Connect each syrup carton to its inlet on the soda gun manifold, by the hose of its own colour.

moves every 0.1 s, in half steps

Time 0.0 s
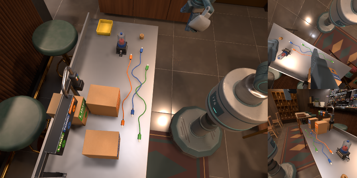C563 R571653412499600500513500401090e652576365

R498500498
B505501500
B517504500
R493502495 B533508500
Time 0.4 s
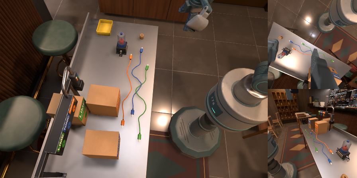C563 R566653411499600500513500401090e650576364

B546511500
B552512500
B550512500
B541511500
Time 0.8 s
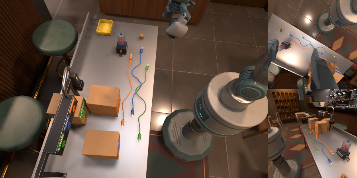C563 R545653402499600500513500401090e632575355

B528507501
B513503501
hold
hold
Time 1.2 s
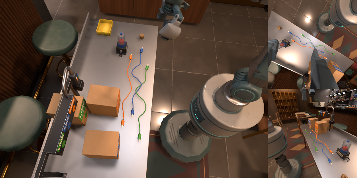C563 R541653400499600500513500401090e625575352

hold
hold
hold
hold
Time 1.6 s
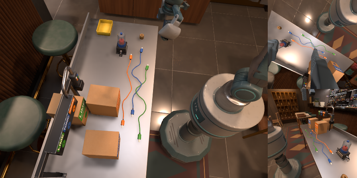C563 R540653400499600500513500401090e625575353

hold
R492508488500494500460
R478518478498486498460
R456532462499476496460
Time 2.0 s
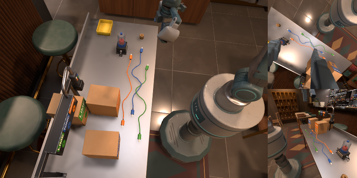C563 R537656397500600499520499402076e622576353

R440542448497468493460
R430552436497460493460
R425556429497456495460
R424558425496456497473
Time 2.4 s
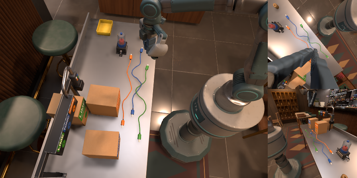C563 R521667384506600499548496412000e608579355

R425560423496456497500
R425562421496456497500
R423564421496458497500
R423564423496460499500
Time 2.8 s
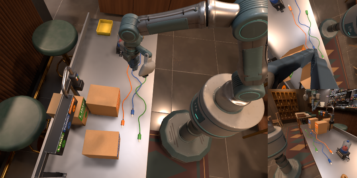C563 R504680368510600499573492432000e591587352

R423564423496460501500
R425564423497460504500
R425564423497462504500
R423564423497462506500
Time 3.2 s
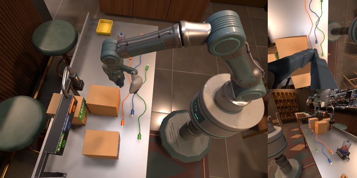C563 R488693352510600500589491456000e574598347

R422564425497464508500
R422562425499466508500
R424562425498470510500
R428564428498474510500
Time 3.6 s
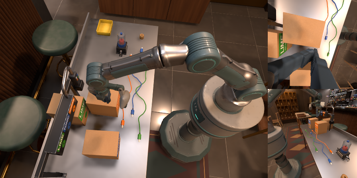C563 R471707336505600501598495479000e561613339

R436562438498480510500
R453562455499488508500
R471562472499494508500
R484562489499496506500
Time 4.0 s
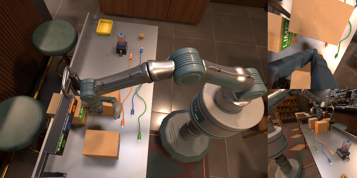C563 R462719328501600500599499487000e552626334

R494562499
R501562506
R502562509
R502560509
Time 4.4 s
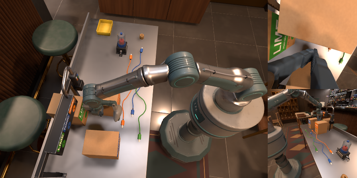C563 R461733329500600500599500488000e549632334

R505562507
R505556507
R505550505
R503536505
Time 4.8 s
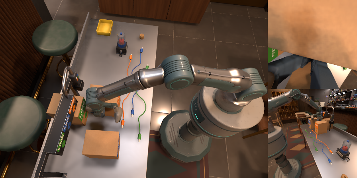C563 R461745330500600500599500488000e547637335

R504524503
R504510501
hold
hold
hold
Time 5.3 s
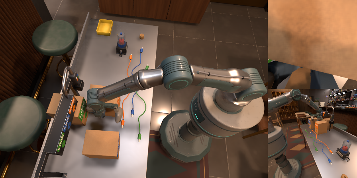C563 R461747331500600500599500488000e546638335

hold
hold
R503500496
R505500497
R505500497
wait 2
R504502503
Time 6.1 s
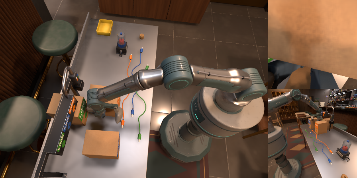C563 R462747331500600500599500488000e546638335

R502502509
R504502513
R504500511
R504500511
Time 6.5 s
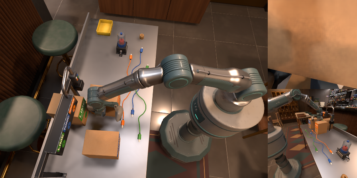C563 R462747333500600500599500488000e546638337

R504500509
R504500513
R505500517
R507500530
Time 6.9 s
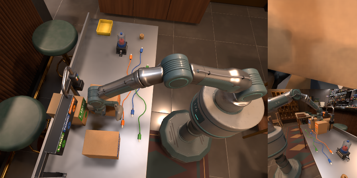C563 R462747334500600500599500488000e546638337

R509500540
R509500550
R507500550
R507502552
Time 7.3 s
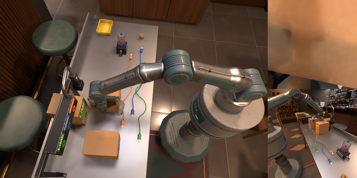C563 R463747341500600500599500488000e547636341

R505502550
R505500550
R505498550
R507500550
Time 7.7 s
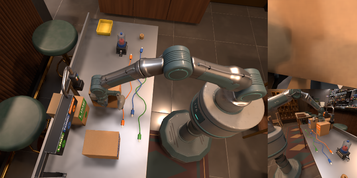C563 R464747349500600500599500488000e547635345

R507502552
R503500549
R504500545
R504498545
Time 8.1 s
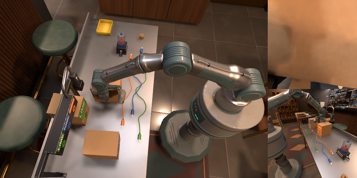C563 R465748357500600500599500488000e547635349

R508496544
R506498546
R509498542
R505498529
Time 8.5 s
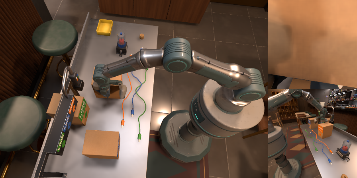C563 R466748365500600500599500488000e548634353

R501498518500502500500
hold
hold
R504496503
R502488498
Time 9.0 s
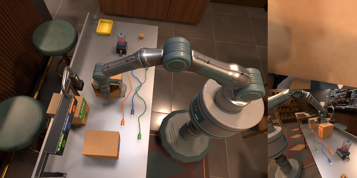C563 R466747366500600500599500488000e548634354

R501474492
R500458488
R501440486
R500426490
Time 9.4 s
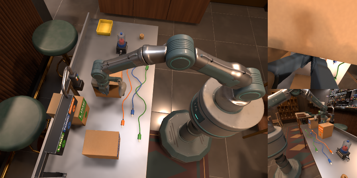C563 R466739364500600500599500488000e550630353

R503416492500502500500
R506414491498504500500
R511420484494512501500
R519436473489520502528
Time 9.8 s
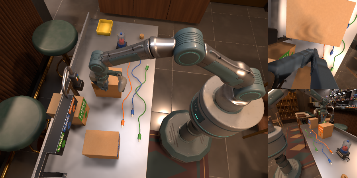C563 R467720362499600497598500481000e555621352

R530460457483534503500
R539484444475548502500
R544502435472560497500
R549514434471568493500
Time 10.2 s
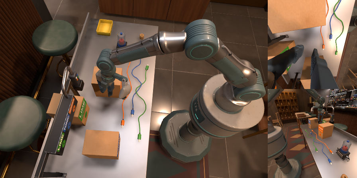C563 R473716352496598483588496452028e562611351

R549522432470570488500
R550524436468570484500
R548528438469570480500
R550532440470570474500
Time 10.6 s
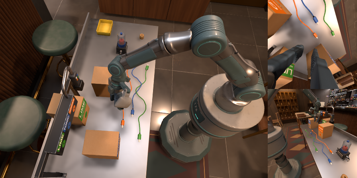C563 R485722337492592463545470416028e566606351

R549536442471568468500
R547538445472566466500
R546540449474564463500
R545542451475562459500
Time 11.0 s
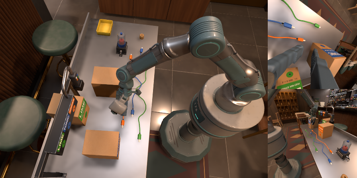C563 R494730326494585448490448415028e565607351

R545544455473560457500
R542546459474560455500
R541546463474558453500
R539546464472556450500
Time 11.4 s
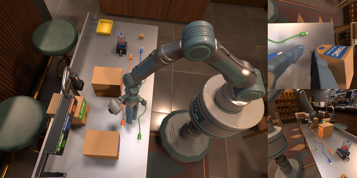C563 R502740317496575434439446442028e561613352

R539546466473554448500
R536546470473552448500
R534546470473550448500
R534544472473548448500
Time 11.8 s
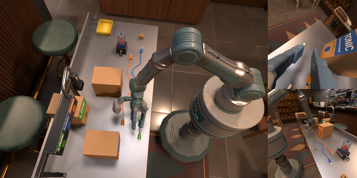C563 R509749312495563423409466477028e554623354

R531540475474544453500
R526534478477538457500
R519526483483526469500
R512518490489516482500
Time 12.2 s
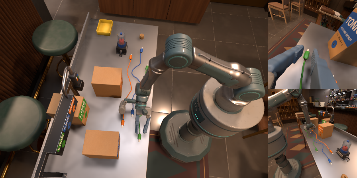C563 R514756308491552415400495508028e549632356

R507508495494508491500
R505504497
hold
hold
hold
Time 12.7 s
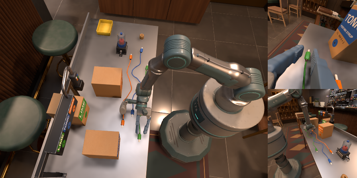C563 R514757307490550414401500511028e548634357

R501506494
R500514490
R499522484
R497524483502498500500
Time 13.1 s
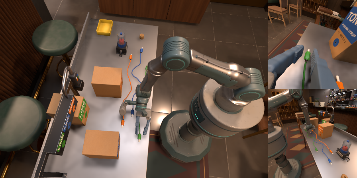C563 R514760306490550414401500511028e547637356

R501526486
R502524490
R501522494500500500500
R500520498
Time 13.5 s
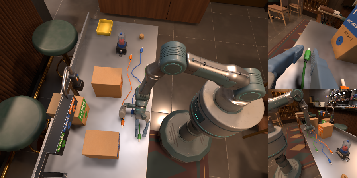C563 R513765304491550414401500510028e545641354

R502516498
R502512498
hold
hold
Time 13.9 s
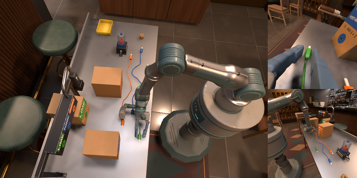C563 R513767304491550414401500510028e545643354

R502502498500500500472
hold
hold
hold
hold
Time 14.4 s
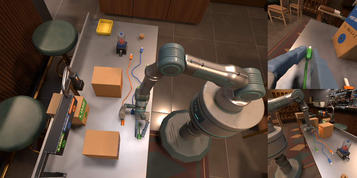C563 R513767304491550414401500510019e544643354

hold
R502500498
R502494498
R502482498
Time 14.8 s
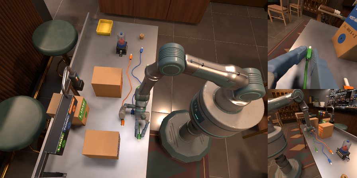C563 R513766304491550414401500510018e545643354

R502470498
R503462496
R503466496
R500478498
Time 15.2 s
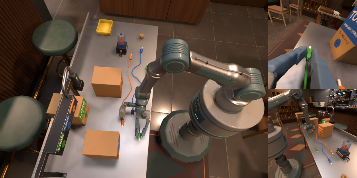C563 R513759304491550414401500510018e547636354

R502490498
hold
hold
hold
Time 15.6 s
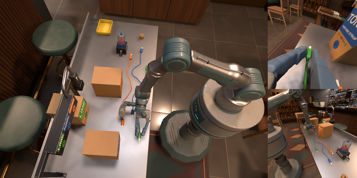C563 R513758304491550414401500510018e548635354

R496492501507502497500
R489482506516504493500
R481470513526506489500
R474460518535512488500
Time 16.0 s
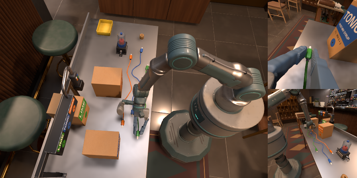C563 R510753306491562422401505514018e551628352

R465452522541518487500
R461448525545524490500
R454446528545532496500
R450446529542538502500
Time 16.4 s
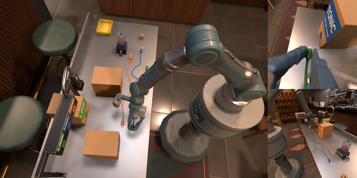C563 R502743311484581443405504532018e562610345

R444450530536542505500
R439454532531544510500
R433464533526546515500
R431474534521548518500
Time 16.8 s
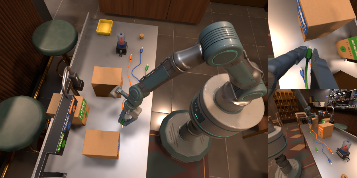C563 R487733319462589474424486563018e571601339

R429488534516550521500
R428500536514550523500
R430518536510550522500
R434534539508550524500
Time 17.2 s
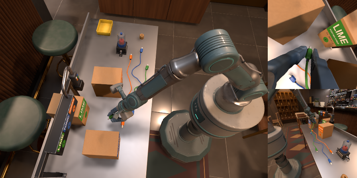C563 R472734328444583499455470584018e568605334

R438546538505548527500
R441554532501546531500
R448562527496542534500
R451564522491538537500
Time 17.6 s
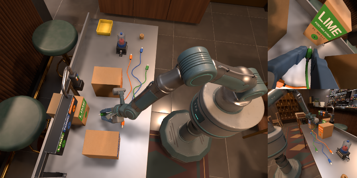C563 R461743334431570517487465593018e557619329

R455562512487530538500
R458556505485522536500
R465546502486516530500
R472534499490510523500
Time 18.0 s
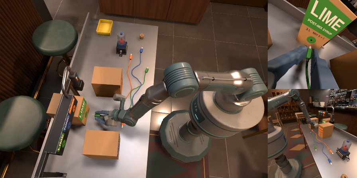C563 R451755336418552524514476596018e549636326

R480520498494504513500
R486510499497502506500
hold
R500504498
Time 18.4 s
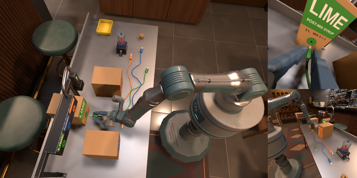C563 R448756336416549524516479597018e546641326

hold
hold
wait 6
R498498500
R492496499
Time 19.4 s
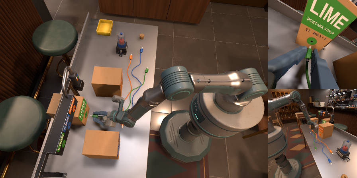C563 R447756336416549524516479596018e546642326

R490496498
R490496498
R492496501
R492496501
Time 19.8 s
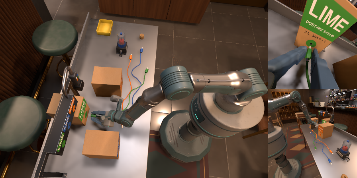C563 R445756337416549524516479596018e546642326

R492496499
R492496499
R492498501
R492502501
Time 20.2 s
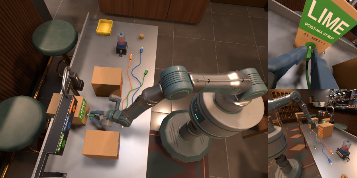C563 R443755337416549524516479596018e546642327

R492504501
R492504501
R492502501
R492500499
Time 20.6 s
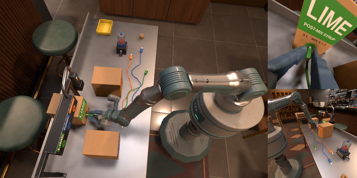C563 R441756337416549524516479596018e545644327

R494498497
hold
hold
R484498499495500503500
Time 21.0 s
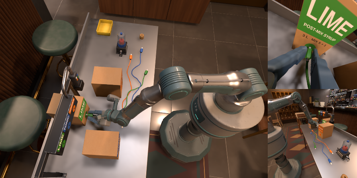C563 R440756337417549524516479596018e545644327

R469500501493500503500
R463500501491500502500
R463498501491500502500
R463498501491500504500
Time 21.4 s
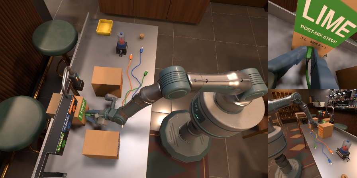C563 R436756338417551522516485598018e544646329

R465498502491500504500
R473498501495500505500
hold
hold
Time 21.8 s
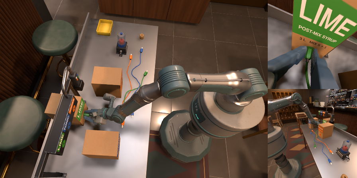C563 R434756338417552519516489598018e544647330

R494496499499500506500
R504496499
R507496497
hold
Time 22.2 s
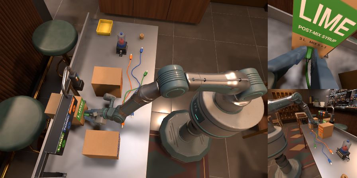C563 R434756338416551519516489598018e544646330

hold
R502498498
R500498498500500502510
hold
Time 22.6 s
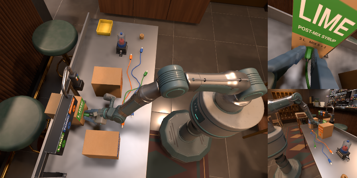C563 R434756338416550519516490598028e544646330

hold
hold
hold
R509498498
R517492495
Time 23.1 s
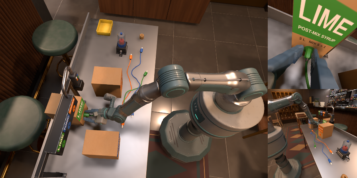C563 R435756338415550519516490598028e544646330

R528482493
R538476493500500498500
R555468488501498494500
R572464483503496492500
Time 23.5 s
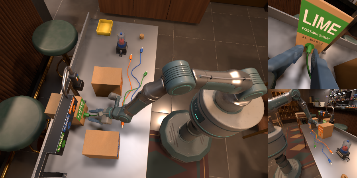C563 R445750336417552518514489598028e547637329

R589464480506492489500
R597470481509488485500
R590478484515478482500
R580486486522468482500
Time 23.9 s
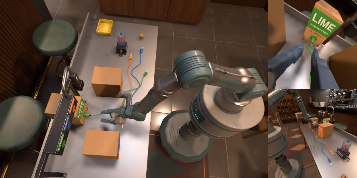C563 R464744333420559513500479598028e555622328

R563494489531454483500
R548498491537444484500
R540502493541438485500
R536504494545434488500
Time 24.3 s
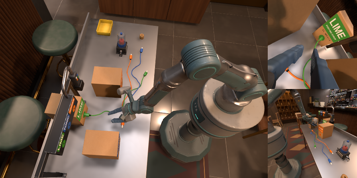C563 R473743331425566499459455580028e560615333

R536506494544432492500
R533506496544432494500
R533506498543432498500
R533508498543430500500
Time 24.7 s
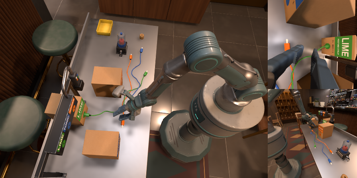C563 R480745331432572485428438531028e562612339

R533510500540430501500
R532510502540430503500
R534510502540428505500
R532512504539428507500
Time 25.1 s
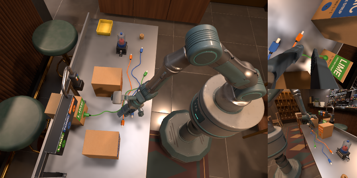C563 R487747332441576474429435471028e562610345

R531514506537428509500
R531514506535426510500
R529514507534426512500
R529514507532426514500
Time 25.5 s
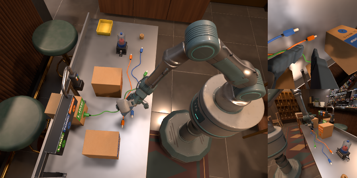C563 R492749334451580466464445424028e562611350

R529516507530426516500
R529516509529424518500
R527516509527424517500
R527516509525424517500
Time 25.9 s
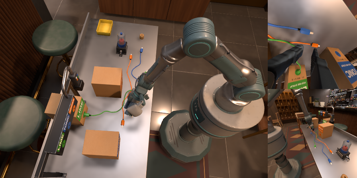C563 R498752337462583459519463409028e561612355

R527518509523424518500
R527518509521422518500
R527518509519422518500
R526518511517424517500
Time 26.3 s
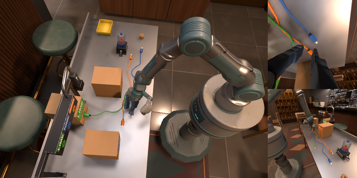C563 R503756340476585454570482431028e560615359

R527518509515424517500
R525518509514424515500
R523518510512430512500
R521516510510438510500
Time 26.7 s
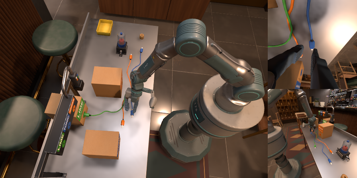C563 R507760342492588453597497476028e558619361

R517510507507454507500
R512508502505472505500
R506504501504486503500
R504502499
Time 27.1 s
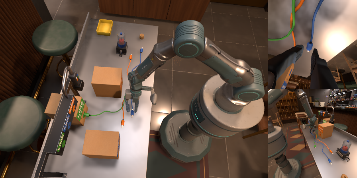C563 R509761343498589455600500496028e556621361

hold
R502500498500500500500
R500500498
hold
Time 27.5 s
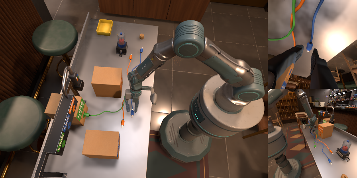C563 R509761343498589455600500496028e556621361

hold
R501506496500498500500
R501514496500496500500
R499520496
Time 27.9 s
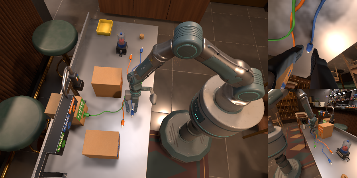C563 R509763343499589455600500498028e556622361

R501522496500498502500
R501522496500498502500
R502520498
R502516498
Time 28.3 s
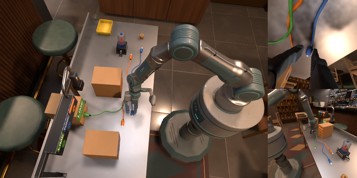C563 R508767343499589454600501499028e553625361

R502514498500500500500
hold
hold
R502500498500500500472
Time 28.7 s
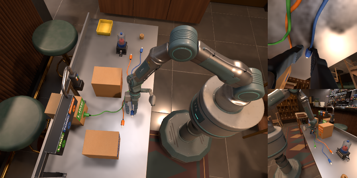C563 R508768343499589454600500499028e553627361

hold
hold
hold
hold
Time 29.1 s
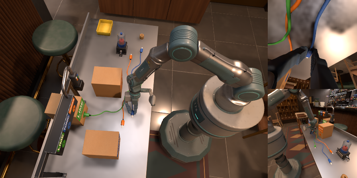C563 R508768343499589454600500499015e553627361

R502492498
R502482498
R502470498
R503462496
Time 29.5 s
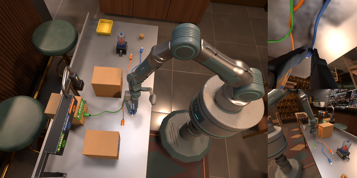C563 R508765343499589454600500499015e554624361

R503466496
R502478498
R502490498
hold
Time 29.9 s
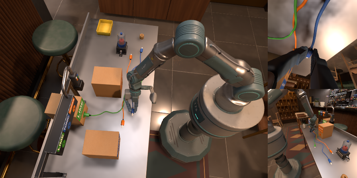C563 R508759343499589454600500499015e557620360

hold
hold
R498496489502508500500
R492490478504516501500
R488484463506528503500
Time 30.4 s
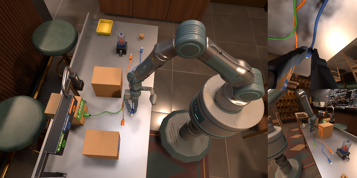C563 R508758341497589455600500493015e557619359

R485478450506538503500
R485476438506546501500
R486478430508550501500
R493484426508554499500
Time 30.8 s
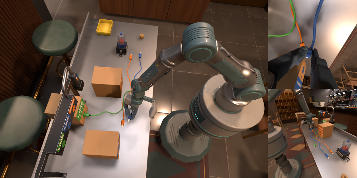C563 R504754329482591463592502461015e561612347

R500488423508554499500
R508492422509554498500
R516496422509554498500
R516500422508552501500
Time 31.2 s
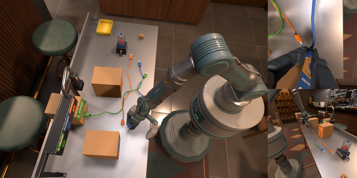C563 R505752312472594479569504428015e566607331

R516504422508552503500
R508510424505552505500
R497514426502550511500
R488516433499548514500
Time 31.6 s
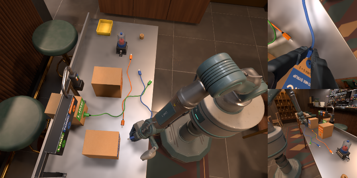C563 R507753298465594494541509409015e570609313

R477514435499548516500
R476516445499542514500
R477514457498532510500
R480510474499522508500
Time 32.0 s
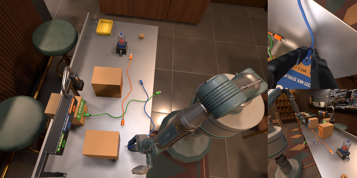C563 R502757285456589507506511401015e570617301

R486504485499512504500
R493502493500504502500
R499500496
hold
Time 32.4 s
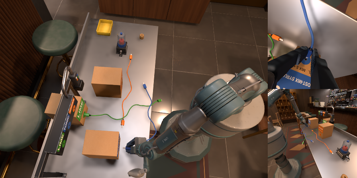C563 R500758284454588509500510401015e569619299

R502500498500502500500
hold
hold
hold
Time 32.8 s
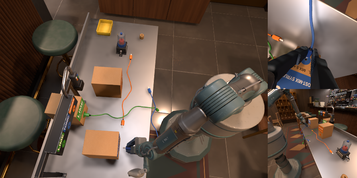C563 R500758284455589510499510401015e569619299

hold
R500502498
R498502498
hold
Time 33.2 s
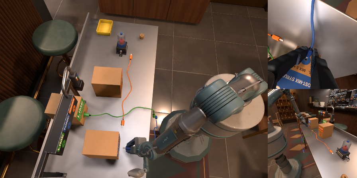C563 R500758284455589510499510401015e569619299

hold
hold
hold
hold
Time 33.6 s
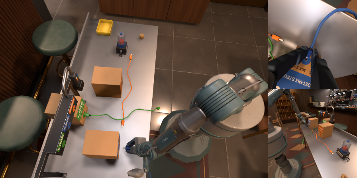C563 R500758284455589510499510401015e569619299

hold
hold
hold
hold
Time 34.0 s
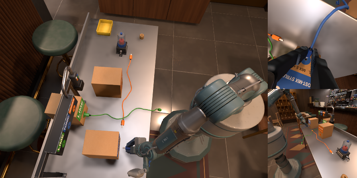C563 R500758284455589510499510401015e569619299

hold
hold
hold
hold
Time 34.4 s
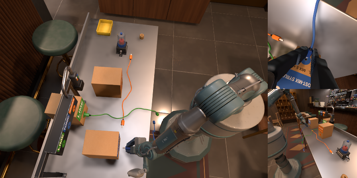C563 R500758284455589510499510401015e569619299

hold
hold
hold
hold
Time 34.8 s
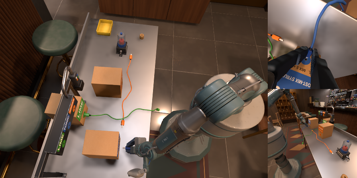C563 R500758284455589510499510401015e569619299

hold
hold
hold
hold
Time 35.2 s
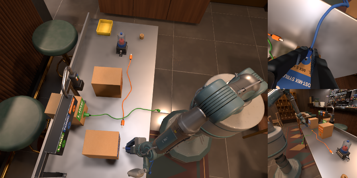C563 R500758284455589510499510401015e569619299

hold
hold
hold
hold
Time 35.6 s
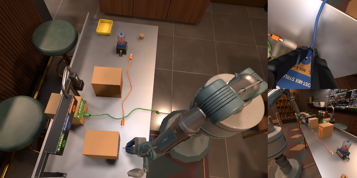C563 R500758284455589510499510401015e569619299

hold
hold
hold
hold
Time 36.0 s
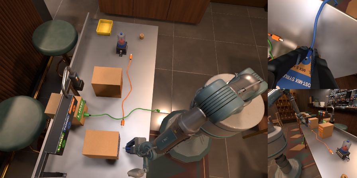C563 R500758284455589510499510401015e569619299

hold
hold
hold
hold
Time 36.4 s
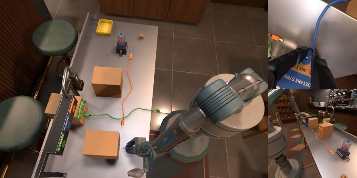C563 R500758284455589510499510401015e569619299

hold
hold
hold
hold
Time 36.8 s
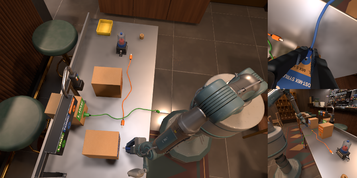C563 R500758284455589510499510401015e569619299

hold
hold
hold
hold
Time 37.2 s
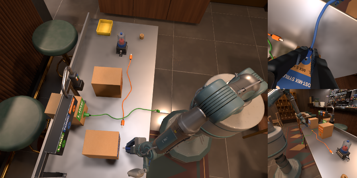C563 R500758284455589510499510401015e569619299

hold
hold
hold
hold
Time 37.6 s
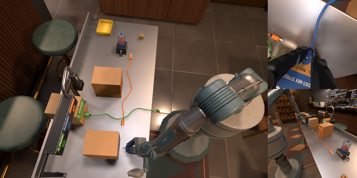C563 R500758284455589510499510401015e569619299

hold
hold
hold
hold
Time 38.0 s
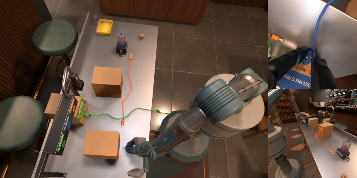C563 R500758284455589510499510401015e569619299

hold
hold
hold
hold
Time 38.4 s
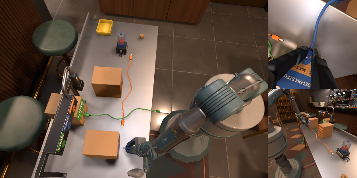C563 R500758284455589510499510401015e569619299

hold
hold
hold
hold
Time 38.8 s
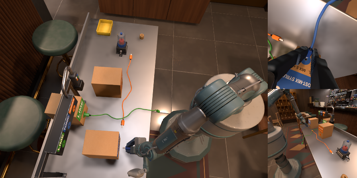C563 R500758284455589510499510401015e569619299

hold
hold
hold
hold
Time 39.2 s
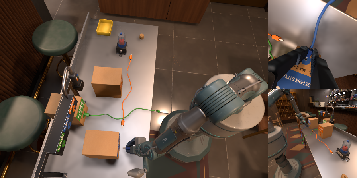C563 R500758284455589510499510401015e569619299

hold
hold
hold
hold
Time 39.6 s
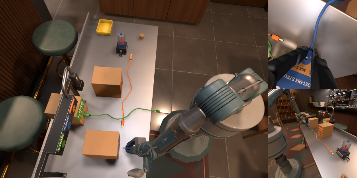C563 R500758284455589510499510401015e569619299

hold
hold
hold
hold
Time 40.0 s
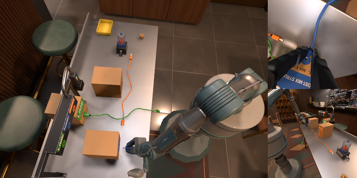C563 R500758284455589510499510401015e569619299

hold
hold
hold
hold
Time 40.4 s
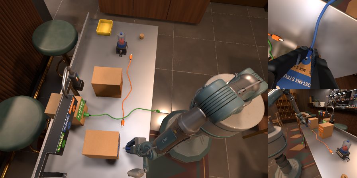C563 R500758284455589510499510401015e569619299

hold
hold
hold
R498498500
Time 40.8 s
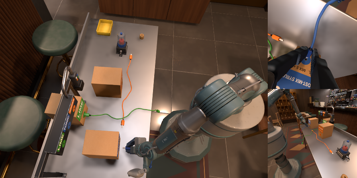C563 R500758284455589510499510401015e569619299

R492498499500498498500
R490498500
R490498500500498498500
R490500498
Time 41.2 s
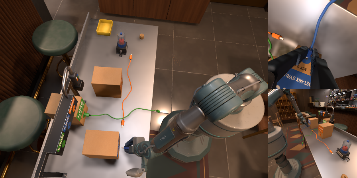C563 R498758284456589509500510401015e568619300

R490502498
R492504499
R492504499
R492502499
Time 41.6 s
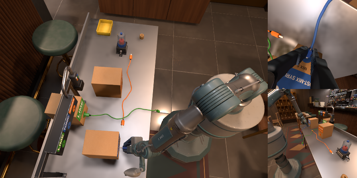C563 R496758284456589509501510401015e567620300

R492500499
hold
hold
hold
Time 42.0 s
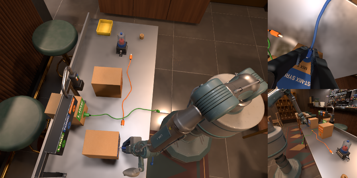C563 R495758284456589509501510401015e567620301

R480500498516500501500
R465502502531500499500
R469502501539500499500
R480502500538498501500
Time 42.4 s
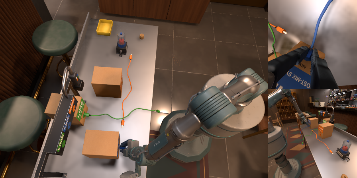C563 R492759285458587525500528404015e566627295

R482502501538496501500
R486502499535498500500
R488500500520498500500
hold
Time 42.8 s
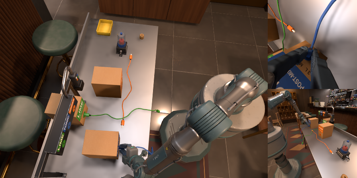C563 R491759285458579544500549413014e566635288

hold
R484498499485498503500
R482496497471498505500
R480496498463498503500
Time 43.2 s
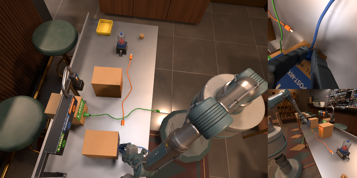C563 R491759285458583536501540408014e565631292

R482494499463498503500
R484494497462498505500
R488494498464500506500
R492496499477500504500
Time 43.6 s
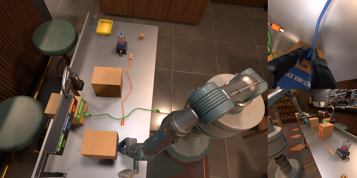C563 R489758285456589512501514401014e564624301

R494496499
hold
hold
R500498498
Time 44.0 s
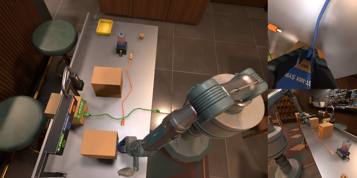C563 R489758285456589509501510401014e564623302

R505498497
R507498497
hold
hold
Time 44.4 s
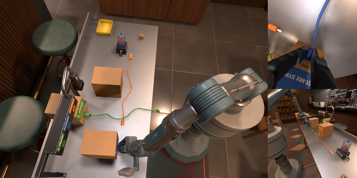C563 R489758285455589509501510401014e565623302

hold
hold
hold
hold
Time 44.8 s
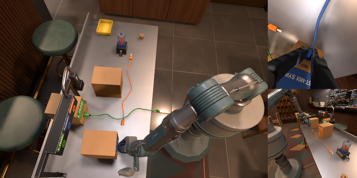C563 R489758285455589509501510401014e565623302

hold
hold
hold
hold
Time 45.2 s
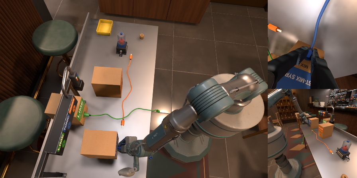C563 R489758285455589509501510401014e565623302

hold
hold
hold
hold
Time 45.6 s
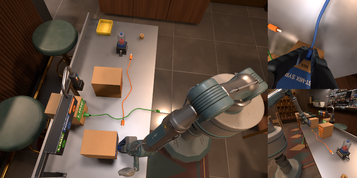C563 R489758285455589509501510401014e565623302

hold
hold
hold
hold
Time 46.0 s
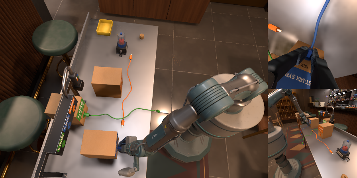C563 R489758285455589509501510401014e565623302

hold
hold
hold
hold
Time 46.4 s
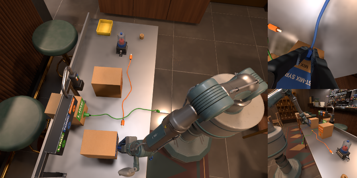C563 R489758285455589509501510401014e565623302

hold
hold
hold
hold
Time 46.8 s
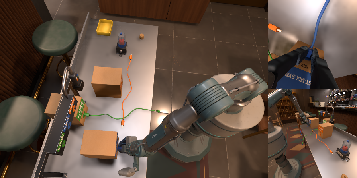C563 R489758285455589509501510401014e565623302

hold
hold
hold
hold
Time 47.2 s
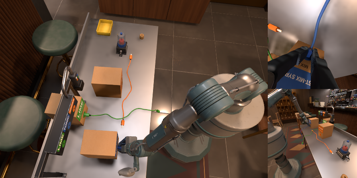C563 R489758285455589509501510401014e565623302

hold
hold
hold
hold
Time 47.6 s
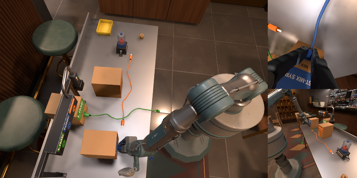C563 R489758285455589509501510401014e565623302

R502500498
hold
hold
hold
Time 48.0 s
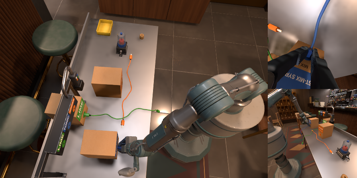C563 R489758285455589509501510401014e565623302

hold
hold
hold
hold
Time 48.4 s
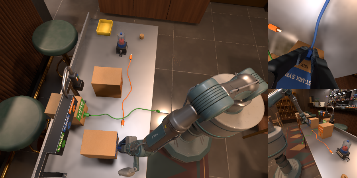C563 R489758285455589509501510401014e565623302

R502502498500500500513
hold
hold
hold
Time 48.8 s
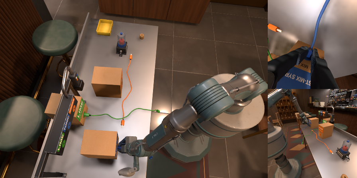C563 R489758285455589508501510400014e565623302

hold
hold
hold
hold
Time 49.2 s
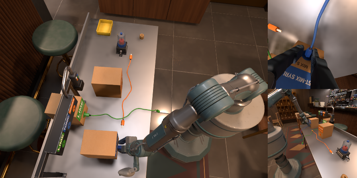C563 R489758284455589508501510400027e565623302

R502500500
R506498499
R513494496
R521486494
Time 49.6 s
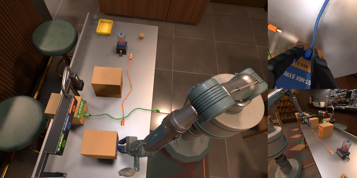C563 R489758284455589508501510400027e565622302

R526480493
R532474494
R538470495502500500507
R542464495
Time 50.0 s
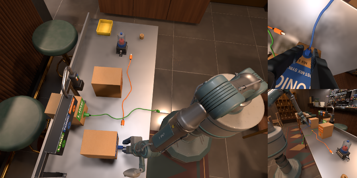C563 R495753284455589509501510401027e570616301

R540464495
R531472498
R521482498
R513492498
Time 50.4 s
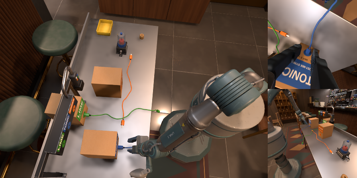C563 R503746283455589509501511401034e576610302

hold
hold
hold
B498500500
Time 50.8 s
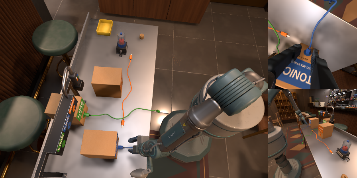C563 R503745283455589509501511401034e576609302

B490503500
B475507500
R507498495500500500500 B461510500
B452512500
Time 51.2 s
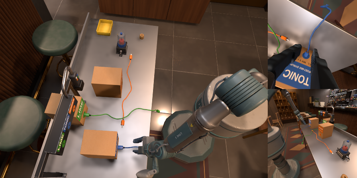C563 R510746282456589509501511401034e586609301

B452513500
B460511500
B474507500
R494504501
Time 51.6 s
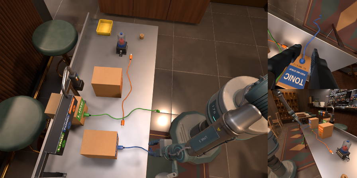C563 R530745279455589509501511401034e603609299

hold
hold
hold
hold
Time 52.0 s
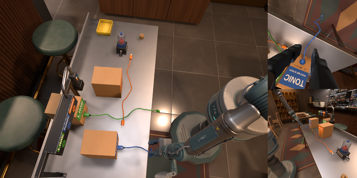C563 R530746280456589509501510401034e602610300

hold
hold
hold
hold
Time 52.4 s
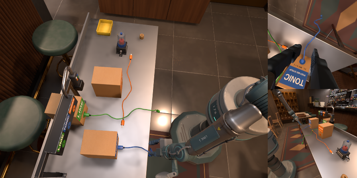C563 R531745280455589509501510401034e602609300

hold
hold
R504504509499500496500
R514508523500500490500
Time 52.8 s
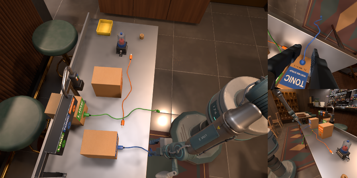C563 R532746281457590509501510401034e602609300

R525512541497498483500
R537520555494496479500
R544526569492496478500
R549532576489496480500
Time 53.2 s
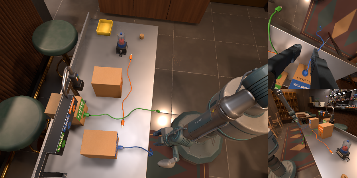C563 R540750294470595503505505400034e600607308

R552538583489496484500
R553542589490496488500
R555546589492498490500
R555550587491500492500
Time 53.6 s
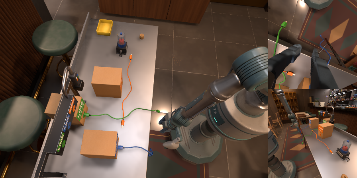C563 R551759314478597495507496400034e595607321

R551552587493502495500
R545554586
R538552582504500503500
R532548579509500506500
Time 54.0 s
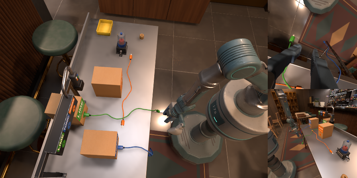C563 R561770332478597493507494400034e588613334

R525544576513500504500
R522540571518498501500
R517534560518498499500
R514528547514500499500
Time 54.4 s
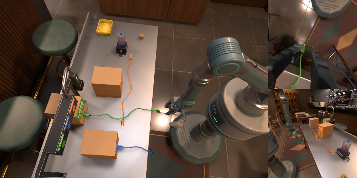C563 R565777347477597504507505400034e582620342

R508520532511502498500
R505512517
R501508506502502498500
R500504502
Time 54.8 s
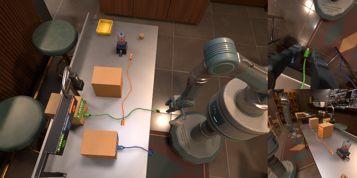C563 R567780351478597507506509401034e581623344

hold
hold
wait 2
R496502497
R494502497
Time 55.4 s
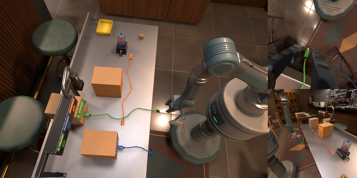C563 R567780351478597507506509401034e580623344

hold
hold
hold
R492510499502500502500
R484520499501500504500
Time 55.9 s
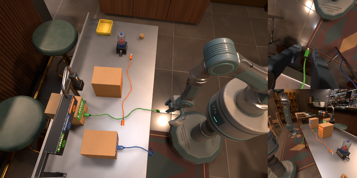C563 R566780351478597507506509401034e580624344

R476530500501500506500
R471536501501500508500
R467536500502500509500
R469534501503500507500
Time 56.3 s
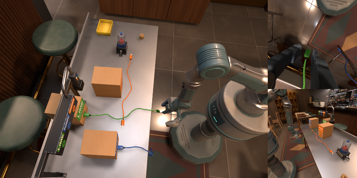C563 R561787351473596508505510401034e576632344

R472526499
R476518498
R478514498500500502500
R478512498
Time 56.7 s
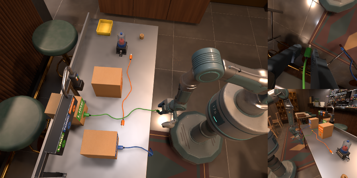C563 R556791352471595509505511401034e574636344

R482508499
R486506497
R492504499
hold
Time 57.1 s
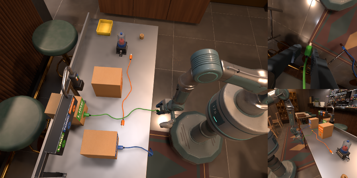C563 R552793352470595509505510401034e573638344

hold
R498500498500500500465
hold
hold
hold
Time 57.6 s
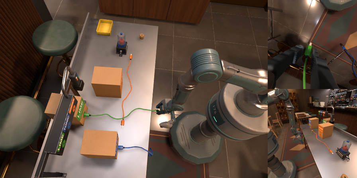C563 R552793352470595508505510401018e573638344

hold
hold
R498500498
R498498498
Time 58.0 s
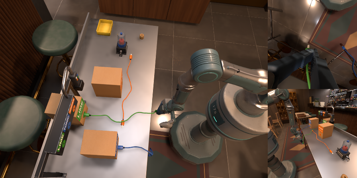C563 R552793352470595508505510401000e573638344

hold
hold
hold
R504498499500500500534
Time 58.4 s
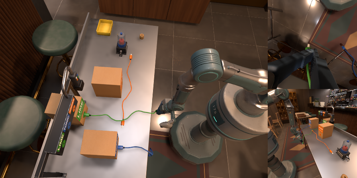C563 R552792352470595508505510401000e573637344

R513494498
R521490498
R525490498
R519492497
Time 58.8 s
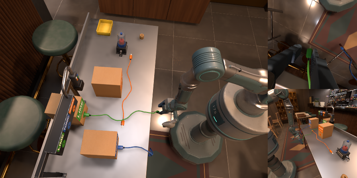C563 R557790352470595508505510401034e574635344

R509496498
hold
hold
hold
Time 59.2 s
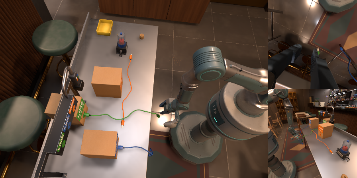C563 R558790352470595508505510401034e575635344

hold
hold
R499500494498500500504
R500500488494500497500
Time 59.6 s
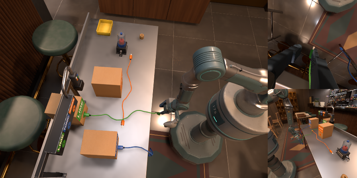C563 R558790351470595508505510401034e575634344

R500500480491500496500
R498502475487500496500
R503502472485500495500
R505500474487500496500
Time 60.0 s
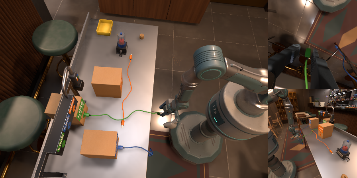C563 R558790347473596499505501400038e575634345

R504500480491500496500
R500500488492500497500
R499502492
hold
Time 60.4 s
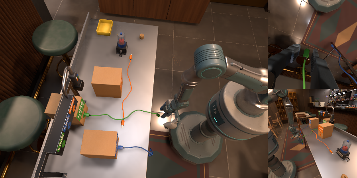C563 R559790344475597494505495400038e575633346

hold
hold
hold
hold
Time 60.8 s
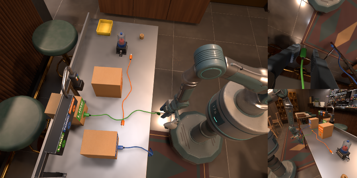C563 R559790344475597494505495400038e575633346

hold
hold
hold
hold
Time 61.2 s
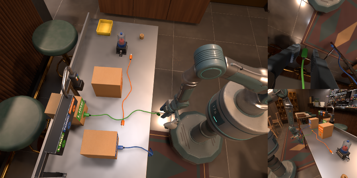C563 R559790344475597494505495400038e575633346

hold
hold
hold
hold
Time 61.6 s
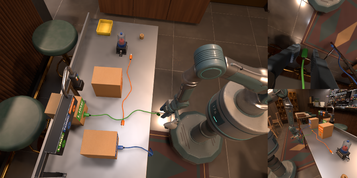C563 R559790344475597494505495400038e575633346

hold
R498502500504500499500
R496504501508498499500
R493508503512498500500
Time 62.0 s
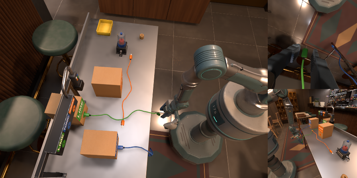C563 R559790344475597496505498400038e575633345

R493510505514500501500
R491512506516500501500
R489512504514500501500
R486512501
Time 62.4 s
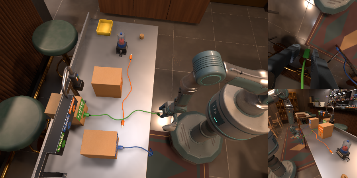C563 R557792346475597506506508400038e574636340

R482510501504500501500
R478512500
R478512498
R482510497
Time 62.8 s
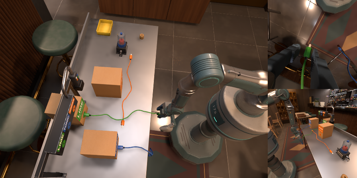C563 R553794346475596508506509401038e573638339

R486506497
hold
hold
R498502500500500500462
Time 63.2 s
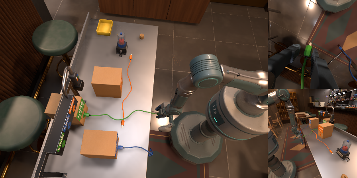C563 R552795346475596508506509401038e573639339

hold
hold
hold
hold
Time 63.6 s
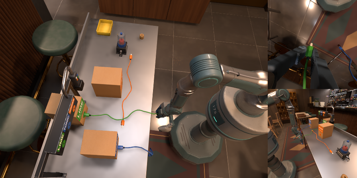C563 R552795346475596507506509401019e573639339

hold
R498500498
R498498498
R498494498
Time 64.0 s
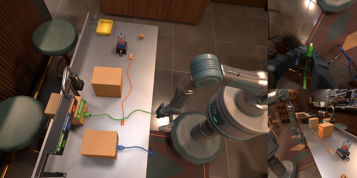C563 R552795346475596507506509401018e573639339

R500486498
R502482498
R503484496
R502490498
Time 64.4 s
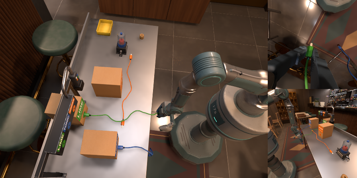C563 R552792346475596507506509401018e574636339

hold
hold
hold
R503490494498506498500
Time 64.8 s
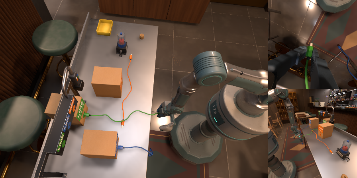C563 R553791346475596507506509401018e574635339

R509476494495514495500
R514460490491524492500
R519448487490534490500
R519438483486542487500
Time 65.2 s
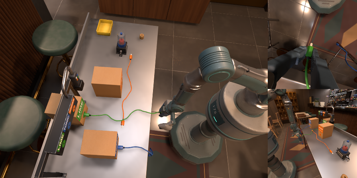C563 R556783344480598506489503401018e579626339

R518432481484546487500
R509428481484548489500
R503428482484550489500
R497428481484550489500
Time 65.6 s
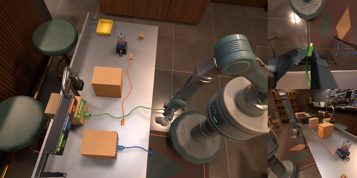C563 R560768341489599498455494411018e588613340

R489426480484548489500
R486428479482548489500
R481430480479550490500
R473434481479548492500
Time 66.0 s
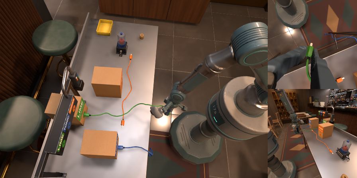C563 R558753337494599488426488434018e597602342

R467438480477546492500
R465442479473544491500
R461442481471544491500
R459444480471544491500
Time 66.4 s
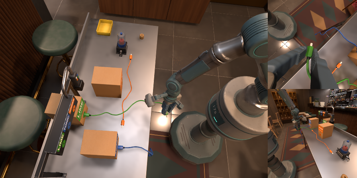C563 R551739334494596471408484466018e603597346

R457444480469542490500
R455444480467540492500
R453444481463538491500
R453444481463536491500
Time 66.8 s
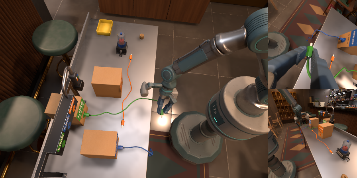C563 R542727330489587451401486499018e605596351

R453444481463534489500
R456446484463530491500
R460450487467526492500
R469462490474520495500
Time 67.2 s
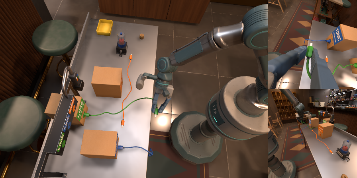C563 R532715327481572434403496523018e604597355

R479474492482512497500
R489488494
hold
R498502498500500500500
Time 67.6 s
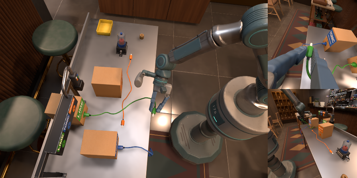C563 R530711326479567429404500529018e604598356

hold
hold
B506498500
B518495500
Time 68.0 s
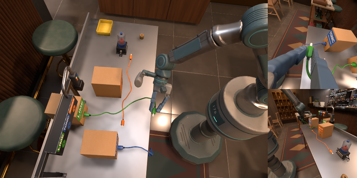C563 R530711326479567429404500529018e603598356

B534491500
B545488500
B548487500
B543488500
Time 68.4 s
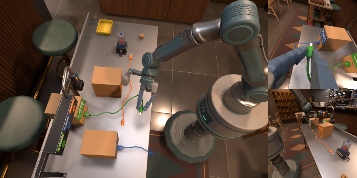C563 R511712329479567429404500529018e587597358

B533491500
B517496500
hold
hold
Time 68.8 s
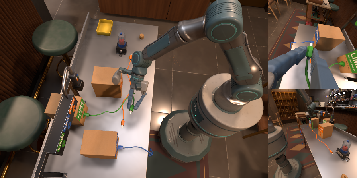C563 R502711330479567429404500528018e578596358

hold
hold
hold
hold
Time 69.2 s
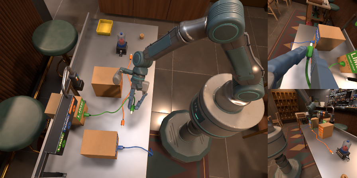C563 R502711330479567429404500529018e578597359

hold
R492498490504506501500
R475496481506516501500
R457494466509526504500
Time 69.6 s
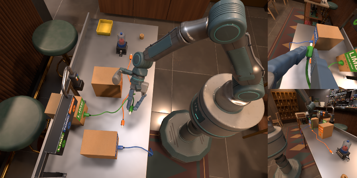C563 R501711329477568431405500532018e579596357

R441492457511536504500
R428490448513544504500
R421490445511550504500
R419492441509552504500
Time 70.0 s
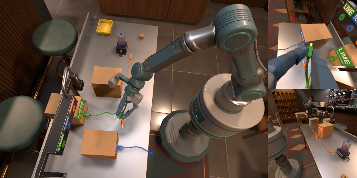C563 R487709319458572445417494556018e580594346

R422494439509554504500
R424496439508554503500
R428496438504554503500
R428496438499554504500
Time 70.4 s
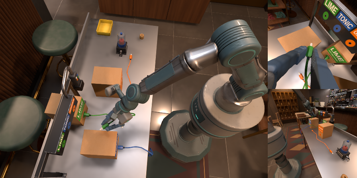C563 R468708305439574472449490586018e578596333

R430496438497554506500
R432494441494554509500
R431492443494552511500
R437494446492548511500
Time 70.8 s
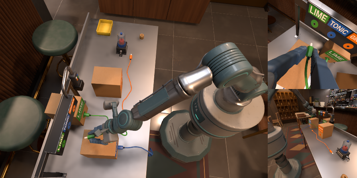C563 R456707295430571493482492598018e572605319

R444496451490544510500
R454498463492534509500
R464500475495524507500
R476500485495512505500
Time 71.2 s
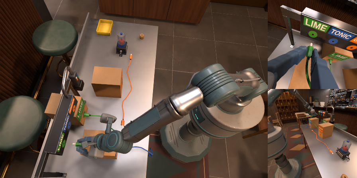C563 R443706285426566511513498599018e566616309

R485502493498506502500
hold
hold
hold
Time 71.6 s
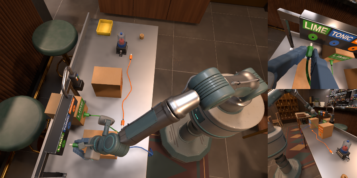C563 R441707285426566512516500599018e565618309

hold
hold
hold
R506500499
hold
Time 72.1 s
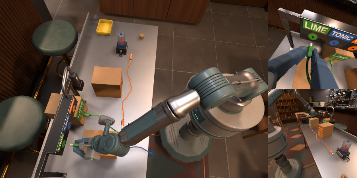C563 R442706285426566512515499599018e565618309

hold
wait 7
R500500498
R496498497
R492498499
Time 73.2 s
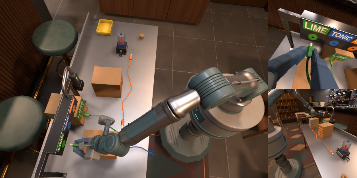C563 R441706285426566512515500599018e565618309

R492498499
R492496501
R492494499500502500500
R490496498
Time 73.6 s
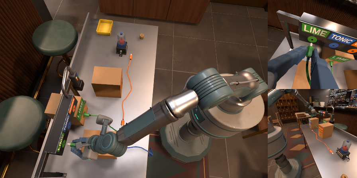C563 R439705285426566512516499599018e564619309

R490498498
R492498501
R492500499
R492502499
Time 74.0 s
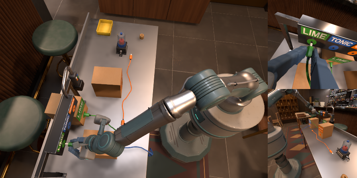C563 R436705285426566512516500599018e563621309

R492506499
R492504501
R492502499
R492500499
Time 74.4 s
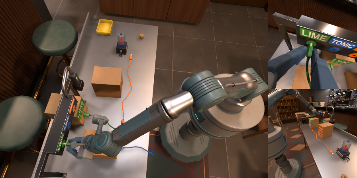C563 R434706286426566512516500599018e561623309

hold
hold
R488498500514500499500
R479496502529500497500
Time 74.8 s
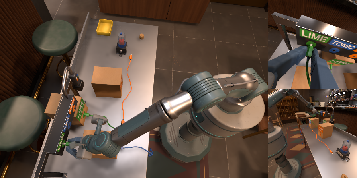C563 R434706286427567513516498599017e560625308

R473496501537500497500
R473496501539500499500
R471496503537500499500
R469496502535498500500
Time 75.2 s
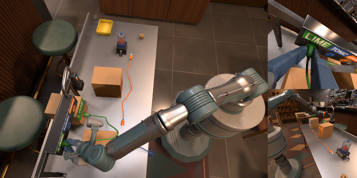C563 R431705286430564531516471594017e557637302

R475496502522498502500
hold
hold
R494498499
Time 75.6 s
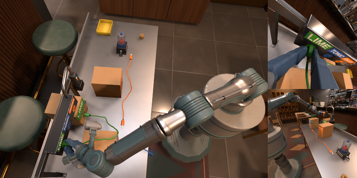C563 R431705286431560539515459590017e556641300

R509498496
R513498496
hold
hold
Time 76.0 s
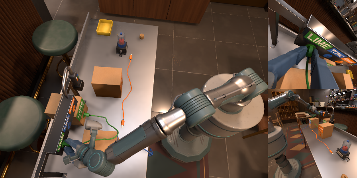C563 R431705287429559538515460590017e557637300

R506498499
R502500498502500500510
R502502498
hold
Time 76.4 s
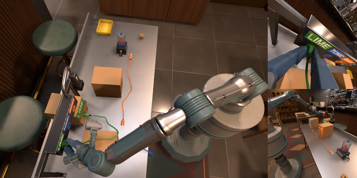C563 R431705287429559539515459590023e557637300

hold
R505502497
R511496494
R522490492
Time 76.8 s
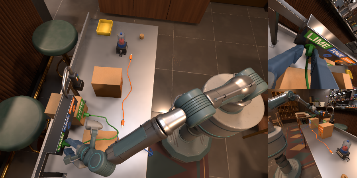C563 R432705287429559539515459590028e558637300

R535484486500500498500
R546480482501498496506
R565482475503496492500
R585486471506494489500
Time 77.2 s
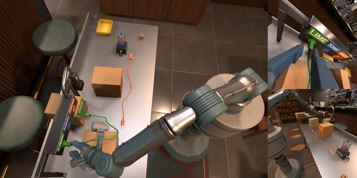C563 R441701283430561538512458590033e563627299

R603496468508490487500
R616506466511488484500
R624520468513488482500
R624532468514486480500
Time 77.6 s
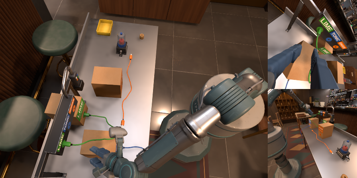C563 R464701276433564537500450587034e575614297

R620544469514484480500
R615554470516482481500
R611566471518478481500
R607574473522472480500
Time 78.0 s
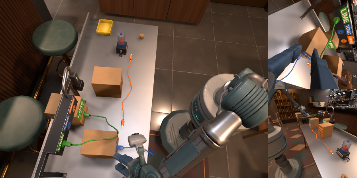C563 R489712270437569535481442579034e584608293

R600580476526464478500
R598584477528456479500
R595588481531448477500
R595590483533444476500
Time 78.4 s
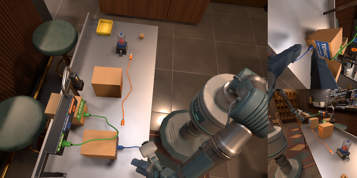C563 R509730266437571530450433554034e589610286

R594590487535442476500
R596590489535442478500
R595590491535442478500
R593594493535442478500
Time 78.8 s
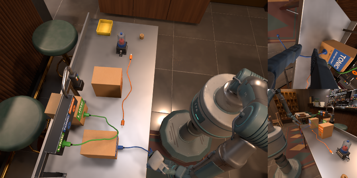C563 R527746264437574523427433515034e593615278

R588596498535442478500
R583600501533444477500
R575604503532446479500
R566610506532448481500
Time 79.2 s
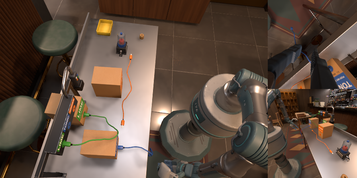C563 R546770264441579516423450461034e595627267

R557614510531450483500
R548618513530452483500
R536620515525454484500
R527622517523456486500
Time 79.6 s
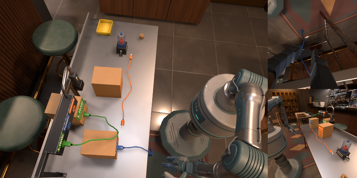C563 R557795267445582514439472426034e594649258

R521626520521458487500
R516626521518458489500
R510624522516460491500
R504622521514464492500
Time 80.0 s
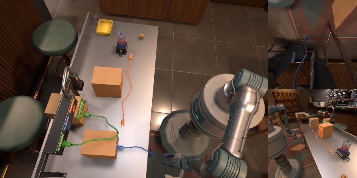C563 R560822272448585510463488408034e590674256

R502614521511468494500
R500604520507472495500
R499590516505478497500
R499576514502484498500
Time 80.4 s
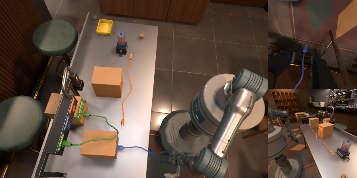C563 R560844277449586505483496402034e586696261

R498562512500490500500
R498552510500494500500
R499538508
R499524504
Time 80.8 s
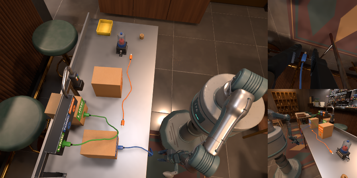C563 R559855279449586503488497401034e586707265

R500512502
hold
hold
R502502498
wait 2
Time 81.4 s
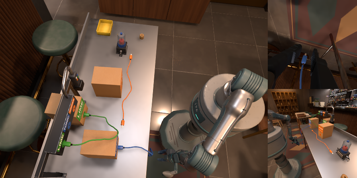C563 R559857279449586503488496401034e585708265

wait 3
R498502500
hold
hold
R502502498
hold
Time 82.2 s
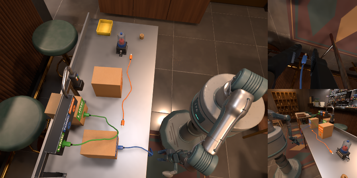C563 R559857280449586503488496401034e585708266

R496504499500500500504
R486506501
R473508503
R460508505
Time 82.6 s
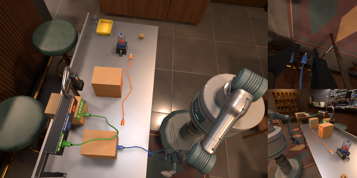C563 R556857280449586503488496401038e583709268

R454508506
R454508506502498498500
R462508505
R469504502
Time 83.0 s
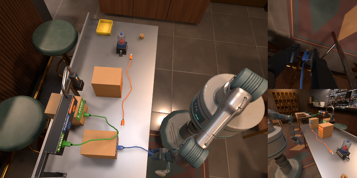C563 R546859282450587503489498401038e576710274

R473502501
R475502502
R480502500
R486502499
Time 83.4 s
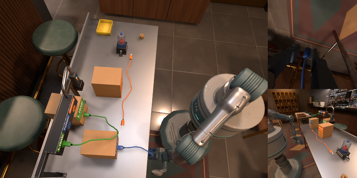C563 R541859282450587503489498401038e573710277

R490500498
hold
hold
R500502500500500500462
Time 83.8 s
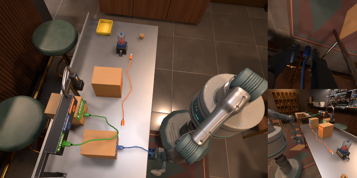C563 R539859282450587503489497401038e572709278

hold
hold
hold
R502502498
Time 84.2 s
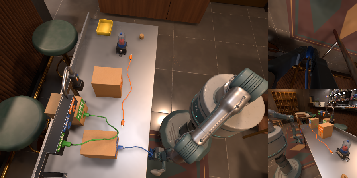C563 R539859282450587503489497401016e572709278

hold
hold
R500498498
R500494498
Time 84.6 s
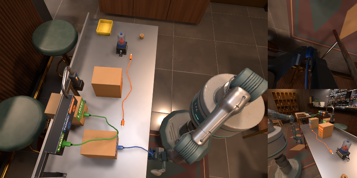C563 R540859282450587503489497401016e572709278

R503488496
R507486497
R506488499
R504492499
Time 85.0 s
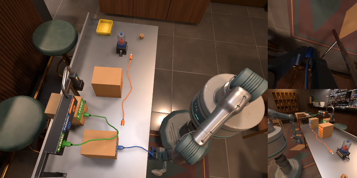C563 R540856282450587503489497401016e571706276

hold
hold
hold
R508486501500504500500
R517470505500506498500
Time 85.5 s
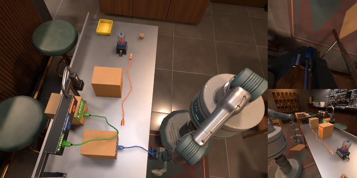C563 R541854283450587504488497401016e571705276

R531446510501510494500
R542424514499518492500
R548404517498524491500
R549392521497528493500
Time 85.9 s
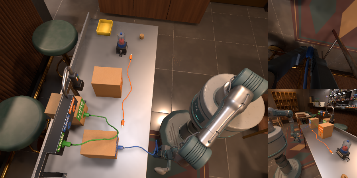C563 R549839286455589508476496403016e572688271

R544384524495534495500
R538380523492536497500
R529378521492538499500
R521376520489540502500
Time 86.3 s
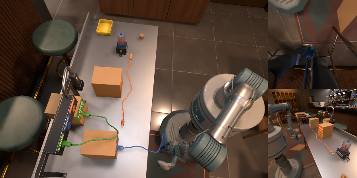C563 R557813291460591512453491412016e574662269

R509374518487542506500
R497374516484544509500
R487378516480548511500
R477382516477548512500
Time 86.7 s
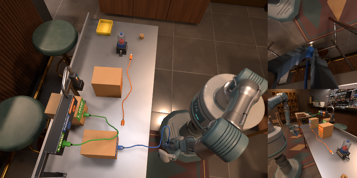C563 R557786295460591513429478434016e577635276

R467386516477548514500
R461390515475548516500
R455396512474548518500
R451400511472548519500
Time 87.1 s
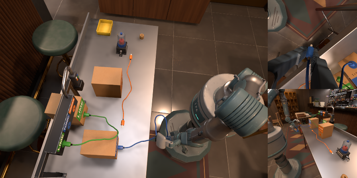C563 R551765298456589511415462463016e582612291

R445406510472546521500
R443410512472544521500
R439412509470544521500
R435414510470544521500
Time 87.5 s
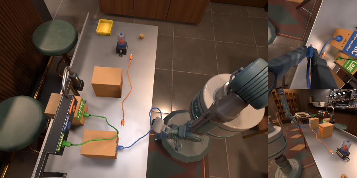C563 R539745301447584508416446502016e589597305

R429418509470542521500
R425420509468542521500
R422424506467542523500
R416428505467540523500
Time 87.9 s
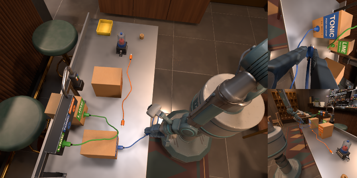C563 R521726304436577507434441546016e594590315

R408434504465540522500
R402438504464540520500
R396444503464538520500
R390452502464538520500
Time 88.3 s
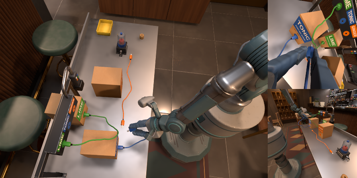C563 R503714306429570508457448574016e593589320

R382462499463538522500
R379470496463536522500
R375478495462534519500
R375486495462532517500
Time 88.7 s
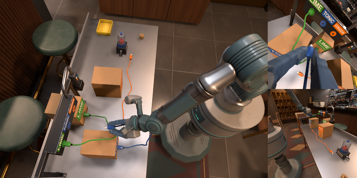C563 R477706306422562510486467594016e583595320

R379496496464530518500
R387500496469526517500
R407502497475518514500
R427504499482512511500
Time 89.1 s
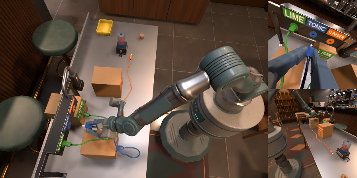C563 R450705306417555512511494599016e570607319

R454504498490506508500
R474502497495502503500
R491500496
R498500498500500500500
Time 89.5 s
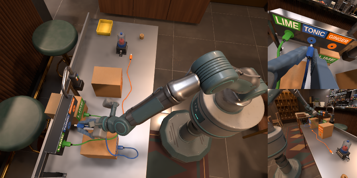C563 R442705307416553512514500599016e566611319

R503502496
hold
hold
hold
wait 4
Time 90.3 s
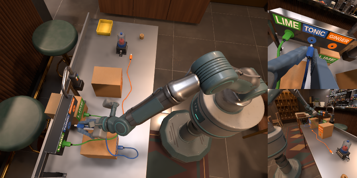C563 R442706306416553512514500599016e566611319

R496498497500500502500
R492496497
R491498496501500504500
R491498496
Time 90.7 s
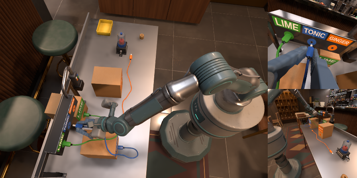C563 R441705306415552512514500599016e566612319

R491498496501500504500
R490496498
R490500498
R490502498
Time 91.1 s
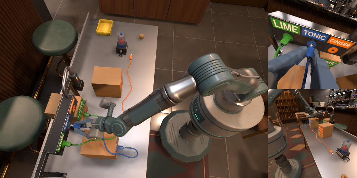C563 R438705306414550513515500599016e564613318

R492504499
R494504499
R492502499
R492500499
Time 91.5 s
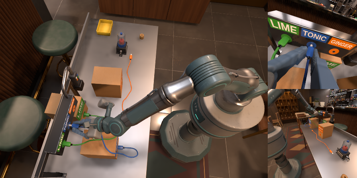C563 R436705307414550513514500599016e563615318

R494498499
hold
R496500497500500502500
hold
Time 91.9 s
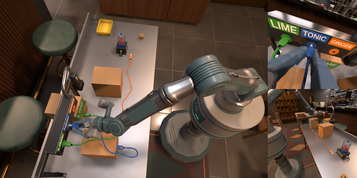C563 R436705307414550512514500599016e563615319

hold
R486498499508500499500
R475498502516500499500
R465496502518500499500
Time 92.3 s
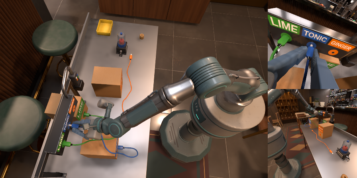C563 R436705307415550516514492599016e562617318

R457498502518500499500
R453498504518500499500
R448498505518500501500
hold
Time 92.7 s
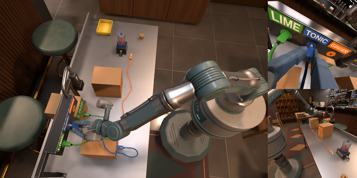C563 R436705307416549522513480597016e561619316

R449498503504500503500
hold
hold
R451500501485502505500
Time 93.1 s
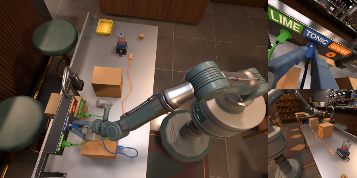C563 R435705307416550522513479597016e561620315

R451502501470502509500
R451502501464500510500
R453502502462502507500
R455500500462504505500
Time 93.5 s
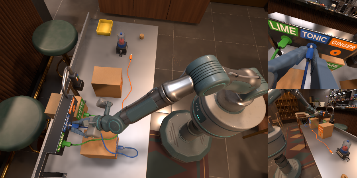C563 R435706306414550507512508599016e561618320

R455500502464504506500
R457500502479504504500
R457498504
hold
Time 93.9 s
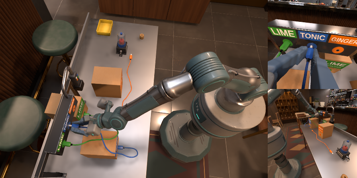C563 R434706306413550501513520597016e561617322

hold
R456496506514504501500
R456496508531504499500
R456494506537502499500
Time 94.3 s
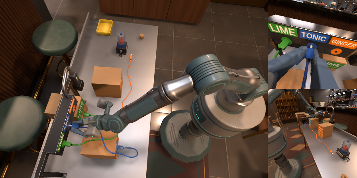C563 R435706306414551509513506599016e561617320

R456494506536500501500
R456494506536502501500
R456494506536502501500
R457496504522502500500
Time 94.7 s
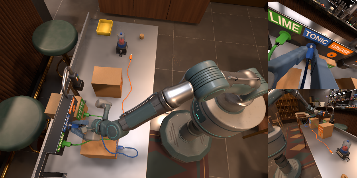C563 R435705307416549521513480597016e561620316

hold
hold
R457498504501502504500
hold
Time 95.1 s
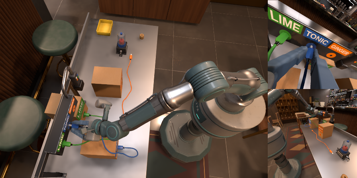C563 R435705307416549522513479597016e560620316

hold
R457500502485502505500
R455500502468502506500
R455500502462502507500
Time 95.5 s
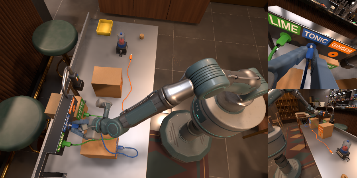C563 R435705307415550516512490599016e561619317

R455500502464504508500
R457500502464504508500
R457500502464504506500
R457500504477504504500
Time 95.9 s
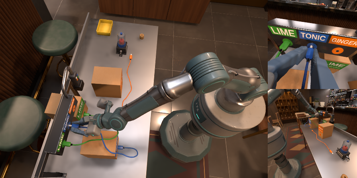C563 R434706306413550502512517598016e561617322

hold
hold
hold
R456496506516508501500
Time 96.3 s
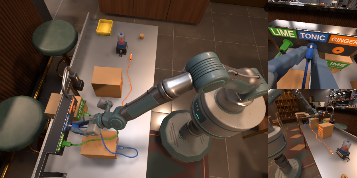C563 R434706306413549500512521597016e561617322

R456496506531512498500
R458494507537510499500
R456496506536504501500
R456496506537502499500
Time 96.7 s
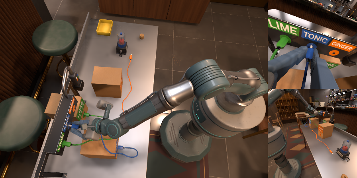C563 R435705306415550517517496598016e561619317

R458496507535502498500
R458498507522502502500
hold
R458500505502502502500
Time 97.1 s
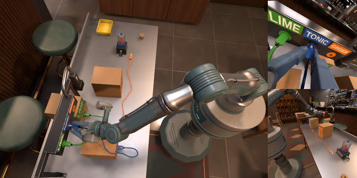C563 R435705307416548525517479596016e560621314

hold
hold
R457500504485498505500
R457502504470494507500
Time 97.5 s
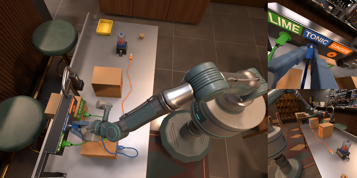C563 R435705307416549522516483597016e560620315

R457502504462496507500
R457502504462502507500
R457502502462504507500
R457502504466504506500
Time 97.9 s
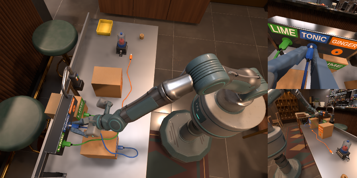C563 R434706306413550505512511599016e561617321

R458500505479504504500
hold
hold
hold
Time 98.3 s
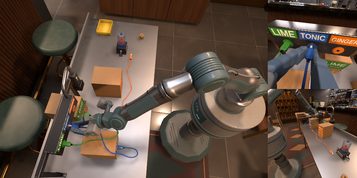C563 R434706306413549500512521597016e561617322

R458498509514500501500
R457498511531496499500
R457496511537496499500
R458494509539500499500
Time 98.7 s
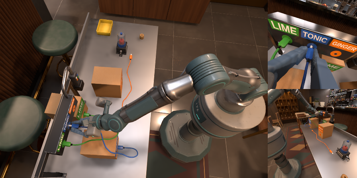C563 R434706306414551508509500600016e561617321

R458494509538502501500
R458494507535502500500
R458494507522500502500
hold
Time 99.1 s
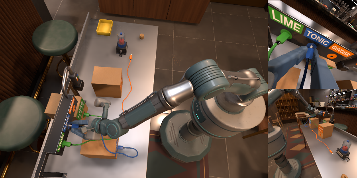C563 R434705307415550518508479597016e561619317

hold
R458498505485508505500
R457500502470512509500
R457500502464510510500
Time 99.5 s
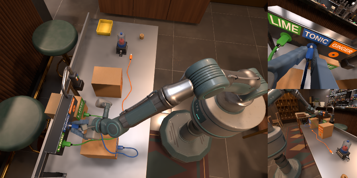C563 R434706306415550514512493599016e561619318

R457500502462504507500
R457500502462504507500
R458500505466506506500
R458498505479504504500
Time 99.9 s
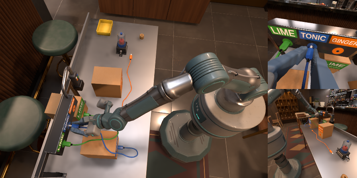C563 R434706306413550502512517598016e561617321

R458498507491504502500
hold
hold
R458496509515504497500
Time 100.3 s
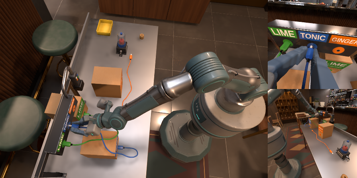C563 R434706306414550501512519597016e561617322

R458494509530504491500
R458492509536502492500
R458492509537500499500
R458494507538502501500
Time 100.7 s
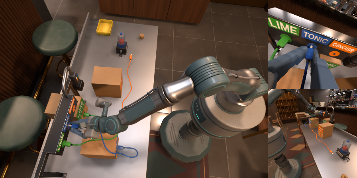C563 R434705307417554515513492599016e561618319

R458494507535502500500
R458494505522502502500
hold
hold
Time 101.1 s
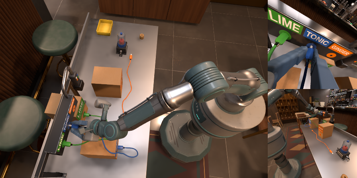C563 R434705307418553522513479597016e560620316

R457498504486500510500
R457500504470500517500
R457500502463502514500
R459500503462504507500
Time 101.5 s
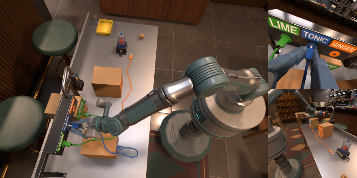C563 R434706306414550512512497599016e561618319

R459500503462504507500
R459500503466504508500
R458498505479506504500
hold
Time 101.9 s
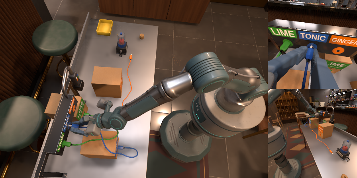C563 R434706306413550501512520597016e561617322

hold
R460498507515504505500
R458498509531504508500
R458496509537504507500
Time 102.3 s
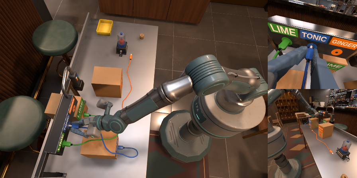C563 R434706306412547508512506599016e561618320

R458496509538504503500
R460496509539504499500
R460496509535502500500
R460498507522502502500
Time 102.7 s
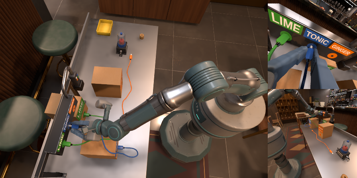C563 R434705307413546520512481597016e560620316

hold
hold
hold
R460500507484504501500
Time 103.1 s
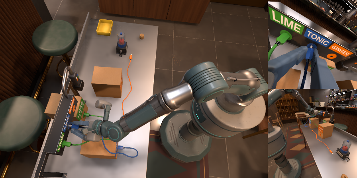C563 R434705307413546520512480597016e560620315

R458500505468504498500
R458500505463504501500
R458502505462506505500
R458502505462504507500
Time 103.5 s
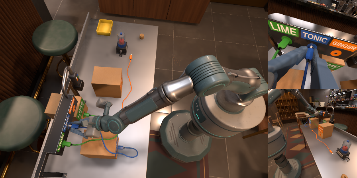C563 R434706306414550507512508599016e561618320

R458502505466504506500
R460500507479506504500
R460500507
hold
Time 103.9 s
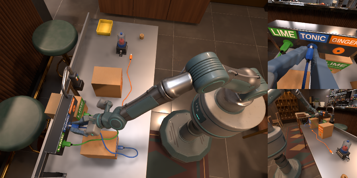C563 R434706306413550500512520597016e561617322

hold
R460498509514504501500
R459498511531504499500
R459496511537504499500
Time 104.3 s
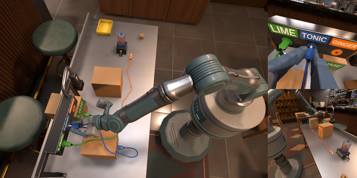C563 R434706306414551506513510599016e561617320

R460496509537504499500
R460496509538502501500
R460496509536502501500
R460498507522502500500
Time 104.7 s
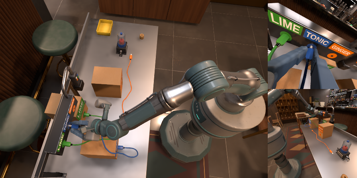C563 R434705307416550521512480597016e561619316

hold
R458500507501502504500
hold
R462500507
R473500505
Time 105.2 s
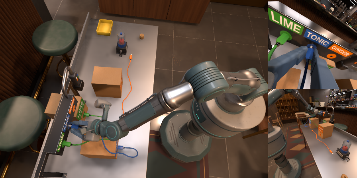C563 R434705307416549521512479597016e561620316

R485500503
R498500502
R508500501
R516500501
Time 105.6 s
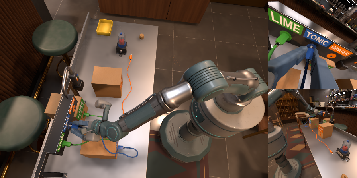C563 R434705307415548522513480597016e562618316

R521498498
R517496495
R509498496
hold
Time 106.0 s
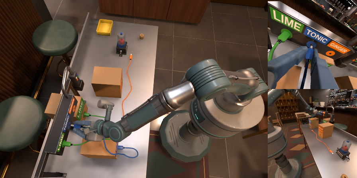C563 R437705307415548522514479597016e563616315

hold
hold
hold
R505500497
R505498497
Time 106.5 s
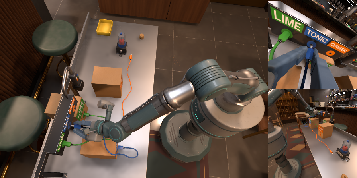C563 R437705307415548522514479597016e563616315

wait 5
R503500496
hold
hold
R500502498
R496504499500500498500
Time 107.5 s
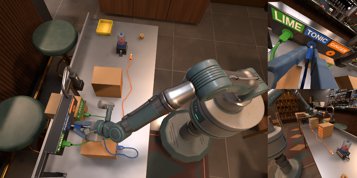C563 R437705306415548522514479597016e563616315

R492504501501498496500
R492506501
R492506501
R494506499
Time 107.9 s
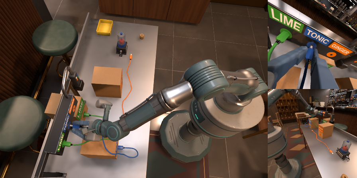C563 R435706307416550521512479597016e562618316

R494504499
R492502501
R490500500
R492500499
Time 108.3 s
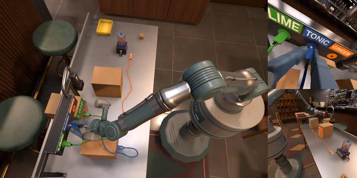C563 R433706307416550521512479597016e561619316

hold
hold
R492502497487500502500
R486504497477500502500
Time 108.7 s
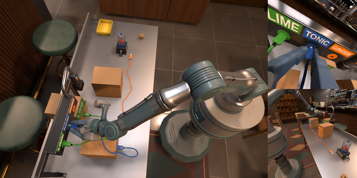C563 R433706307416550520513482598016e561619316

R482504497473498503500
R482504497471500503500
R480504496471500503500
R478504496473500503500
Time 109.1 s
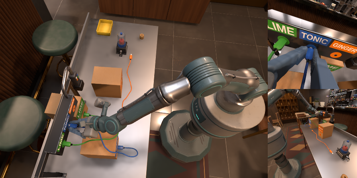C563 R432706307415551510513503599016e560619320

R478504496483498503500
hold
hold
R478502498498500500500
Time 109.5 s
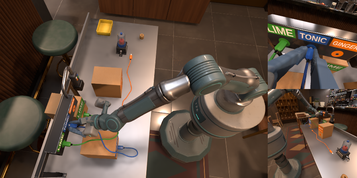C563 R432707307414551506513509599016e560618321

hold
hold
R488502498
R498500498498500502510
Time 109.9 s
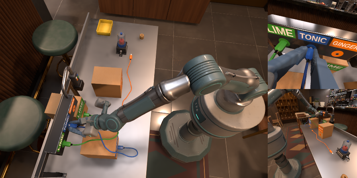C563 R432707307414551506513510599016e560618321

R501500496498500502508
R500500498500498500500
hold
hold
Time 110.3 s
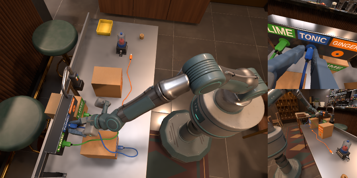C563 R432707307414551505512510599024e561617321

R502498498
R506498499
R514496499
R519494497
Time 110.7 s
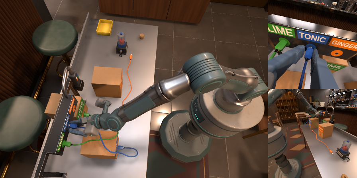C563 R433707307414551505512510599024e562616321

R513494494
hold
hold
R501500496
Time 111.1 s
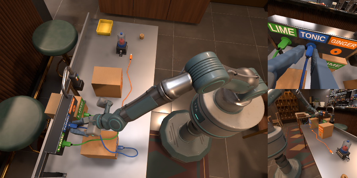C563 R434706307414551505512510599024e562615321

R503498496500500500475
hold
R503500496
hold
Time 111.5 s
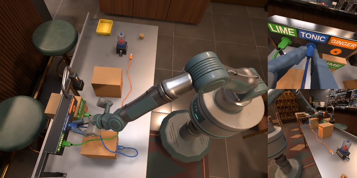C563 R435706307414551505512511599017e563615321

hold
hold
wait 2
R494498497513500498500
R486498499523500498500
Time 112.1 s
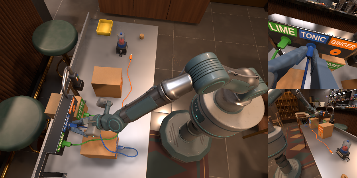C563 R434706307415551509513505599016e562615320

R478498500527500497500
R469498501529500497500
R467498502529498499500
R467498502526498501500
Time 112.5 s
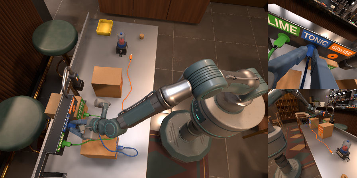C563 R433705307416551519513485598016e561619317

R471498501516498499500
R471500501508498501500
hold
hold
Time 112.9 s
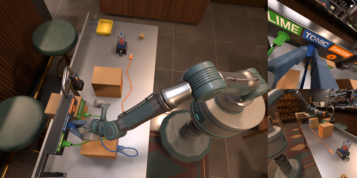C563 R433705307417551522513479597016e560620316

R490500498
R505500497
R509500496
hold
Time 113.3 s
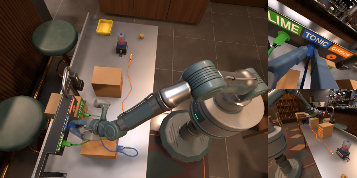C563 R433705307416550522513479597016e561619316

hold
R504500499
R502500498500500500511
R500500498
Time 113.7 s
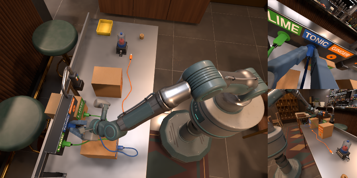C563 R433705307416550522513479597017e561619316

hold
hold
R503500496
R509496498
R517490497502498500500
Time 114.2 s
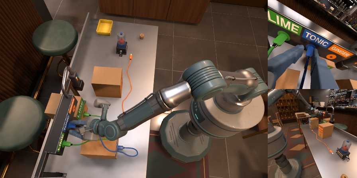C563 R433705307416550522513479597027e562618316

R525480494504496501500
R531472496506494501500
R537462499516486499500
R542454504527476499500
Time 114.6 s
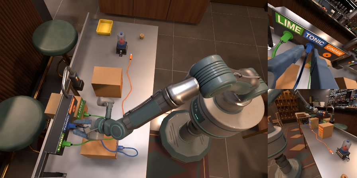C563 R439699307415548520507473596027e567611317

R548452507539466499500
R551456509549458499500
R555466510557452498500
R559476513560448497500
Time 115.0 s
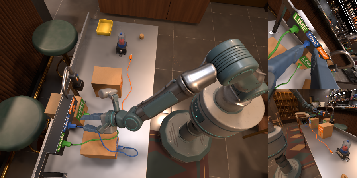C563 R450690309411544510480442579027e576600323

R563490512562446495500
R565500512562446495500
R563514510560446497500
R561526509558446496500
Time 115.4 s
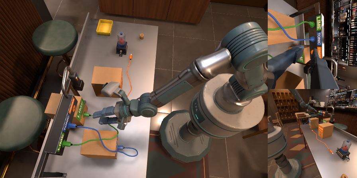C563 R463689313411546494455417532027e585592330

R559538511558446496500
R555544512558444496500
R551552509556442496500
R547558511553442498500
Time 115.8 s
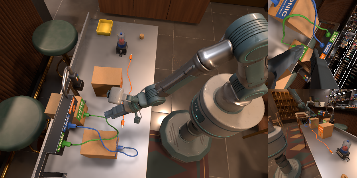C563 R474699316418554480451416475027e586590335

R543564512551440499500
R539566511551438501500
R532568512549438501500
R530570512544436502500
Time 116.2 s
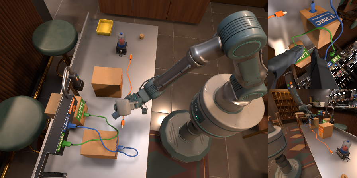C563 R482712319429563468474435428027e581593340

R526572511540434503500
R526572511538432505500
R525572509537430507500
R523570506535430508500
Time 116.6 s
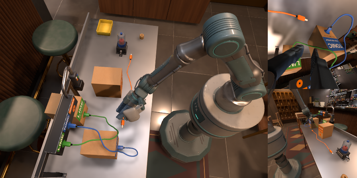C563 R487727322446572457518460410027e572600346

R522570504531428508500
R522568504529428507500
R521568506527428509500
R520566504525426509500
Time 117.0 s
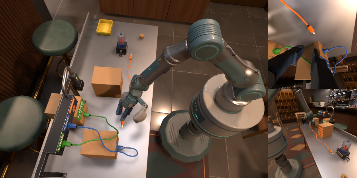C563 R490742324465580450565482426027e563610349

R517566505523426508500
R515564507521430508500
R513558506519434508500
R511550506517442507500
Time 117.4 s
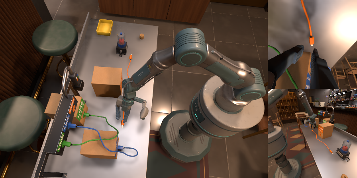C563 R493754325484585450592495462027e555621350

R509536506513458504500
R508524503509474504500
R504512501506486501500
R502506498502494500500
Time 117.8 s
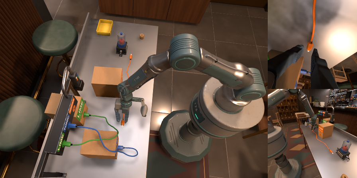C563 R494761327495589455599500490027e552626350

hold
hold
hold
R503506496
R503514496
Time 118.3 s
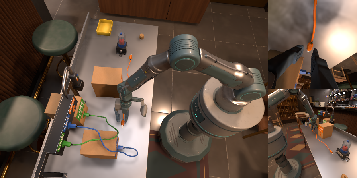C563 R494761326496589455600500490027e552626349

R501520496500498500500
R501522496
R503522496
R502520498
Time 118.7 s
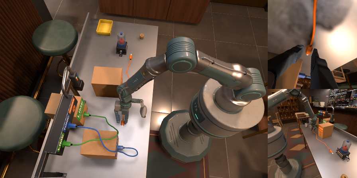C563 R494765326496589455600500491027e550630349

R502516498
R502512498
hold
hold
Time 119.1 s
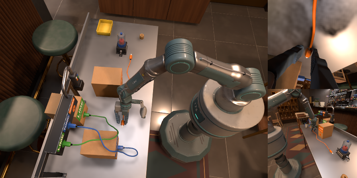C563 R494768326496589455600500491027e549632349

R502500498502500500472
hold
hold
R502502498
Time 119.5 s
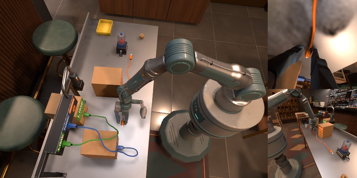C563 R494768326496589455600500491027e549631349

hold
hold
hold
hold
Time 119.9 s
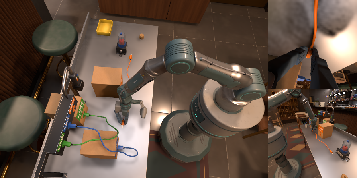C563 R494768326496589455600500491016e549631349

R502500498
R502492498
R502482498
R502468498
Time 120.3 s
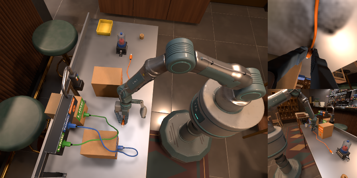C563 R494767326496589455600500491015e550630349

R502462498
R500466498
R503478496
R503490496
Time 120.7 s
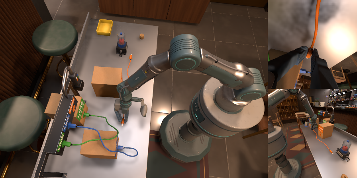C563 R494760326496589455600500491015e552625349

hold
hold
hold
hold
R503496505498506500500
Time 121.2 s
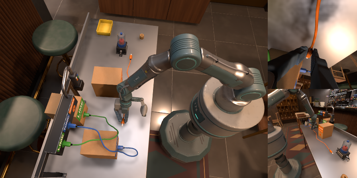C563 R494759326496589455600500491015e553625349

R506490511498514500500
R512482523498524502500
R517476531498532500500
R521474538496540497500
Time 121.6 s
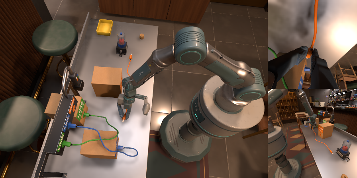C563 R496755332487588455596499472015e556620352

R527476542497544495500
R530480546497544495500
R530484548497544495500
R525492551497546493500
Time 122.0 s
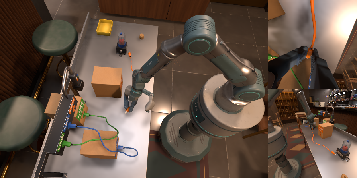C563 R501751341477588458583495445015e562612358

R521498553495546493500
R514504555495546495500
R510506559497546495500
R507508560497546495500
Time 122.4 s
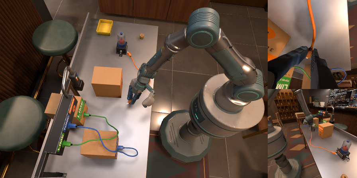C563 R504752355466588465556489418015e566610364

R503510562494546497500
R499514563494544497500
R497516562494544497500
R493518560494544497500
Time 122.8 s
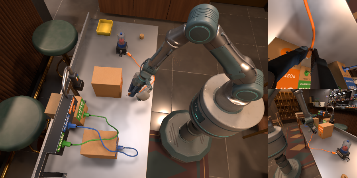C563 R503755369459587473526483405015e566611370

R492518557494542499500
R491516549496536499500
R491516539498530500500
R489510524498520500500
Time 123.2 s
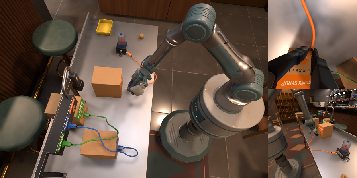C563 R501758380454587481501479402015e566614375

R492506511500510500500
R497504504500504500500
hold
hold
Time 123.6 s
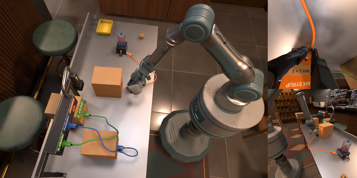C563 R499758381454587482498479402015e565615375

hold
hold
hold
R505502495
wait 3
R500502498
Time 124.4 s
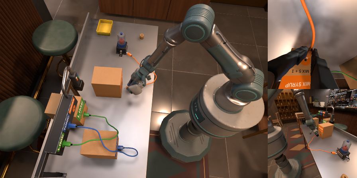C563 R500758381454587482498479402015e565615375

R496500499
R494498499
R494496501
R494498499
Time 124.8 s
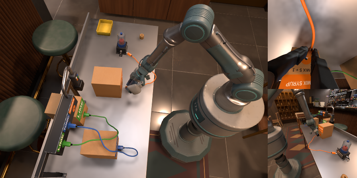C563 R498758381454587482498479402015e565615375

R494502497
R493506495
R492504497
R492502499
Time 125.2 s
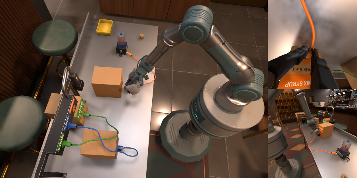C563 R496758381454587482498479402015e564616375

R492500499
R490500498
R503502496
hold
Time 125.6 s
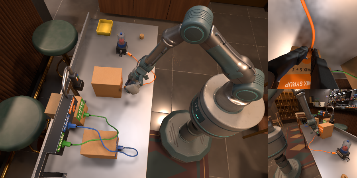C563 R496758381454587482498479402015e564616375

hold
hold
hold
hold
R502498498
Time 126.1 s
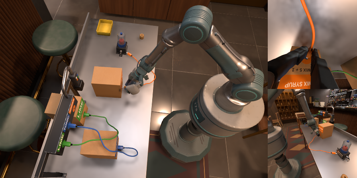C563 R496758381454587482498479402015e564616375

hold
hold
hold
R505502497
hold
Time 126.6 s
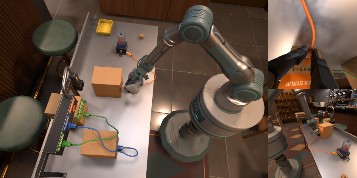C563 R496758381454587482498479402015e564616375

R507500497
R509500498
R507500497
R502500498
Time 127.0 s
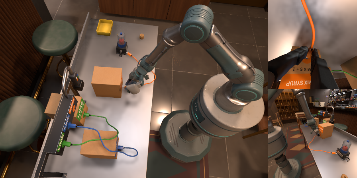C563 R496758381454587482498479402015e564616375

R498500498
R494500497
R492502497
R494502497
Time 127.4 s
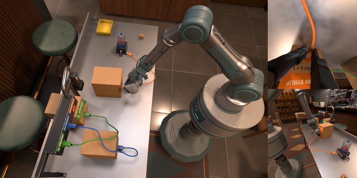C563 R495758382454587482498479402015e564616375

R498502498
R498502498
hold
hold
R480500498485500503500
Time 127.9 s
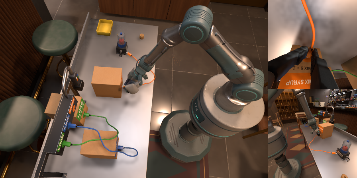C563 R495758382454587482498479402015e564616375

R465498500471500505500
R471498501463500503500
R480498500462502505500
R486498499462502505500
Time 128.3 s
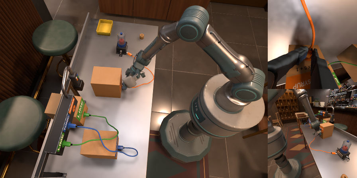C563 R491757382454581464499459409014e563623383

R488498500464502506500
R492498501479502504500
R494500499
R494500499500502502500
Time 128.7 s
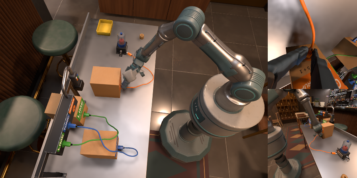C563 R490757382452571448500441419014e562628389

hold
R494500499500502502500
R494502499504502501500
R492502499516502501500
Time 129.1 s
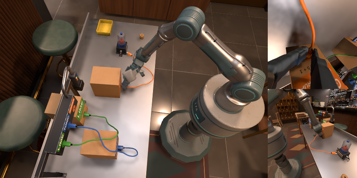C563 R490757382452571449500441419014e562628389

R492504499531502499500
R492504499537502499500
R490506498538500501500
R490506498538500501500
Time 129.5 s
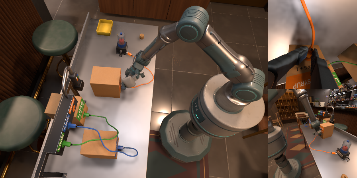C563 R490757382453582468498463407014e562621381

R492506499536500501500
R494504497522498500500
hold
hold
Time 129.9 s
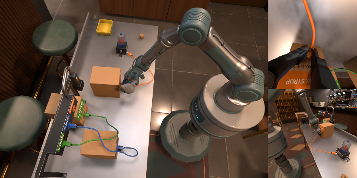C563 R490758382454587482498479402014e562618375

R502502498
R509502498
hold
hold
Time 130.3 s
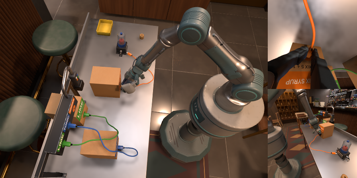C563 R490758382453586482499478402014e562618375

R509502496500500500513
hold
hold
hold
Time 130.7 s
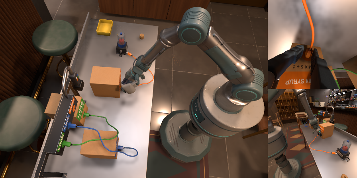C563 R490757382453586481499478402027e563618375

hold
R509500498502502500500
R513496498
R522488500504500501500
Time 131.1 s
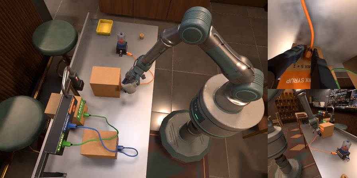C563 R491757382453587483498479402027e563617374

R530480503506496501500
R537472511514494501500
R539468521524490500473
R539464532537482497500
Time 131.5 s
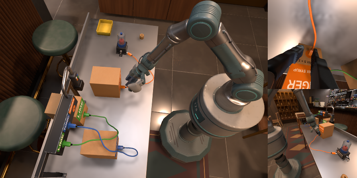C563 R497751385453588489502489401027e568610373

R540460540548476493500
R532454547555472488500
R526450549558470484500
R516450548552472483500
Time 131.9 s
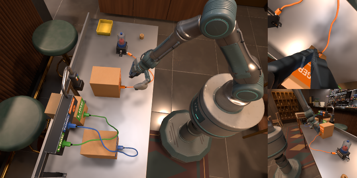C563 R503739397461590518525529408000e576600367

R509454538544476482500
R501450539540478481500
R492442541539476475500
R484436544536474468500
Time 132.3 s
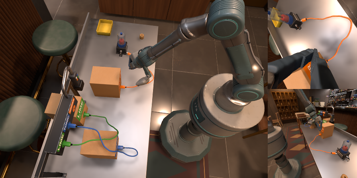C563 R502726406471588538547547426000e579597362

R473438538530474461500
R462446532520474459500
R451456524508472459500
R443464520497470459500
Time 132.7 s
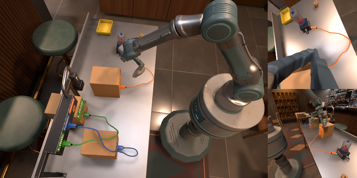C563 R493715413489590543573536443000e575600362

R437474513486466463500
R432486506477462467500
R429496499468456474500
R430504493465454481500
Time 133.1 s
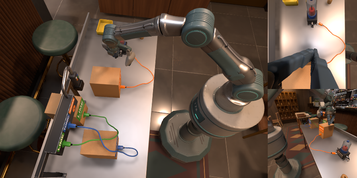C563 R477713414501597524593508463000e564613368

R438512493465454492500
R449522489468456498500
R466534488475466502500
R478544488484478501500
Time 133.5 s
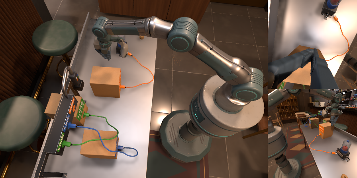C563 R467718412501600503599500490000e555630375

R490552486491488502500
R498558487
R504560489
R504562489500500500500
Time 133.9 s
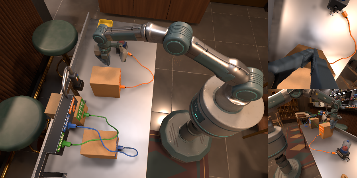C563 R466729410500600500600500494000e552636376

R504562489
R502560488
R502552488
R504546491
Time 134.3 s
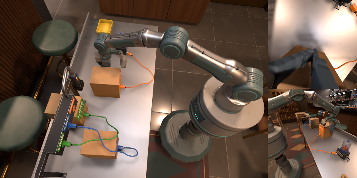C563 R465743408500600500600500494000e550642376

R505534493
R505522495
R505508495
R505502497
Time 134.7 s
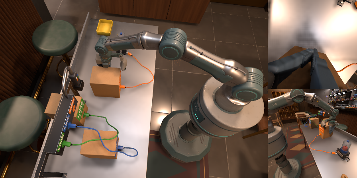C563 R466747408500600500600500494000e549645376

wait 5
R504498499
hold
hold
R505500495
R504500491
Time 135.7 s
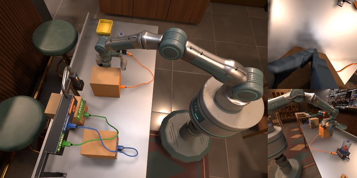C563 R466747408500600500600500494000e549644376

R503498486
R501498486
R503500486
R504500487
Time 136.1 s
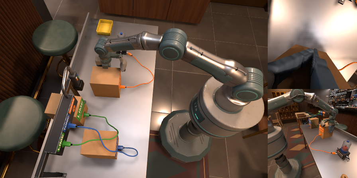C563 R465747406500600500600500494000e549644375

R504500487
R503498484
R502498478
R502498466
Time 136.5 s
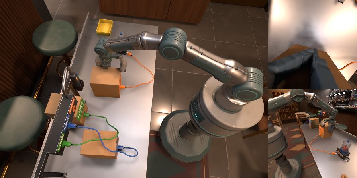C563 R465747405500600500600500493000e549643374

R500498453
R500498447
R496500444
R495498448
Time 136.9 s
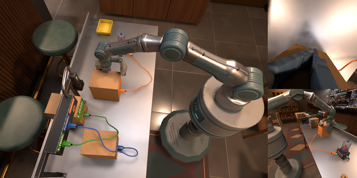C563 R466747399500600501600500493000e549641370

R497498449
R498498447
R496500446
R499500449
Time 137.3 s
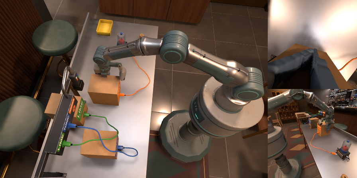C563 R465747390500600501600500493000e548639366

R497498449
R497498449
R498500447
R496498446
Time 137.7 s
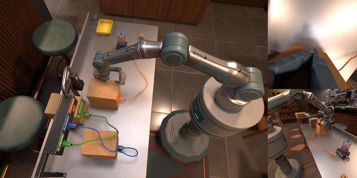C563 R464747383500600500600500493000e548638362

R497498451
R497498463
R498500475500498502500
hold
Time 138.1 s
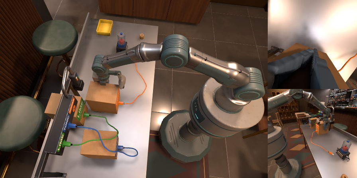C563 R464747378500600500600500493000e547638360

hold
hold
R505494497
R507492505
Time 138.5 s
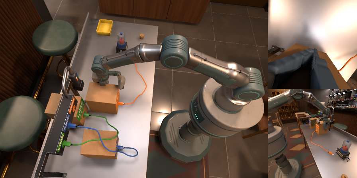C563 R463747377500600500600500493000e547638360

R510490522502500502500
R516492544506502501528
R525492564514502503500
R535488576521502506500
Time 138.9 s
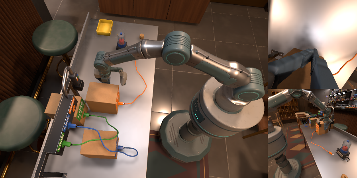C563 R466745386499600505600502493000e550634363

R545488588531500510500
R552490593541496511500
R556492594545490512500
R560494592542486514500
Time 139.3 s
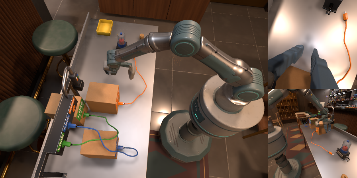C563 R476743406490595530599511497028e556623365

R567502588537484509500
R574512583532482504500
R578522583531482498500
R580530584534484492500
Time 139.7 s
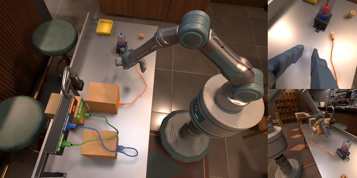C563 R489744422481586548598515511028e562617370

R578538585537486488500
R572542586541486489500
R560542584542486495500
R545540577543484500500
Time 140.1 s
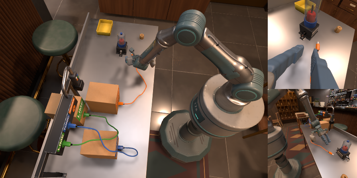C563 R505753443480570569596502526028e560624378

R529536564538484505500
R516530548529486509500
R509520528519490509500
R505512515513494506500
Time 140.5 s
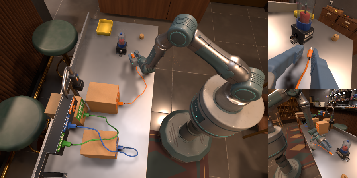C563 R509759454470554579593500536028e557635386

R503506507
hold
hold
hold
R503502505
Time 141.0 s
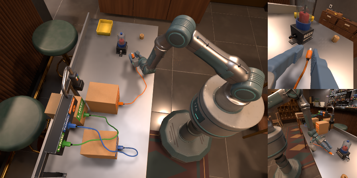C563 R509760455468550580593500537028e557637387

R504506513
R503512515502500500500
R504516513
R503518507
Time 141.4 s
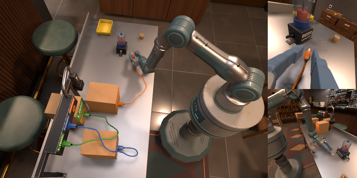C563 R510763458468550581593500537028e557640390

R504520503500502500500
R502516498
R501512496
hold
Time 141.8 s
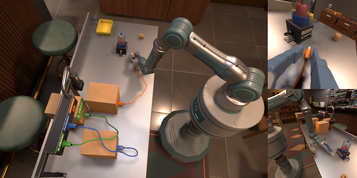C563 R510766459469550581593500536028e556643390

R502502498
R502500498500500500472
hold
hold
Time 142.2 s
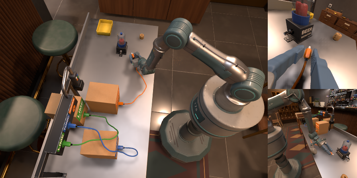C563 R510767459469550581593500536020e556644390

hold
hold
hold
R502498498
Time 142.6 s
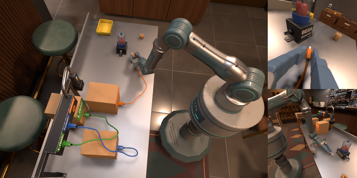C563 R510767459469550581593500536018e556644390

R502490498
R502480498
R503470496
R502462498
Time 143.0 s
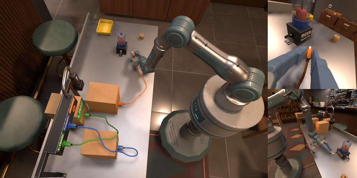C563 R510763459469550581593500536018e557640390

R502466498
R502476498
R502488498
hold
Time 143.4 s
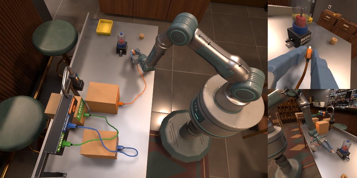C563 R510758459469550581593500536018e558636389

hold
hold
hold
R500500498
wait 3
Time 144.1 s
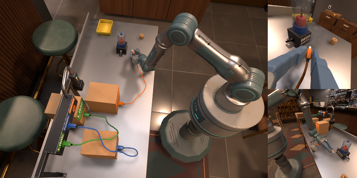C563 R510758459469550581593500536018e558636389

R501488486500496500500
R499472471498494498500
R497454451497490495500
R496442432495486493500
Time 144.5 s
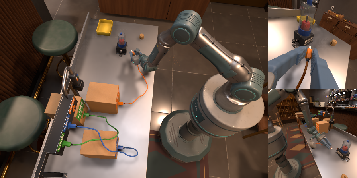C563 R509751452465552578591498542018e560629385

R497432414494482491500
R498430400494480491500
R499434392496478491500
R498438388496476491500
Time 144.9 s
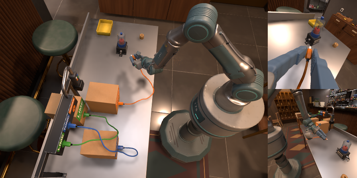C563 R508736431457557570583494555018e566612373

R497442386496474491500
R495444383495472493500
R493448381495472495500
R489450380495472495500
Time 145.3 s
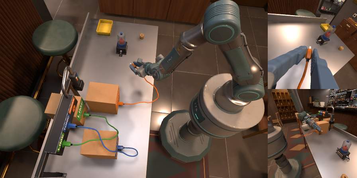C563 R507724406447561559570492571018e576599359

R483452381497470495500
R477452382498470498500
R466454384498470500500
R456456386498470502500
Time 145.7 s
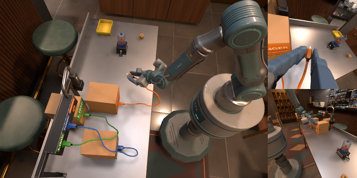C563 R501714382437563546553492584018e585590348

R442458394497470504500
R431460400497472506500
R417464410499476508500
R406468416499480508500
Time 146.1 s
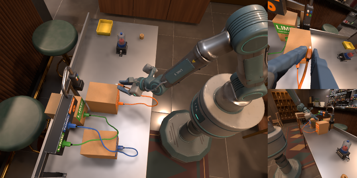C563 R486706362428561533537494593018e587589341

R399476420498480510500
R396480422498482512500
R399488419498484512500
R404492415498486512500
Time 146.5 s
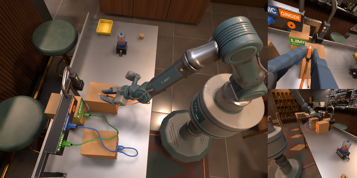C563 R464703345420556523526497596018e579595336

R414496413498488512500
R424498417498488510500
R438500430499490508500
R450502448499492506500
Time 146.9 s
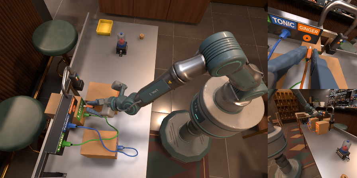C563 R450703331416552517520499598018e571603330

R467502468
R481500484
R491500494500498502500
R498500498
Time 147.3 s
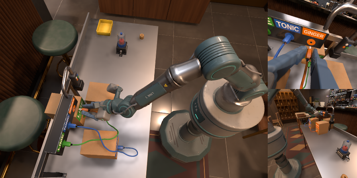C563 R445703327415550515517500598018e568606328

hold
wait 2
R501500496
R496498497
R492498499500502500500
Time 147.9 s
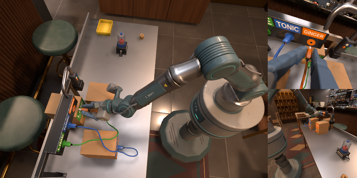C563 R445703327415550515517500598018e568606329

R490498500
R490498498
R490498498
R490498498500502500500
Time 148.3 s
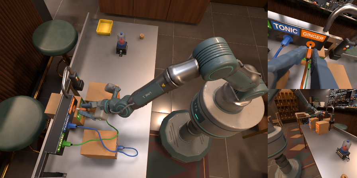C563 R442702328415550516518500598018e567607329

R490500498
R492502499
R492502501
R492502501
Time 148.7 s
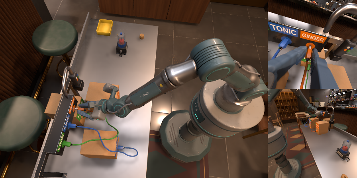C563 R440703328415550516519500598018e566609329

R492504499
R492502499
R492500499
R494500499
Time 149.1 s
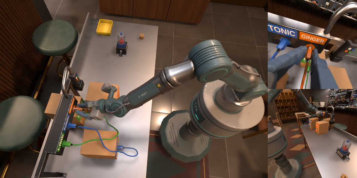C563 R438703328415551516519500598018e564610329

hold
hold
R486498499508500499500
R476498500516500499500
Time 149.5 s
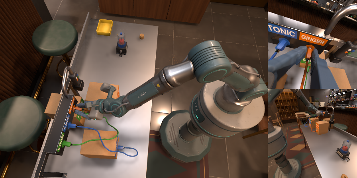C563 R436703328416551518518496598018e564611329

R471498501518502499500
R471498501518502499500
R467498502520500502500
R469498502518500501500
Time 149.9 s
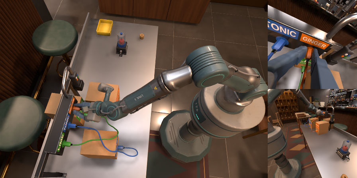C563 R435703328417550525518482597018e562614326

R471498503511500504500
hold
hold
R490498500
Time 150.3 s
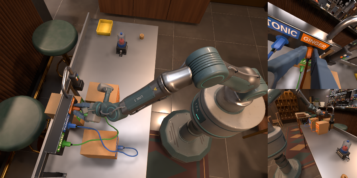C563 R435703328417550526518480596017e561615326

R505498497
R509498498
R509498498502502502500
hold
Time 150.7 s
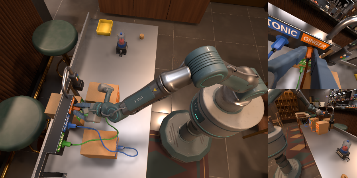C563 R435703328416548526518480596018e562613325

hold
R504498499
R500498498500500500510
hold
hold
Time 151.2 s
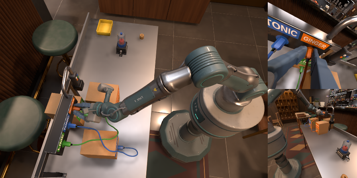C563 R435703328416548526518480596018e562613325

hold
hold
R509498496
R515492495
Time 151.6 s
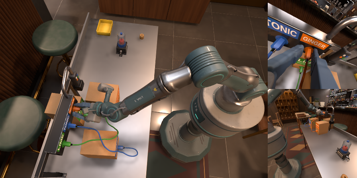C563 R435702329416548526518480596028e563613325

R526484493
R532478490
R543468488
R553462487500502500540
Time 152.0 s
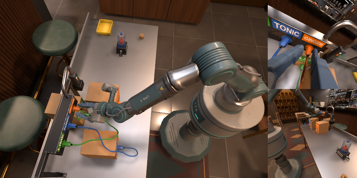C563 R440699327416548526518480596028e568607325

R565454488500502500540
R572452487502500500540
R576450487502500500520
R576450487
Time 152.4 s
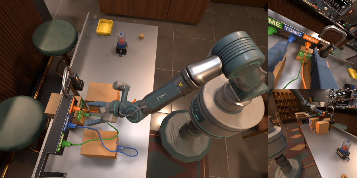C563 R454689325416548527519479596071e580596325

R571454489
R563460491
R548472493
R533480496
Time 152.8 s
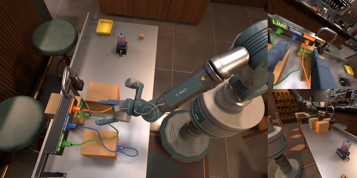C563 R469679323416548527519479596071e592588327

R517490497
hold
hold
hold
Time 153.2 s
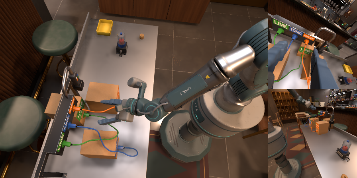C563 R471678323416548527519479596071e594587327

R503500496
hold
hold
hold
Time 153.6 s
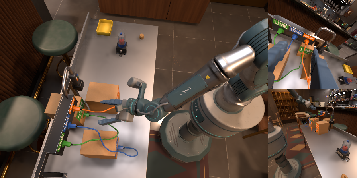C563 R471678323416548527519479596071e594587327

hold
hold
hold
hold
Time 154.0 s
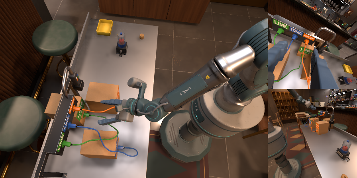C563 R471678323416548527519479596071e594587327

done
